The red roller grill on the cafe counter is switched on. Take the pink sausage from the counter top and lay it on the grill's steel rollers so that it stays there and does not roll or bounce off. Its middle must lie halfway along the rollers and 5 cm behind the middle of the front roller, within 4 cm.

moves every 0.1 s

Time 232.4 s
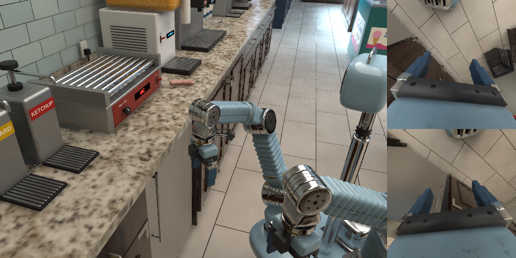C531 R506664455500600500546500411094e559639505 L553657365500600500546499411094e619639381

R501499500 L501499500
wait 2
R501496501 L501496501
R501489501e499491499 L501489501e499491500
R501481500e499482499 L501481501e499482500
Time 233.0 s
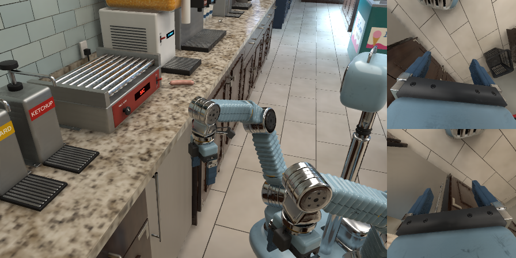C531 R506662455500600500546500411094e559638504 L553655365500600500546499411094e619638381

R501474500e499477498 L501474500e498477500
R500473500e498479497 L500473500e496479501
R500473500e498479498 L500473500e497478502
R500476500e499478499 L501476500e499478501
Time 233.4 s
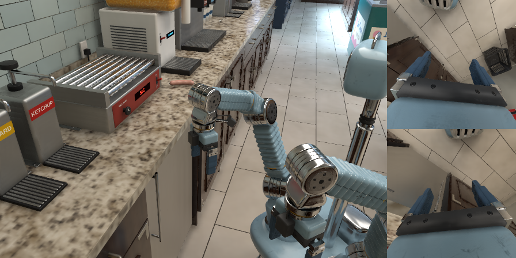C531 R506651455500600500546500411094e559629504 L553643365500600500546500411094e618629382

R501478501e500478500 L501478500e500478499
R501482501e501478502 L501482500e503479498
R501489501e501485503 L501490501e504485498
R501496500 L501496501
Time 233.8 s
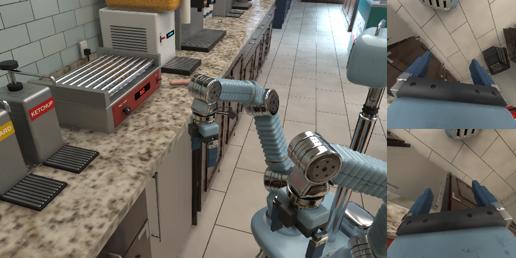C531 R506645455500600500546500411094e559620505 L553638365500600499546499411094e619620381

hold
hold
hold
hold
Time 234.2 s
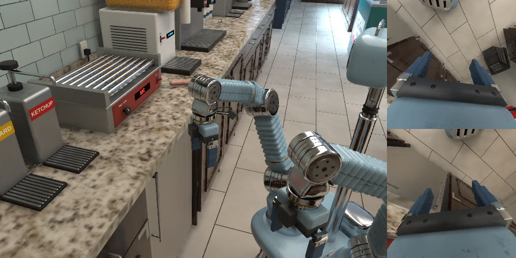C531 R506645455500600500546500411094e559620505 L553638365500600500546499411094e619620381

hold
hold
hold
R500498514500502502500
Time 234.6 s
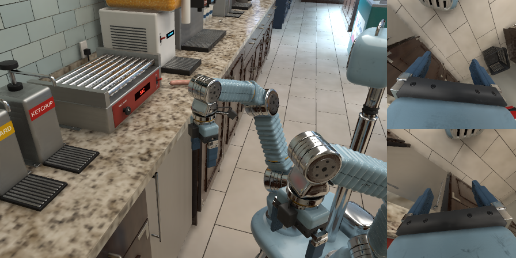C531 R506645455500600500546500411094e559620505 L553638365500600500546499411094e619620381

R500497528499503503500
R499495542499505505500
R498495549499506506500
R498495554499507506500
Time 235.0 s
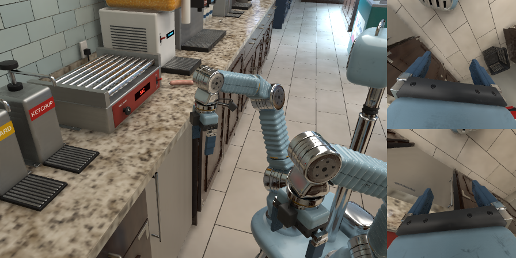C531 R505644473493600499539502408094e566620515 L553638365500600500546499411094e619620381

R498494555499507507500
R498494554500507507500
R498494554500507506500
R498495554500507506500
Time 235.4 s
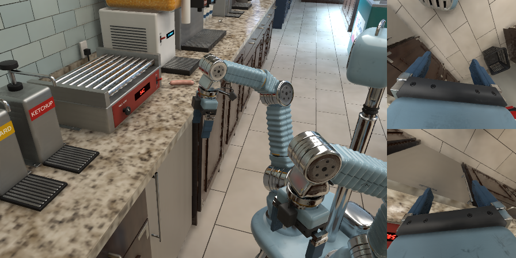C531 R504642493485599499530504405094e577621526 L553638365500600500546499411094e619620381

R498495553499507507500
R498494554499507507500
R498494555499507506500
R498495553500506506500
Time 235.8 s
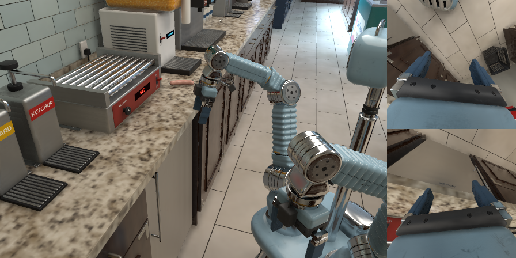C531 R503641519475597499519504402094e585623533 L553638365500600500546499411094e619620381

R498494554500506507500
R498494554500507507500e510506511
R498494554500507507460
R498495554499507506460
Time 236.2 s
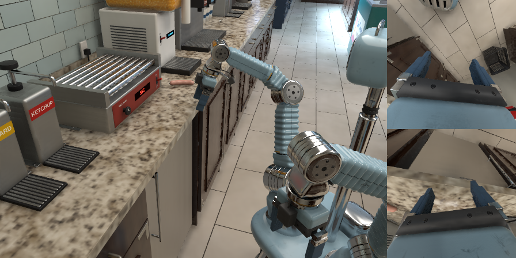C531 R502639539467594501511505401087e590625537 L553638365500600500546499411094e619620381

R498494554499507506460
R498494553500507507473
R498494554500507507500
R498494553500507507500
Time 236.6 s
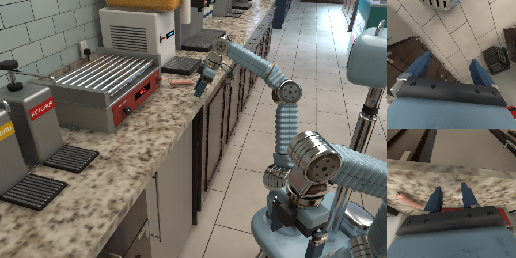C531 R501638561459591503500503400046e590626539 L553638365500600500546499411094e619620381

R497494554500507507500
R498493554500507507500e485503507
R498493554499507507500e480505509
R498494550499507506500e477508511
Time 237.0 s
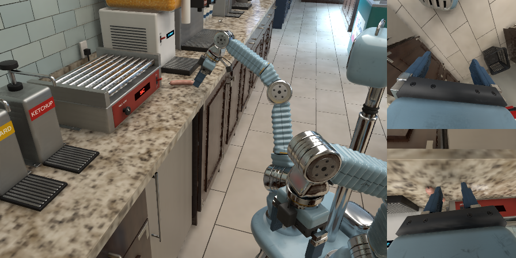C531 R500636587450586506489501401046e584628541 L553638365500600499546499411094e619620381

R498493546500506506500
R498493538501505505500
R498495528501504504500
R499496515
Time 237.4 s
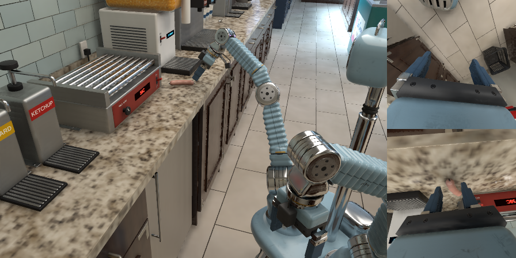C531 R499635602445583509483500402046e574633548 L553638365500600499546499411094e619620381

R500497506
hold
hold
hold
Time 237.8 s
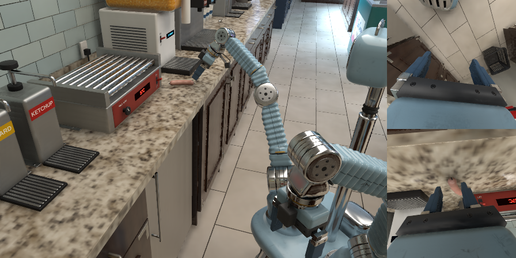C531 R499635602445583510482500402046e573634549 L553638365500600499546499411094e619620381

hold
R501497499
R502496499
R502496499
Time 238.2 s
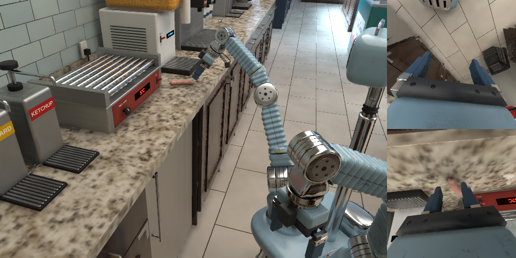C531 R499634602445583510482500402046e573634549 L553638365500600499546499411094e619620381

hold
R501498499
hold
hold
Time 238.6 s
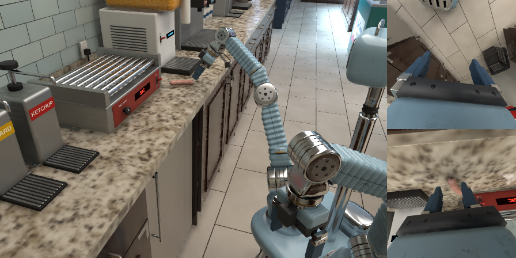C531 R499634602445583510482500402046e573634549 L553638365500600499546499411094e619620381

hold
hold
hold
hold
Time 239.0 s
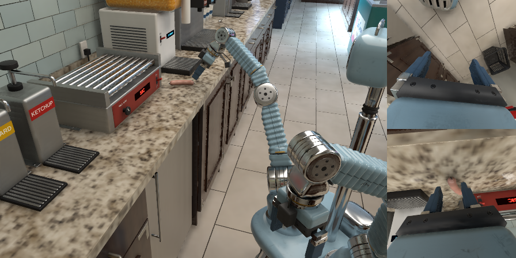C531 R499634602445583510482500402046e572634549 L553638365500600499546499411094e619620381

hold
hold
hold
hold
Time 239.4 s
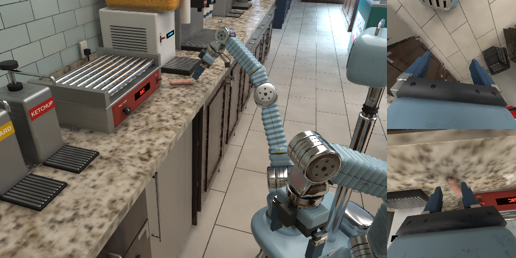C531 R499634602445583510482500402046e573634549 L553638365500600499546499411094e619620381

hold
hold
hold
hold
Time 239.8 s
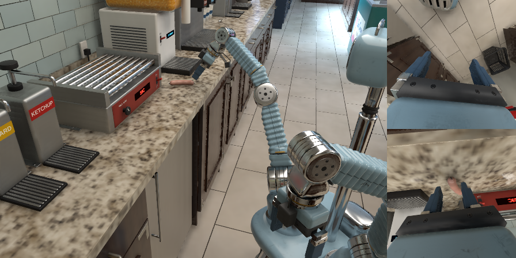C531 R499634602445583510482500402046e573634549 L553638365500600499546499411094e619620381

hold
hold
hold
hold
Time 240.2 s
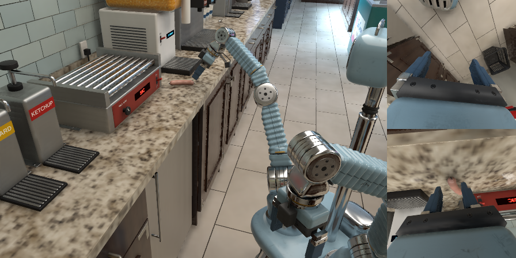C531 R499634602445583510482500402046e573634549 L553638365500600499546499411094e619620381

hold
hold
hold
hold
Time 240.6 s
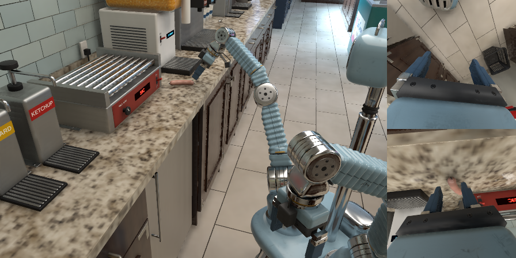C531 R499634602445583510482500402046e573634549 L553638365500600499546499411094e619620381

hold
R493504500499502499500
R484510501499505498497
R480516502499505498500
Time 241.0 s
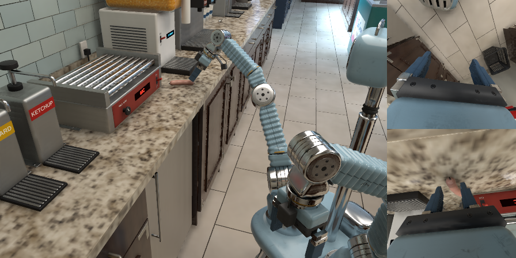C531 R494637602447584511478499402043e570635549 L553638365500600499546499411094e619620381

R482517502500504499497
R487515502
R493511501
R498505501
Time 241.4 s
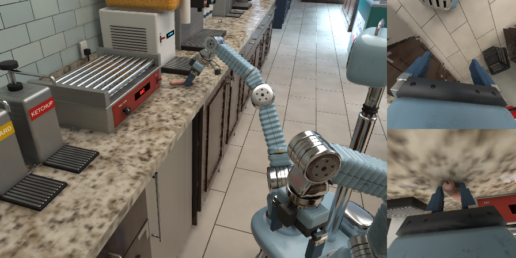C531 R489644603448585513476500403039e570636550 L553638365500600499546499411094e619620381

hold
hold
R500499500500500500497
hold
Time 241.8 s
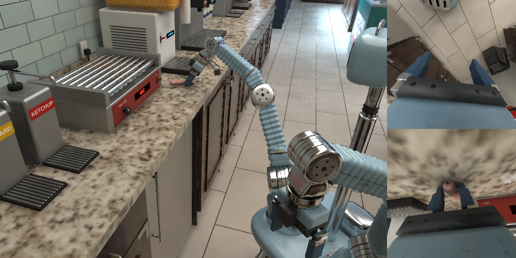C531 R489644603449585513476500403037e570636550 L553638365500600499546499411094e619620381

R501499500499500500497
hold
R501499499500500501497
hold
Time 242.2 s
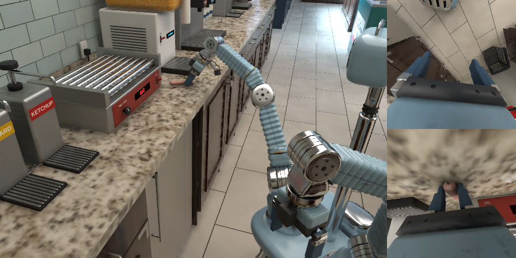C531 R489644604448585513475500403032e570636550 L553638365500600499546499411094e619620381

R500499499500499500497
hold
R501499499499500500497
hold
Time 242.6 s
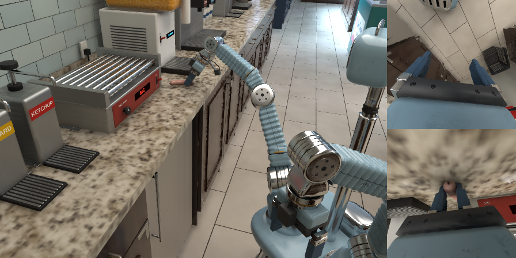C531 R489644603448585513476500403026e570636550 L553638365500600499546499411094e619620381

R501499499500500500497
hold
R501499499499500500497
R501499499
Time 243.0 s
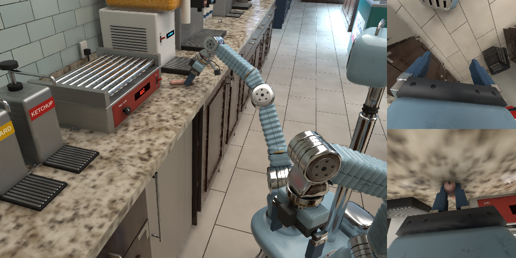C531 R489644603448585513476500403021e570636550 L553638365500600499546499411094e619620381

R501499499500500500497
hold
R501499499500500500497
hold
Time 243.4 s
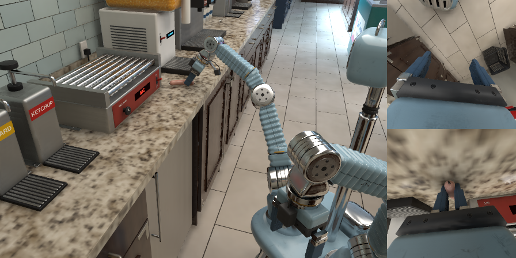C531 R489644603449585513476500403018e570636550 L553638365500600499546499411094e619620381

R501499500499500500497
hold
hold
R501499499
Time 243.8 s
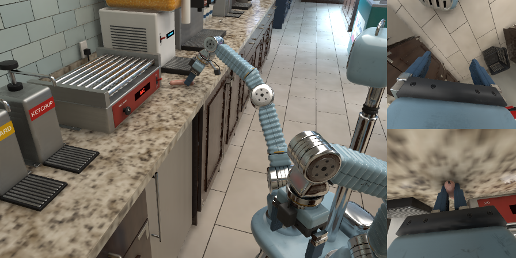C531 R489644603449585512476499403017e569636550 L553638365500600499546499411094e619620381

R501499499500500501497
hold
hold
hold
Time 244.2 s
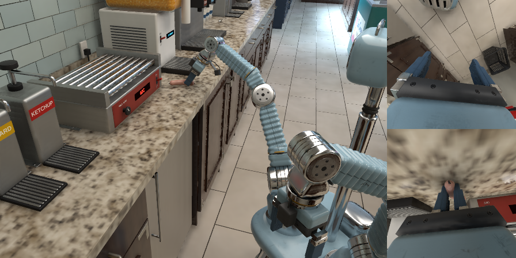C531 R489644603448584513476499403016e570636550 L553638365500600499546499411094e619620381

R500498499502498499500
R500495499504497499500
R499491499506495501500
R500486499508494502500
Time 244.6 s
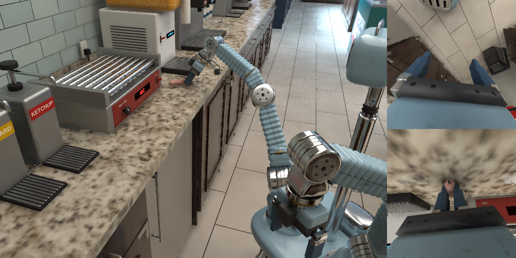C531 R488642603448584515480504402015e570635550 L553638365500600499546499411094e619620381

R500481497511492503497
R498476495513491504500
R498473494513491504500
R498471494513491503500
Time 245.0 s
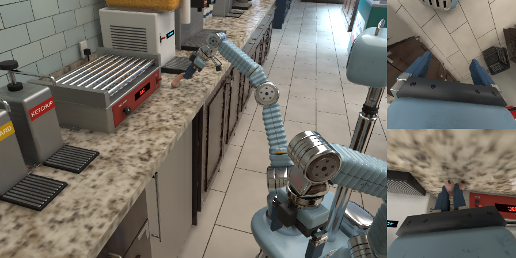C531 R488634602442578522491520403014e573632546 L553638365500600499546499411094e619620381

R497470494513491503500
R497471494513491504500
R498475494511492504500
R499480496509494503500
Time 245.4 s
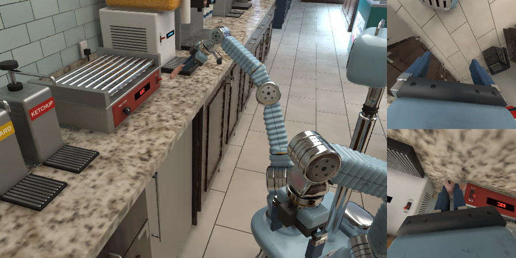C531 R486622599435570528503539408014e573630543 L553638365500600499546499411094e619620381

R499488497
R500494499
hold
R502498500
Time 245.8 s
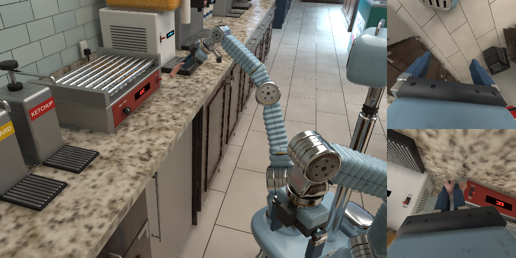C531 R486620599434569529504541409014e573629542 L553638365500600499546499411094e619620381

hold
hold
hold
hold
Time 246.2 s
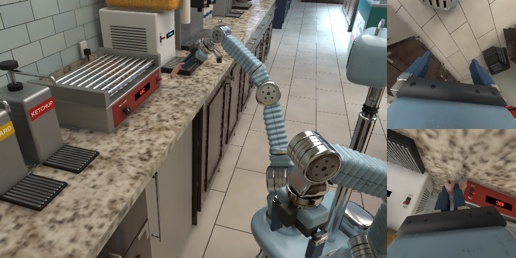C531 R486620599434569529504541409014e573629542 L553638365500600499546499411094e619620381

hold
hold
hold
hold
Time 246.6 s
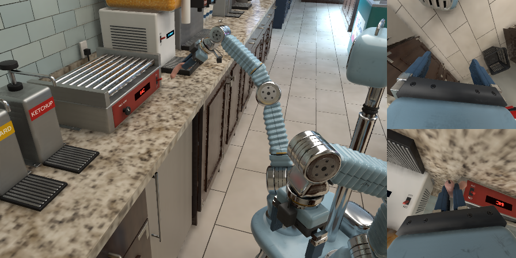C531 R486620599434569529504541409014e573629542 L553638365500600499546499411094e619620381

R501498500500500500497
hold
hold
hold
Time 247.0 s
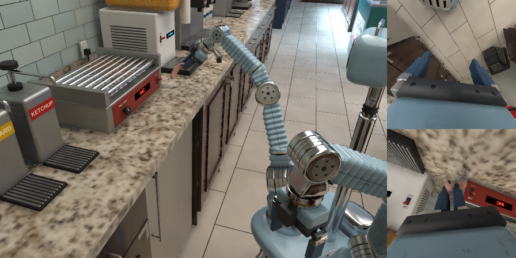C531 R486621599434569529504541409013e573630542 L553638365500600499546499411094e619620381

hold
hold
hold
hold
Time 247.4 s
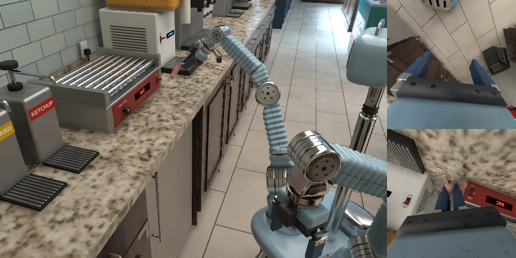C531 R486621599434569528504541409013e573630542 L553638365500600499546499411094e619620381

hold
hold
hold
hold
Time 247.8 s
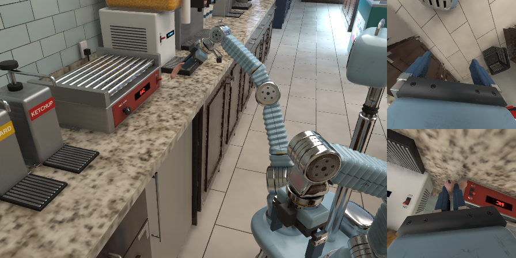C531 R486621599434569528504541409013e573630542 L553638365500600499546499411094e619620381

hold
hold
hold
hold
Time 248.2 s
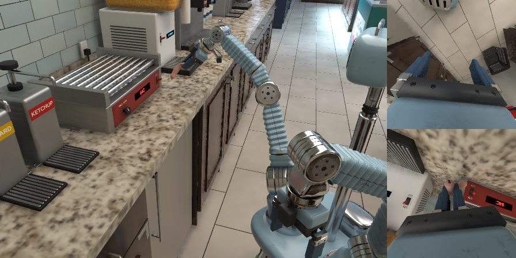C531 R486621599434569528504541409013e573630542 L553638365500600499546499411094e619620381

hold
hold
hold
hold
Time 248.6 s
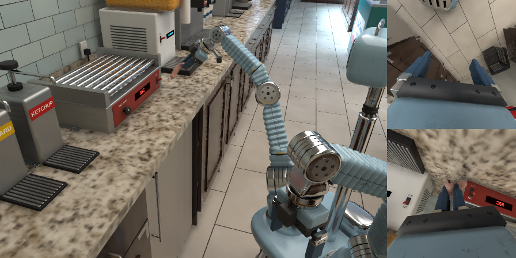C531 R486621599434569528504541409013e573630542 L553638365500600499546499411094e619620381

hold
hold
hold
hold
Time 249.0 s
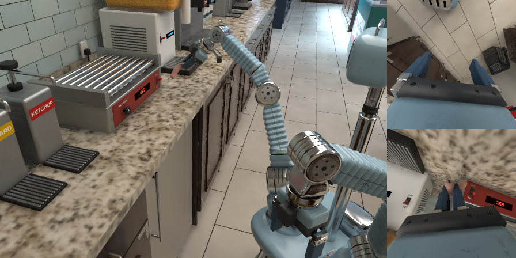C531 R486621599434569528504541409013e573630542 L553638365500600499546499411094e619620381

hold
hold
hold
hold
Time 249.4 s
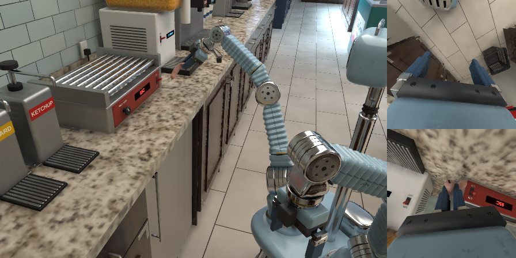C531 R486621599434569528504541409013e573630542 L553638365500600499546499411094e619620381

hold
hold
hold
hold
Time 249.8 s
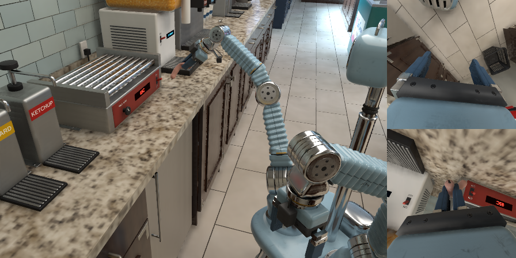C531 R486621599434569528504541409013e573630542 L553638365500600499546499411094e619620381

hold
hold
hold
hold
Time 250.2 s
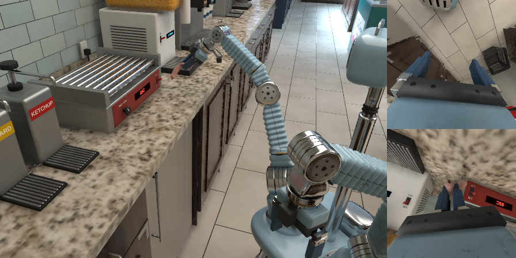C531 R486621599434569528504541409013e573630542 L553638365500600499546499411094e619620381

hold
hold
hold
R499491496504497502500
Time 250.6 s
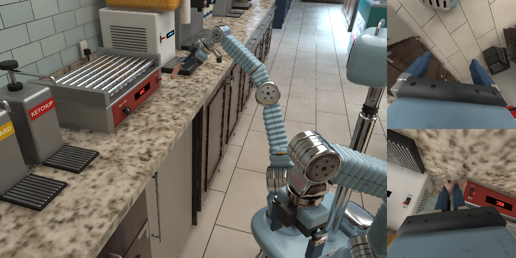C531 R485620599434569529504542409013e573630542 L553638365500600499546499411094e619620381

R497484493508495504500
R495477491511493507500
R493473489513491508500
R492471488514490508500
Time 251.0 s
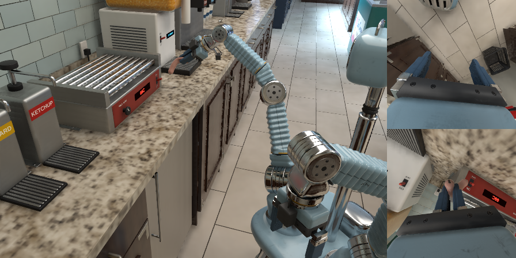C531 R483613595426560531509554417013e577628541 L553638365500600499546499411094e619620381

R492470487514490508500
R492471487514490509500
R491472487515490509500
R488473485515490509500
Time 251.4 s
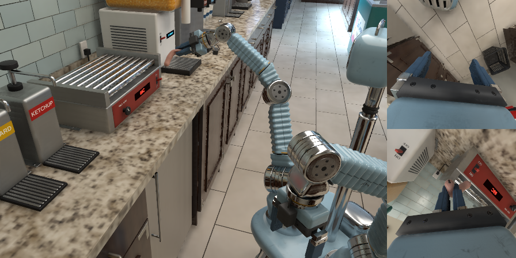C531 R478600589414542530513574434013e581628541 L553638365500600499546499411094e619620381

R485475483514490508500
R481478481514490508500
R478480480514490509500
R474483477514490509500
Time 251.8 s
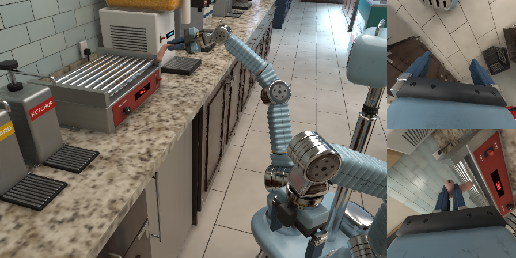C531 R469592581406526524512587452013e580628542 L553638365500600499546499411094e619620381

R470486475514490509500
R464490472514490508500
R458494470514490508500
R456496468514491509500
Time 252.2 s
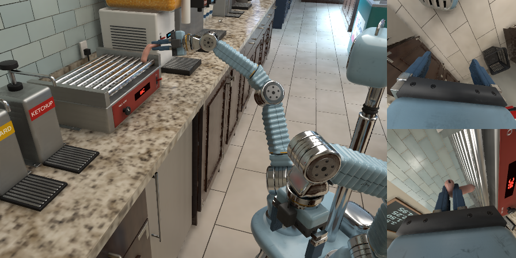C531 R453590569402511513507596472013e574629542 L553638365500600499546499411094e619620381

R455497468514491509500
R456497469513491508500
R457497469513491508500
R457498469513491508500
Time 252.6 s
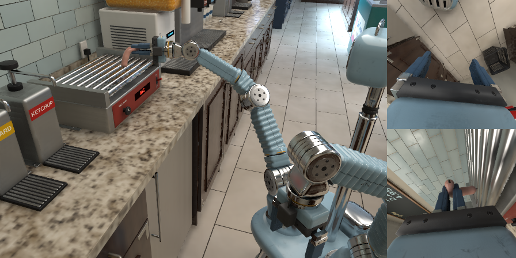C531 R434589557400499501498600492013e560633542 L553638365500600499546499411094e619620381

R459499470512491507500
R467499475510493506500
R476499481508495505500
R487498489
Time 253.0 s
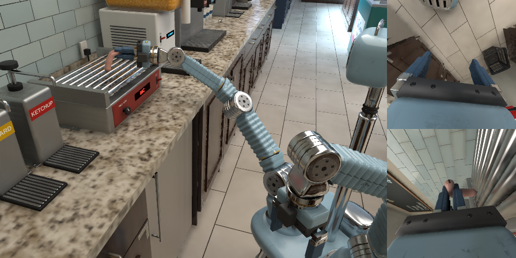C531 R421589547401492491491599505013e543641540 L553638365500600499546499411094e619620381

R496499496501499501500
hold
hold
hold
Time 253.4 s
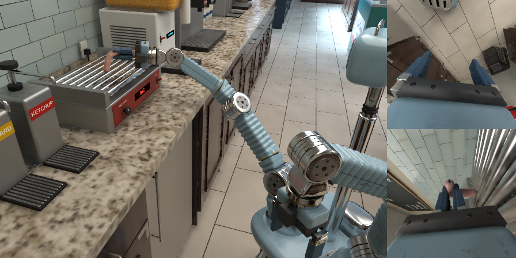C531 R420590547401491491491599505013e541642540 L553638365500600499546499411094e619620381

hold
hold
hold
hold
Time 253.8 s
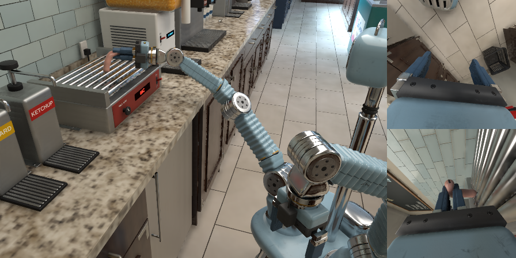C531 R420590547401491491491599505013e541642540 L553638365500600499546499411094e619620381

hold
hold
hold
hold
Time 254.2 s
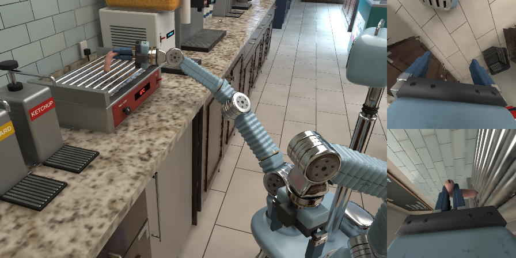C531 R420590547401491491491599505013e541642540 L553638365500600499546499411094e619620381

R502497500
hold
hold
hold
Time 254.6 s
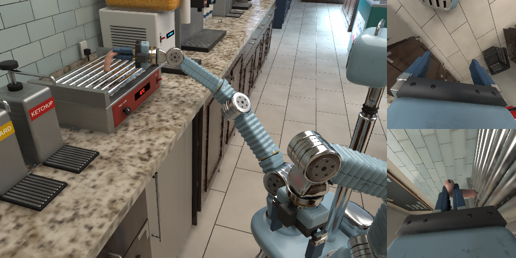C531 R420589547401491491491599505013e541642540 L553638365500600499546499411094e619620381

hold
hold
hold
hold
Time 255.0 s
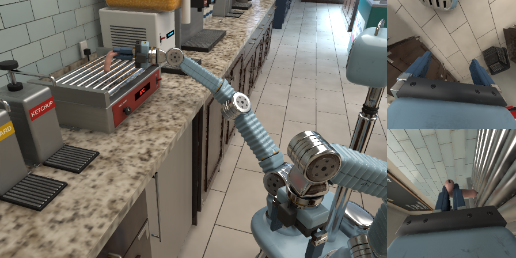C531 R420589547401491491491599505013e541642540 L553638365500600499546499411094e619620381

hold
hold
hold
hold
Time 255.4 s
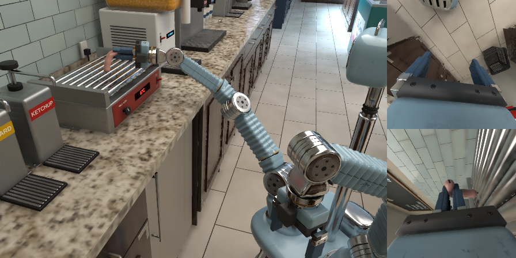C531 R420589547401491491491599505013e541642540 L553638365500600499546499411094e619620381

hold
hold
hold
hold
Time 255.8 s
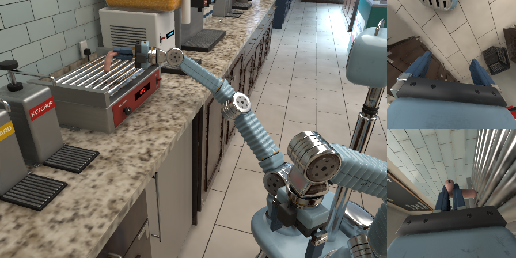C531 R420589547401491491491599505013e541642540 L553638365500600499546499411094e619620381

hold
hold
hold
R509501500501500500500
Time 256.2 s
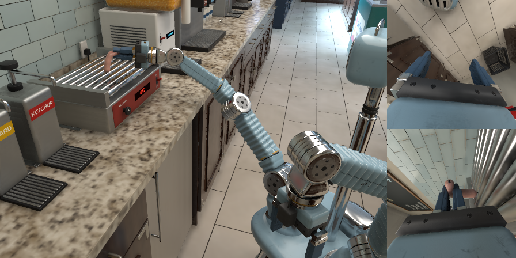C531 R420590547401491491491599505013e541642540 L553638365500600499546499411094e619620381

R515505501503500499500
R517511504507500497500
R513515506510500495500
R507517509512500494500
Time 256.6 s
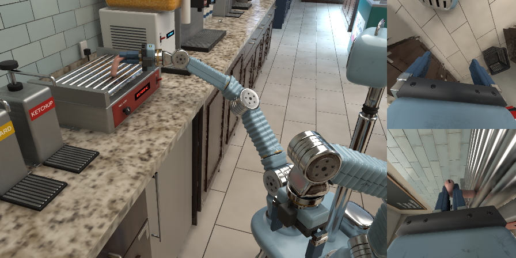C531 R426595549400497491496599516013e551640545 L553638365500600500546499411094e619620381

R502515510514500493500
R499514511516500492500
R499511509516500492500
R499508507514500493500
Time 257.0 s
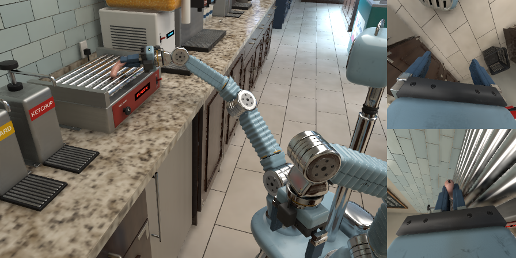C531 R425601553401509491505594535013e548642545 L553638365500600499546499411094e619620381

R499506505510500494500
R500503503506500497500
hold
hold
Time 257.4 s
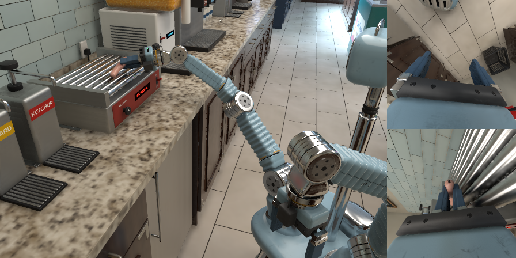C531 R425603555401515492510589544013e544643543 L553638365500600499546499411094e619620381

hold
hold
hold
R501497499
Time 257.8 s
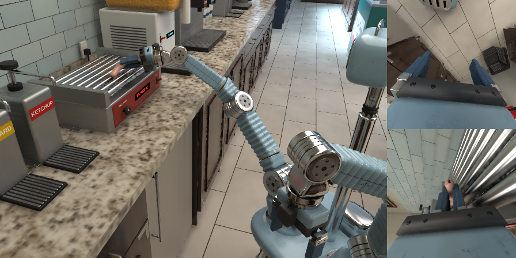C531 R425603555401515492510589544013e544643543 L553638365500600499546499411094e619620381

hold
hold
hold
hold
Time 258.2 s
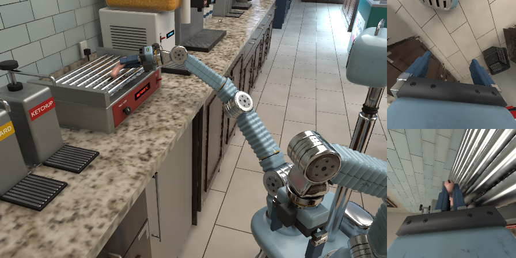C531 R425603555401515492510589544013e544643543 L553638365500600499546499411094e619620381

hold
hold
hold
R501497499500500500505
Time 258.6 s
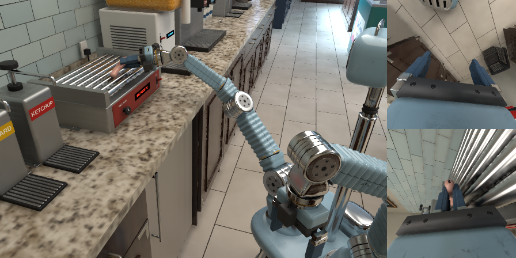C531 R425603555401515492510589544013e544643543 L553638365500600499546499411094e619620381

R501496499499500499511
R502495500
R503494502500501500506
R503494504501502500500
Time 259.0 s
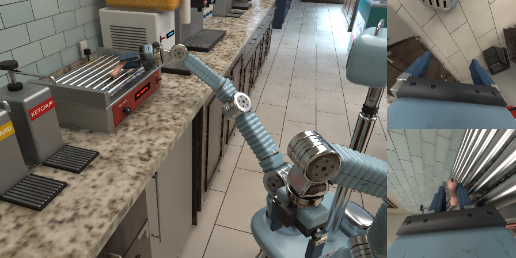C531 R425602555401516493511589543030e542643541 L553638365500600499546499411094e619620381

R503494506500504500505
R504495509500505501500
R506495512500505501505
R507496515500505500500
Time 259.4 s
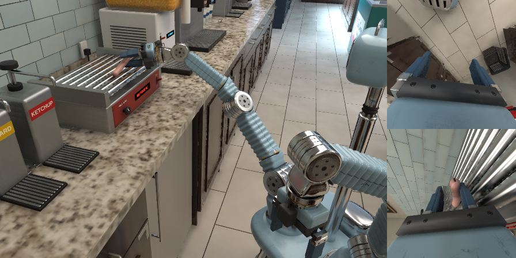C531 R426600559401515500513590542040e544642541 L553638365500600499546499411094e619620381

R507496517500505500500
R508497518500505500500
R510496518500505500500
R519492513499504501500
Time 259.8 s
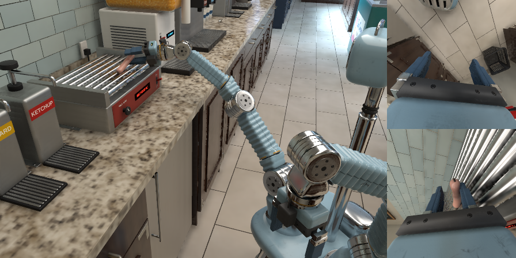C531 R430600567401515507517590541040e545641542 L553638365500600499546499411094e619620381

R528489506497502502500
R535488498496500503500
R537489493495499503500
R538489491495498503500
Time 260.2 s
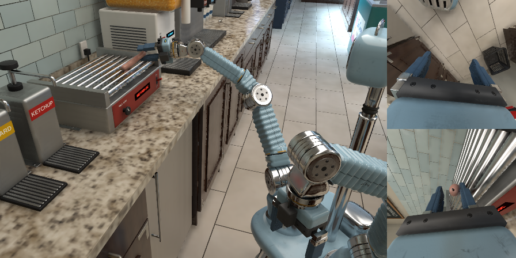C531 R442596567401512507514592536040e563635546 L553638365500600500546499411094e619620381

R536488490496498502500
R531489492496498502500
R525490493497498502500
R515493496
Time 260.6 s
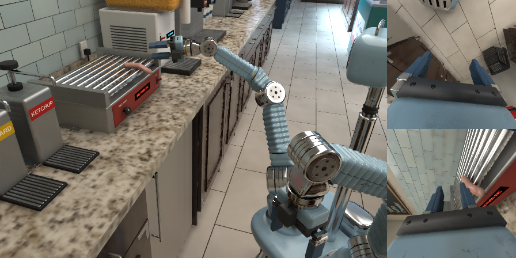C531 R454593563401509504510594531040e576633548 L553638365500600500546499411094e619620381

hold
R502498500
hold
hold
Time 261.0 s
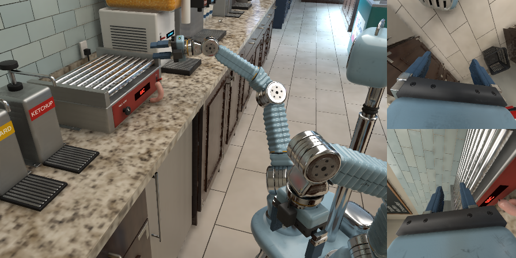C531 R455592563400509503510595531040e578633548 L553638365500600499546499411094e619620381

hold
hold
hold
hold
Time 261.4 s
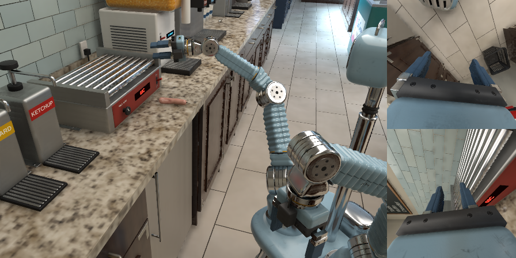C531 R455592563400509503510595531040e578633548 L553638365500600499546499411094e619620381

hold
hold
hold
hold
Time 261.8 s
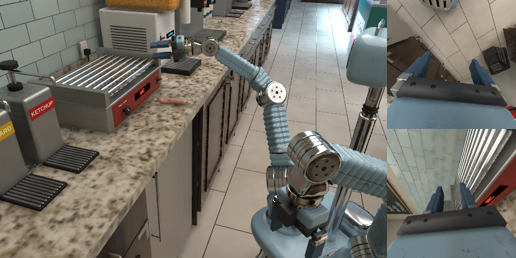C531 R455592563400509503510595531040e578633548 L553638365500600499546499411094e619620381

hold
hold
hold
hold
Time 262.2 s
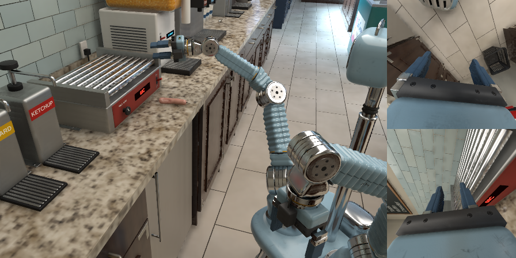C531 R455592563400509503510595531040e578633548 L553638365500600499546499411094e619620381

hold
hold
hold
hold
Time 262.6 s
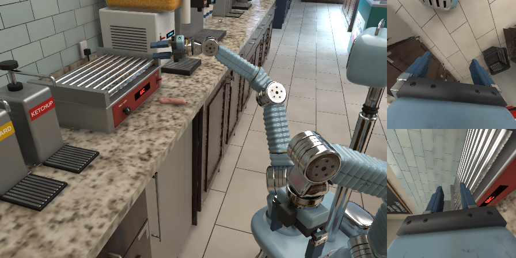C531 R455592563400509503510595531040e577633548 L553638365500600499546499411094e619620381

hold
hold
hold
hold
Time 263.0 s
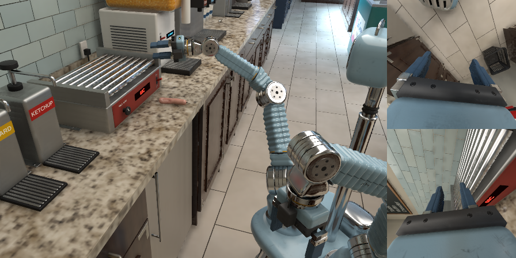C531 R455592563400509503510595531040e577633548 L553638365500600499546499411094e619620381

hold
hold
hold
hold
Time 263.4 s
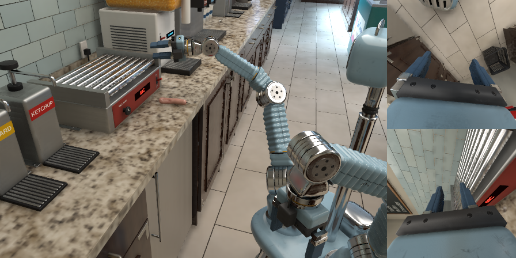C531 R455592563400509503510595531040e577633548 L553638365500600499546499411094e619620381

hold
hold
hold
hold
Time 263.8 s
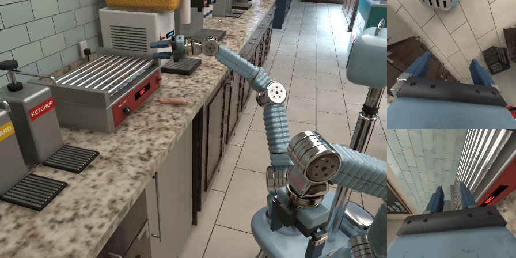C531 R455592563400509503510595531040e577633548 L553638365500600499546499411094e619620381

hold
hold
R504500499497503499500
R506503499493506498500
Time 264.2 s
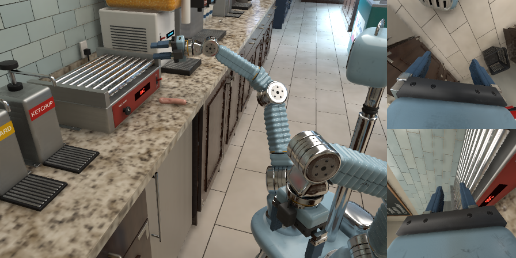C531 R456593563401510506511595528040e578632548 L553638365500600499546499411094e619620381

R508506498490509497500
R509509498487511496500
R509510497486512495500
R509510498486512495500
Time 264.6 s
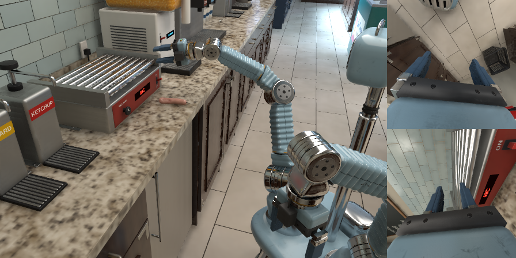C531 R459597562403518519520598508040e583627541 L553638365500600499546499411094e619620381

R509510498487512495500
R510510498487512495500
R510510497487512495500
R510510497486513495500
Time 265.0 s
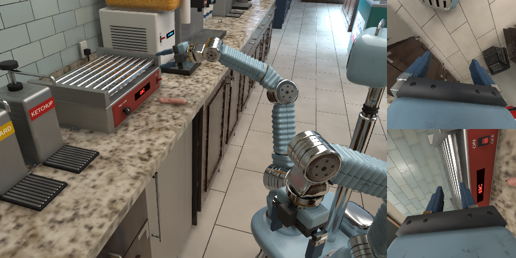C531 R462602561409530530526595485040e585624535 L553638365500600499546499411094e619620381

R510509497486512495500
R510510497486512495500
R510510497487512495500
R511511497487512495500
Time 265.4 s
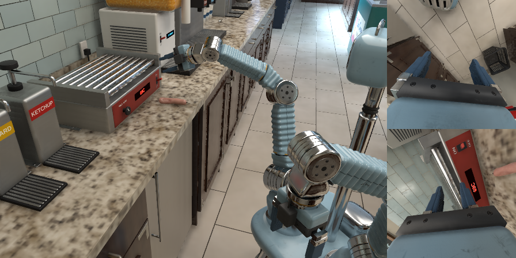C531 R466607560418543539528588461040e583622532 L553638365500600499546499411094e619620381

R511510497487512495500
R511510497486512495500
R510510496486512495500
R510510496486512495500
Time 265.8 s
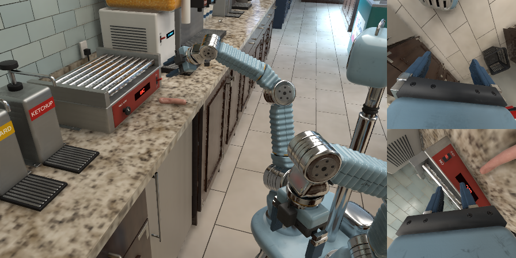C531 R470612559429556542525576440040e580622529 L553638365500600499546499411094e619620381

R510511495487512495500
R511511496487512495500
R511510496486512495500
R511510495486513495500
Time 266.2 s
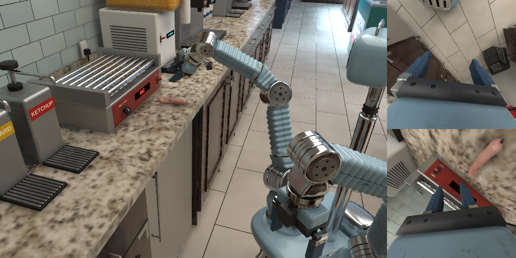C531 R474617558439567542518563425040e576621527 L553638365500600499546499411094e619620381

R511510495486512495500
R511510495486512495506
R511510495487512495500
R510510494487512495500
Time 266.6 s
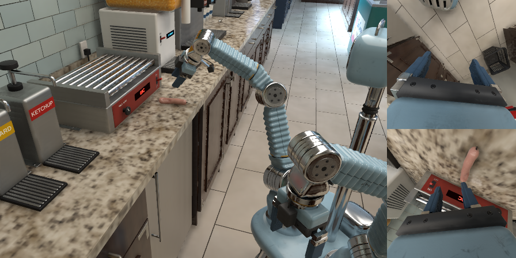C531 R478622555453580536506544410046e571621525 L553638365500600499546499411094e619620381

R511510494486512494500
R511510494486512495500
R511510494486512495500
R511509494487512495500
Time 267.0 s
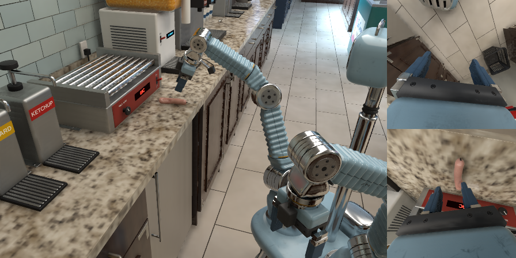C531 R483627553464590526492525403046e566622523 L553638365500600499546499411094e619620381

R510509494487512495500
R510509493487512495500
R511509494486512495500
R509508494487511496500
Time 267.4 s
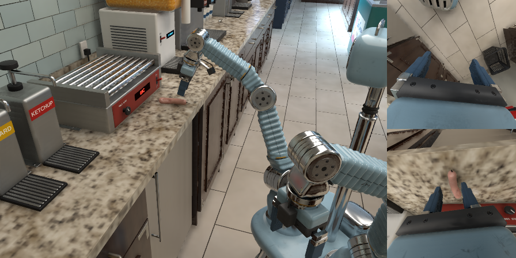C531 R486631550474596513476507403046e562623522 L553638365500600499546499411094e619620381

R508506496490509497500
R506503496493506497500
R504501497
hold
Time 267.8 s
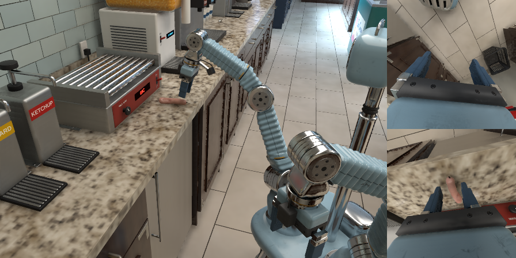C531 R488633549478597507469500405046e561623522 L553638365500600499546499411094e619620381

R502498500500500500500
R501498500
hold
hold
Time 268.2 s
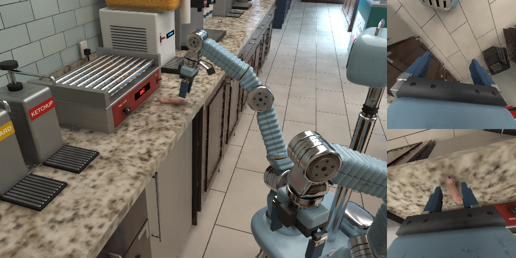C531 R488633549478597507469500405046e561623522 L553638365500600499546499411094e619620381

hold
hold
hold
hold
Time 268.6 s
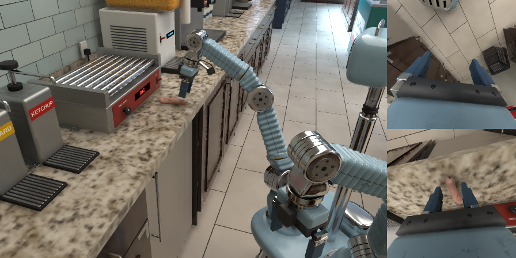C531 R488633549479597507469500405046e561623522 L553638365500600499546499411094e619620381

hold
hold
hold
hold
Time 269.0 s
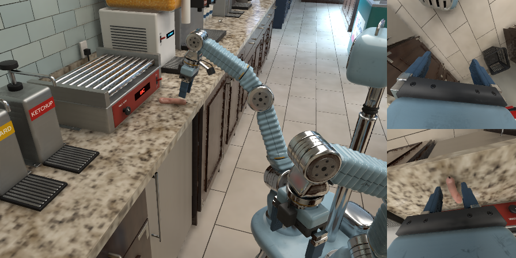C531 R488633549478597507469500405046e561623522 L553638365500600499546499411094e619620381

hold
hold
hold
hold
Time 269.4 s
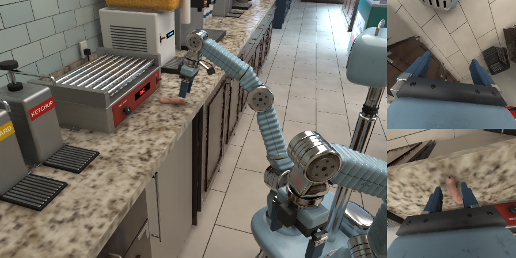C531 R488633549478597507469500405046e561623522 L553638365500600499546499411094e619620381

hold
hold
hold
hold
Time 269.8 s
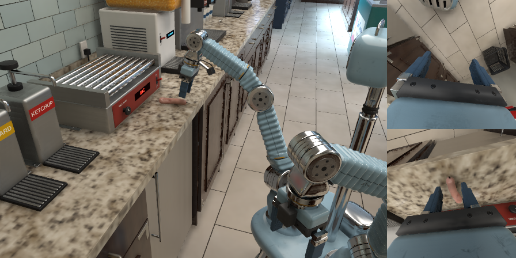C531 R488633549478597507469500405046e561623522 L553638365500600499546499411094e619620381

hold
hold
hold
hold
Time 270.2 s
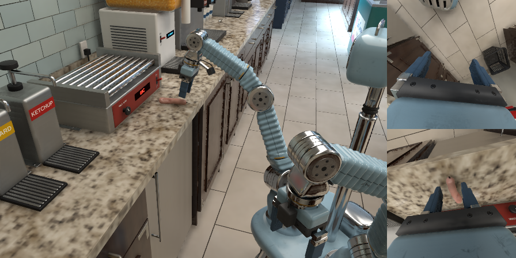C531 R488633549478597507469500405046e561623522 L553638365500600499546499411094e619620381

R501499500
R497506502500499500500
R493514504500497500497
R491520505500497500500
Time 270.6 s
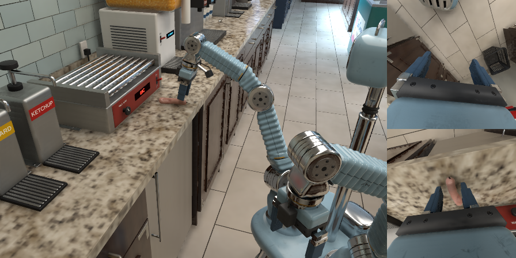C531 R486638550479597507471500404043e561623523 L553638365500600499546499411094e619620381

R492521504500498501497
R495517502
R498511500500499500497
R500504499
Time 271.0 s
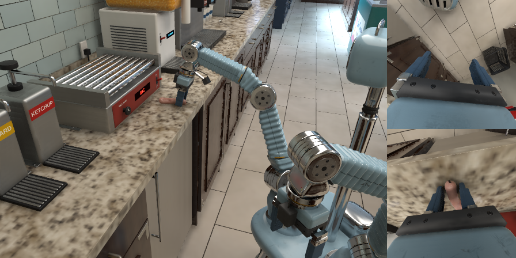C531 R483645551479598506473500404038e564623524 L553638365500600499546499411094e619620381

hold
R501499500
R501499500500500501497
hold
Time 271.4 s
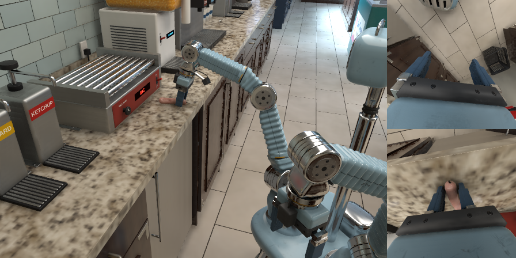C531 R483645551478597506473500404035e564623524 L553638365500600499546499411094e619620381

R501499499500500500497
hold
R501499499499500500497
hold
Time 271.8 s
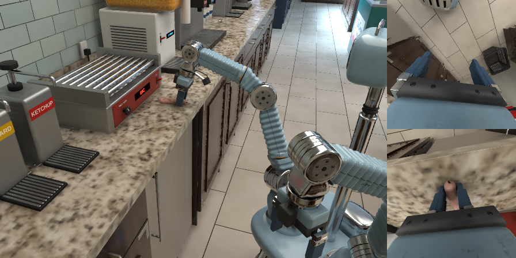C531 R483645551478597506473500404029e564623524 L553638365500600499546499411094e619620381

R501499500500500500497
hold
R501499499500500500497
hold
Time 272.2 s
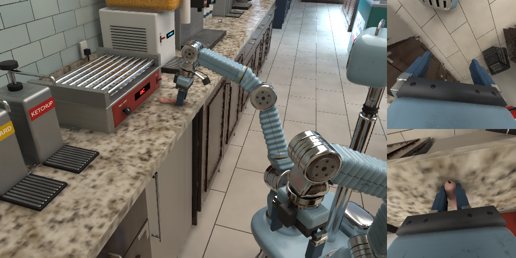C531 R483645551478597506473500404023e564623524 L553638365500600499546499411094e619620381

R501499499500500500497
R501499500
R501499500499500500497
hold
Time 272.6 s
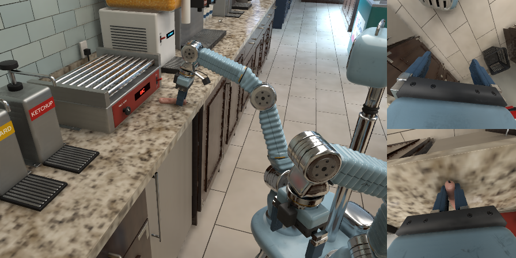C531 R483645551479598506473500404019e564623524 L553638365500600499546499411094e619620381

R501499500500500500497
hold
hold
R501499500500500501497
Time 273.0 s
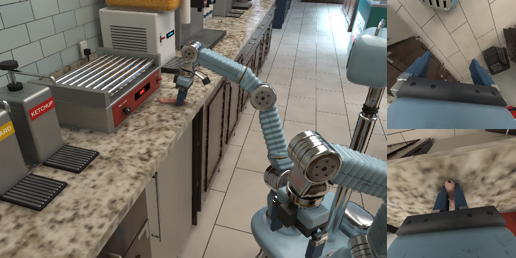C531 R483645551479597506473500404016e564623524 L553638365500600499546499411094e619620381

hold
hold
hold
R500497499502498500500
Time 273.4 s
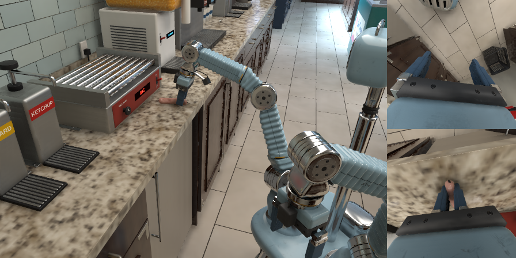C531 R483645551478597506473500404016e564623524 L553638365500600499546499411094e619620381

R500495499504496500500
R500491499506494500500
R500487500509492500500
R499481499512490501497
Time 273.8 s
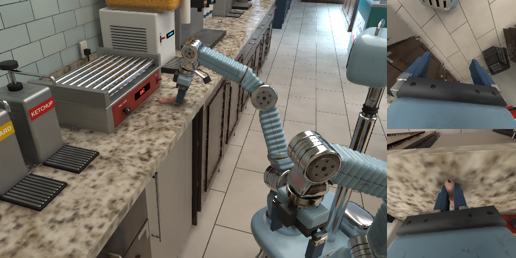C531 R483641551477596514483511402016e564622523 L553638365500600499546499411094e619620381

R499476497513488501500
R499473496513487501500
R498471495514487501500
R497470495514487501500
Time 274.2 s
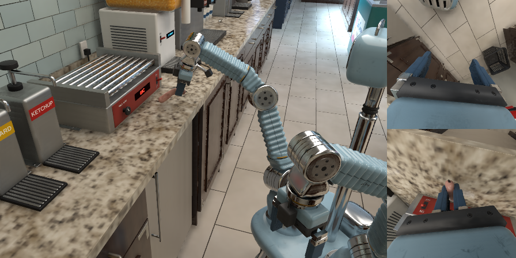C531 R482630549472592528501529404015e563622521 L553638365500600499546499411094e619620381

R497470495514487501500
R498474495512489501500
R499480496509492501500
R499488498505496501500
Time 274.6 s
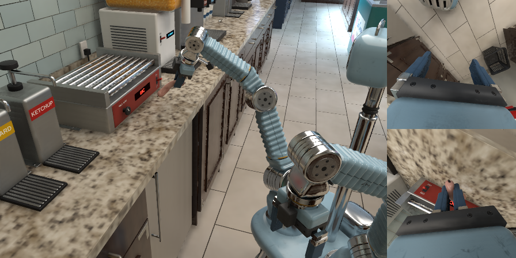C531 R481622547467587536514543411015e561622519 L553638365500600499546499411094e619620381

hold
hold
hold
hold
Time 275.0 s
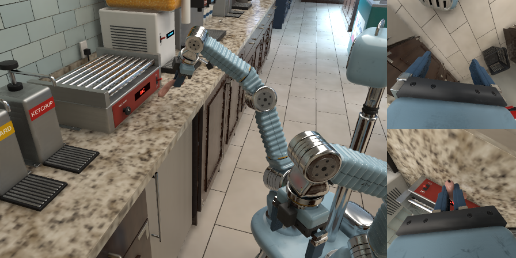C531 R480621547466586537514544411015e561622518 L553638365500600499546499411094e619620381

hold
hold
R501499500
hold
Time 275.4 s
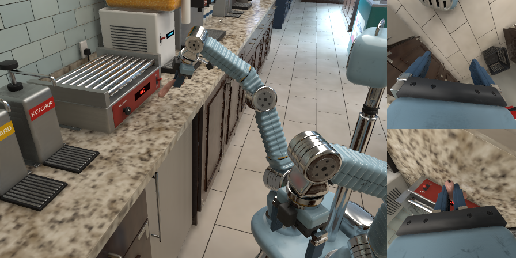C531 R480621547466586537514544411015e561622518 L553638365500600499546499411094e619620381

hold
hold
R502498500
hold
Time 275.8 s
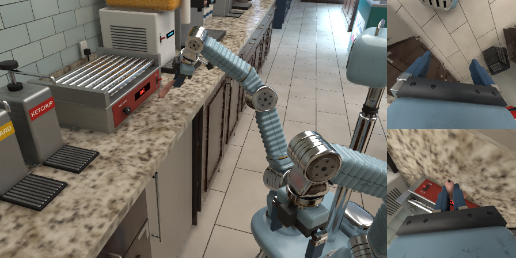C531 R480621547466586537514544411014e561622519 L553638365500600499546499411094e619620381

hold
hold
hold
R501498500500500500497
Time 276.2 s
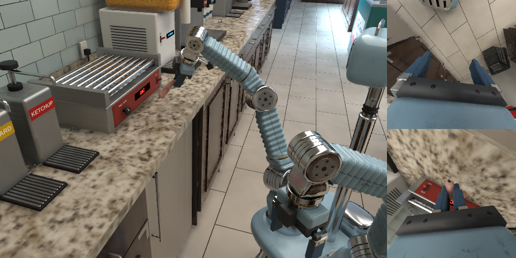C531 R480621547466586537514544411014e561622519 L553638365500600499546499411094e619620381

hold
hold
hold
hold
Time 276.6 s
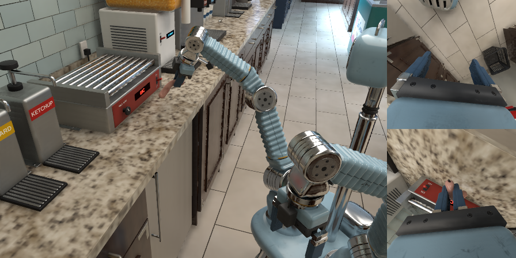C531 R480621547466586537514544411013e561622518 L553638365500600499546499411094e619620381

hold
hold
hold
hold
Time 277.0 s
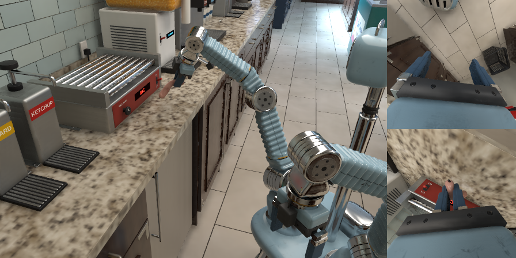C531 R480621547466586537514544411013e561622518 L553638365500600499546499411094e619620381

hold
hold
hold
hold
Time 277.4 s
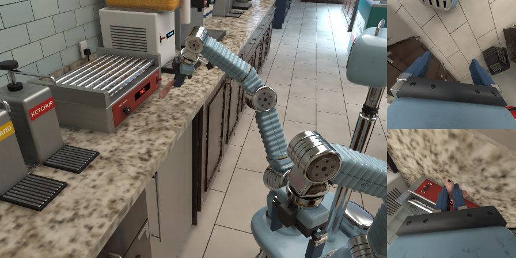C531 R480621547466586537514544411013e561622518 L553638365500600499546499411094e619620381

hold
hold
hold
hold
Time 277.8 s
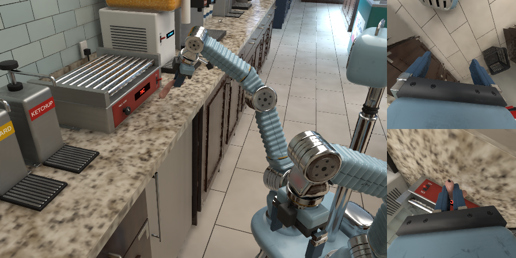C531 R480621547466586537514544411013e561622518 L553638365500600499546499411094e619620381

hold
R497493500503497502500
R493488501506494504500
R489483502510492506500
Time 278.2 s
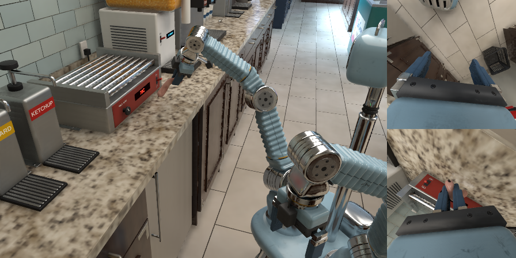C531 R478618548461583540517549415013e561622518 L553638365500600499546499411094e619620381

R486481502512490508500
R484479501512489509500
R484478501512489509500
R485478502512489509500
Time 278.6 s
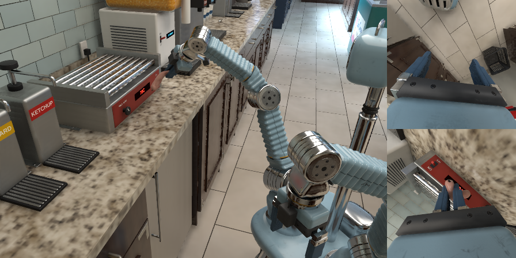C531 R472612548447572546522564426013e564621519 L553638365500600499546499411094e619620381

R485478502513489508500
R485478501513489508500
R484478500513489509500
R484478501512489509500
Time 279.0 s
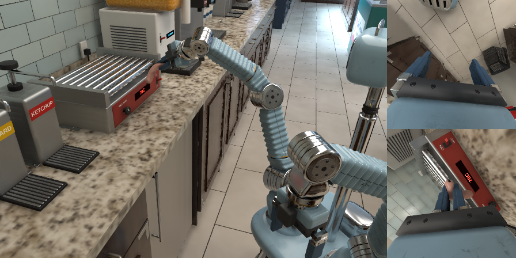C531 R464602549431554548524580445013e566621521 L553638365500600499546499411094e619620381

R483478501512489509500
R482479501512489509500
R482480500513489508500
R480481500513489508500
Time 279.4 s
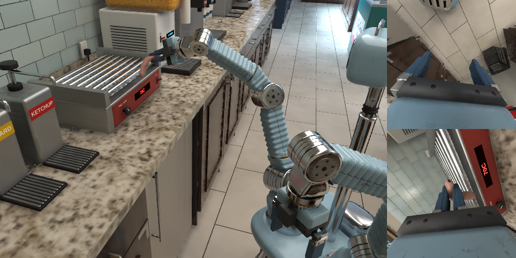C531 R456594549418537544522591465013e567621522 L553638365500600499546499411094e619620381

R478482499512489509500
R476483500512488509500
R473485500512488509500
R468488500512489509500
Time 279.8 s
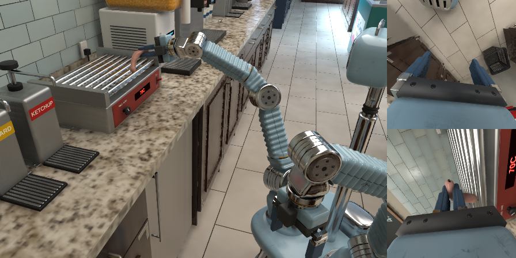C531 R445589549408520534515598484013e565622521 L553638365500600499546499411094e619620381

R463491500512489509500
R458494500512490508500
R456497501511491508500
R462499500509492507500
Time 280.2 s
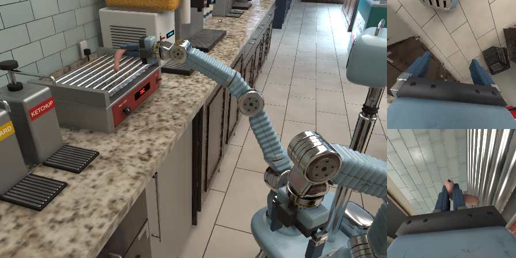C531 R429587549403507524507600500013e551626518 L553638365500600499546499411094e619620381

R474499501507494505500
R487498501
R496498500501499502500
hold
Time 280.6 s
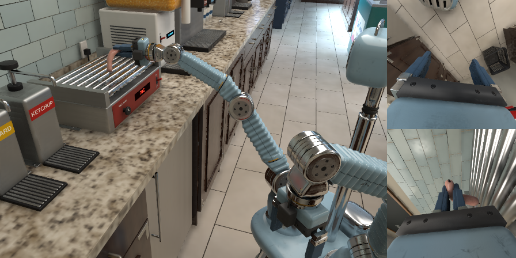C531 R421588549402501519502600507013e543631519 L553638365500600499546499411094e619620381

hold
hold
hold
hold
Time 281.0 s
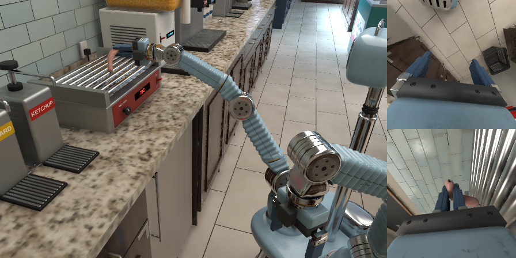C531 R421588549402501519502600507013e544630519 L553638365500600499546499411094e619620381

hold
hold
hold
hold
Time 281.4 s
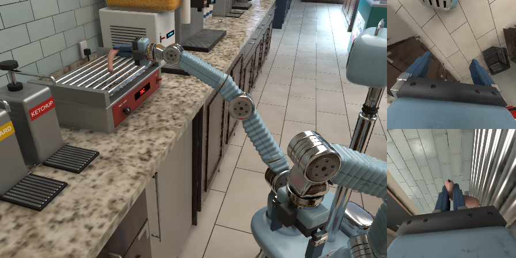C531 R421588549402501519502600507013e544630519 L553638365500600499546499411094e619620381

hold
hold
hold
hold
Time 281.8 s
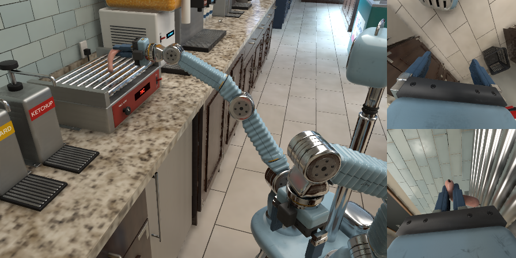C531 R421588549402501519502600507013e544630519 L553638365500600499546499411094e619620381

hold
hold
hold
hold
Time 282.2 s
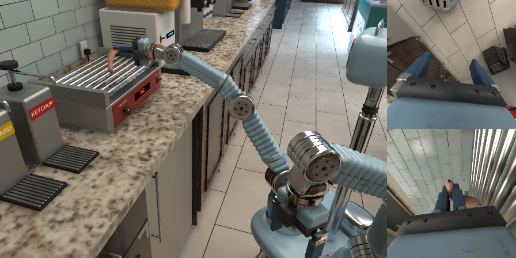C531 R421588549402501519502600507013e544630519 L553638365500600499546499411094e619620381

hold
hold
hold
hold
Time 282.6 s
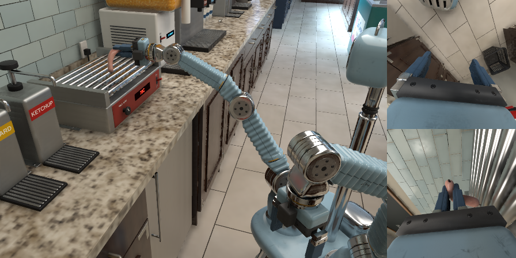C531 R421588549402501519502600507013e544630519 L553638365500600499546499411094e619620381

hold
hold
hold
hold
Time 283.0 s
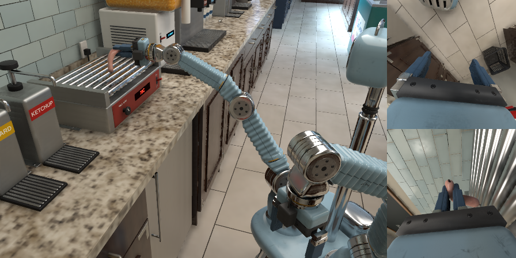C531 R421588549402501519502600507013e544630519 L553638365500600499546499411094e619620381

hold
hold
hold
hold
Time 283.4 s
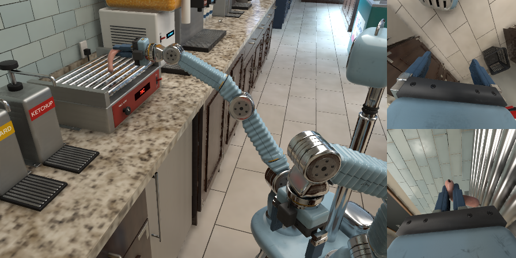C531 R421588549402501519502600507013e544630519 L553638365500600499546499411094e619620381

R504505503503500498500
R506512506507500495500
R506515509511501493500
R505516509515501492500
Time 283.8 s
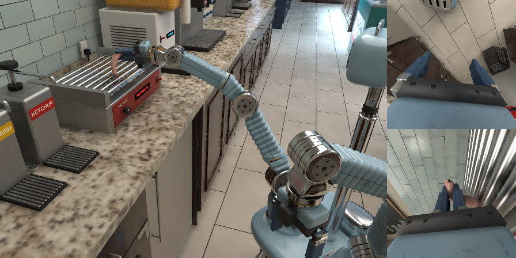C531 R423592552402505520508598516013e547629520 L553638365500600499546499411094e619620381

R503515508516500491500
R503511508516499491500
R502510506516499491500
R502509505516499491500
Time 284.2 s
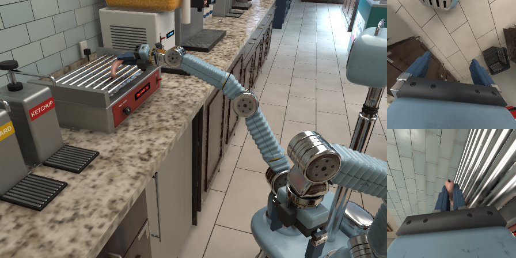C531 R423599555403513522521589541013e548629522 L553638365500600499546499411094e619620381

R502507505516499491500
R502507505515499492500
R501506504513499493500
R501503503511499494513
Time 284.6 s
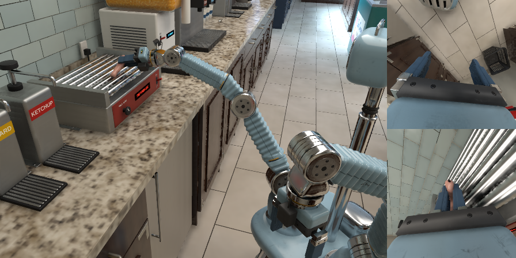C531 R423602557405520523530576558014e546630522 L553638365500600499546499411094e619620381

R502498502512498495500
R502494501513497496520
R502493502515497497500
R502495503516496496514
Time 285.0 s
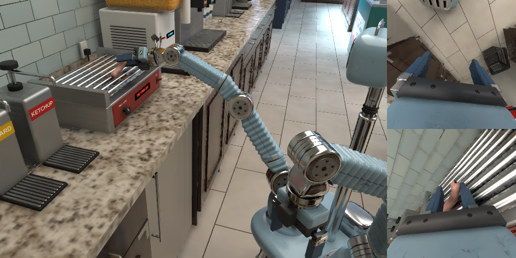C531 R424602558405521524532560573047e544631522 L553638365500600499546499411094e619620381

R503496504517496496500
R503497504517496496514
R504497506516497496500
R504497506515497497506
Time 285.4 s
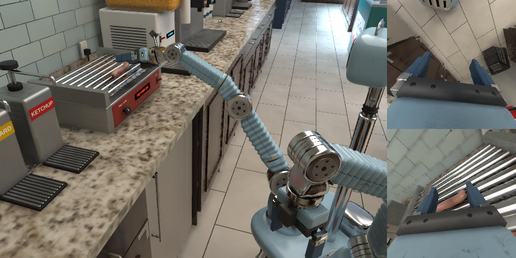C531 R424601560405521524530539587073e543632523 L553638365500600499546499411094e619620381

R504497506511497498500
R504498506507498498500
hold
R502498501501500500500
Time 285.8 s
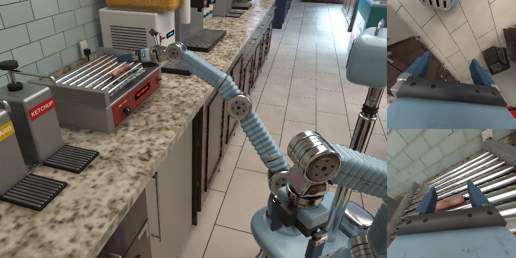C531 R425601562405521523529530591073e543633524 L553638365500600499546499411094e619620381

hold
hold
hold
hold
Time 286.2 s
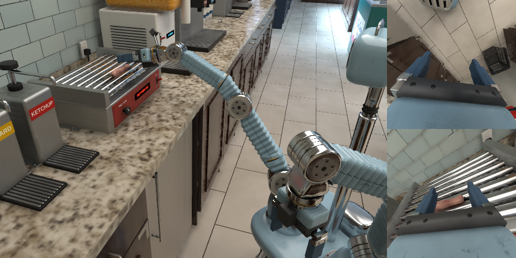C531 R425601563405521523529530591073e543633524 L553638365500600499546499411094e619620381

hold
hold
hold
hold
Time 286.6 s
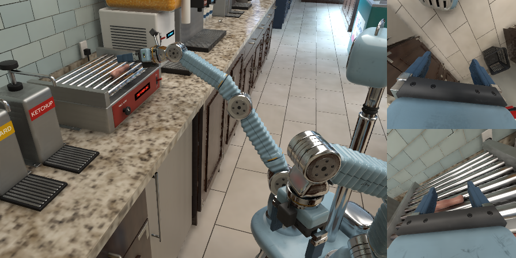C531 R425601563405521523529530591073e543633524 L553638365500600499546499411094e619620381

hold
hold
hold
R505493498500501504500
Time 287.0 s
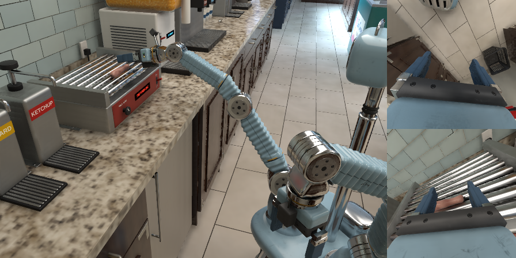C531 R425601563405521524529530591073e543633524 L553638365500600499546499411094e619620381

R511487497499501507500
R525482493497501507500
R535482490496501506500
R543482487495501504500
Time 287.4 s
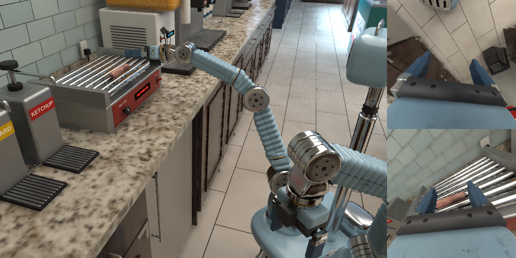C531 R436595559404512525527537589073e558625524 L553638365500600499546499411094e619620381

R545484487495501502500
R545485486494500500500
R544485487494500500500
R539487488495500500500
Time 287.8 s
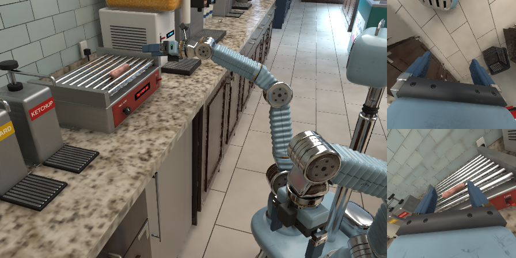C531 R452590555404513524527544586073e577620523 L553638365500600499546499411094e619620381

R530489491497501500500
R516494495
R506497498499500500500
hold
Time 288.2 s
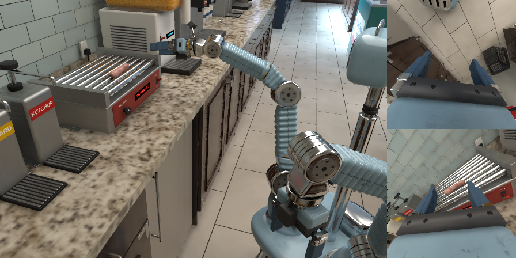C531 R460587552404513525528547584073e584619523 L553638365500600499546499411094e619620381

R501498500
hold
hold
hold
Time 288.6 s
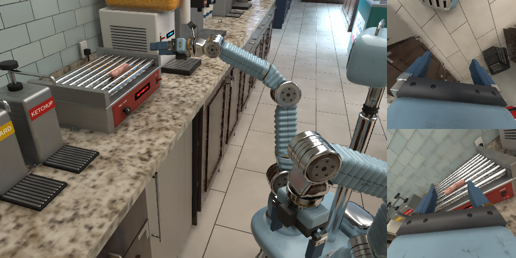C531 R460587552404513524528547584073e584619523 L553638365500600499546499411094e619620381

hold
hold
hold
hold
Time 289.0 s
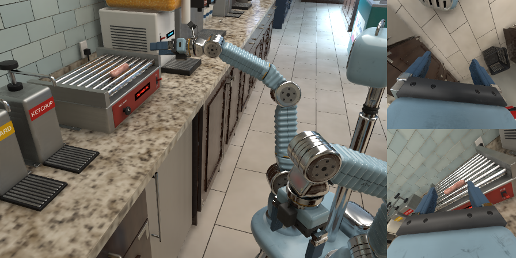C531 R460587552404513524528547584073e584619523 L553638365500600499546499411094e619620381

hold
hold
hold
hold
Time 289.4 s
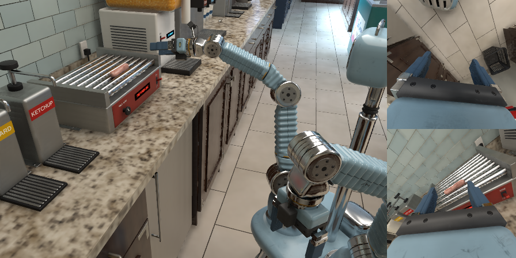C531 R460587552404513524528547584073e584619523 L553638365500600499546499411094e619620381

hold
hold
hold
hold
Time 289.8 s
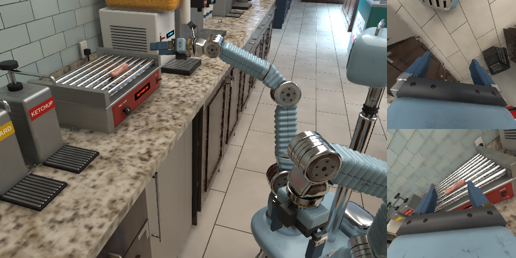C531 R460587552404513524528547584073e584619523 L553638365500600499546499411094e619620381

hold
hold
hold
hold
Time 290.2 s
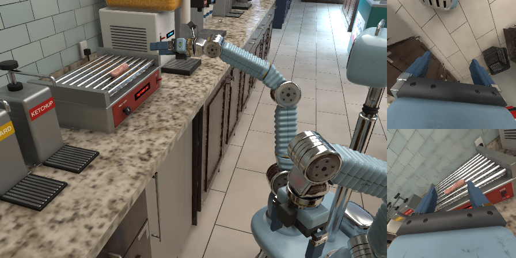C531 R460587552404513524528547584073e584619523 L553638365500600499546499411094e619620381

hold
hold
hold
hold
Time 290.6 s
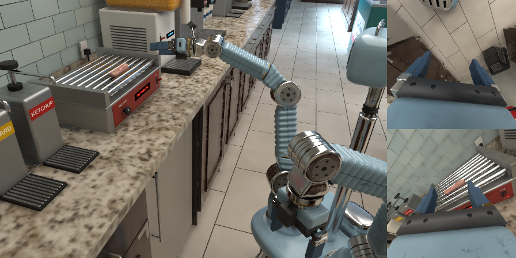C531 R460587552404513524528547584073e584619523 L553638365500600499546499411094e619620381

done
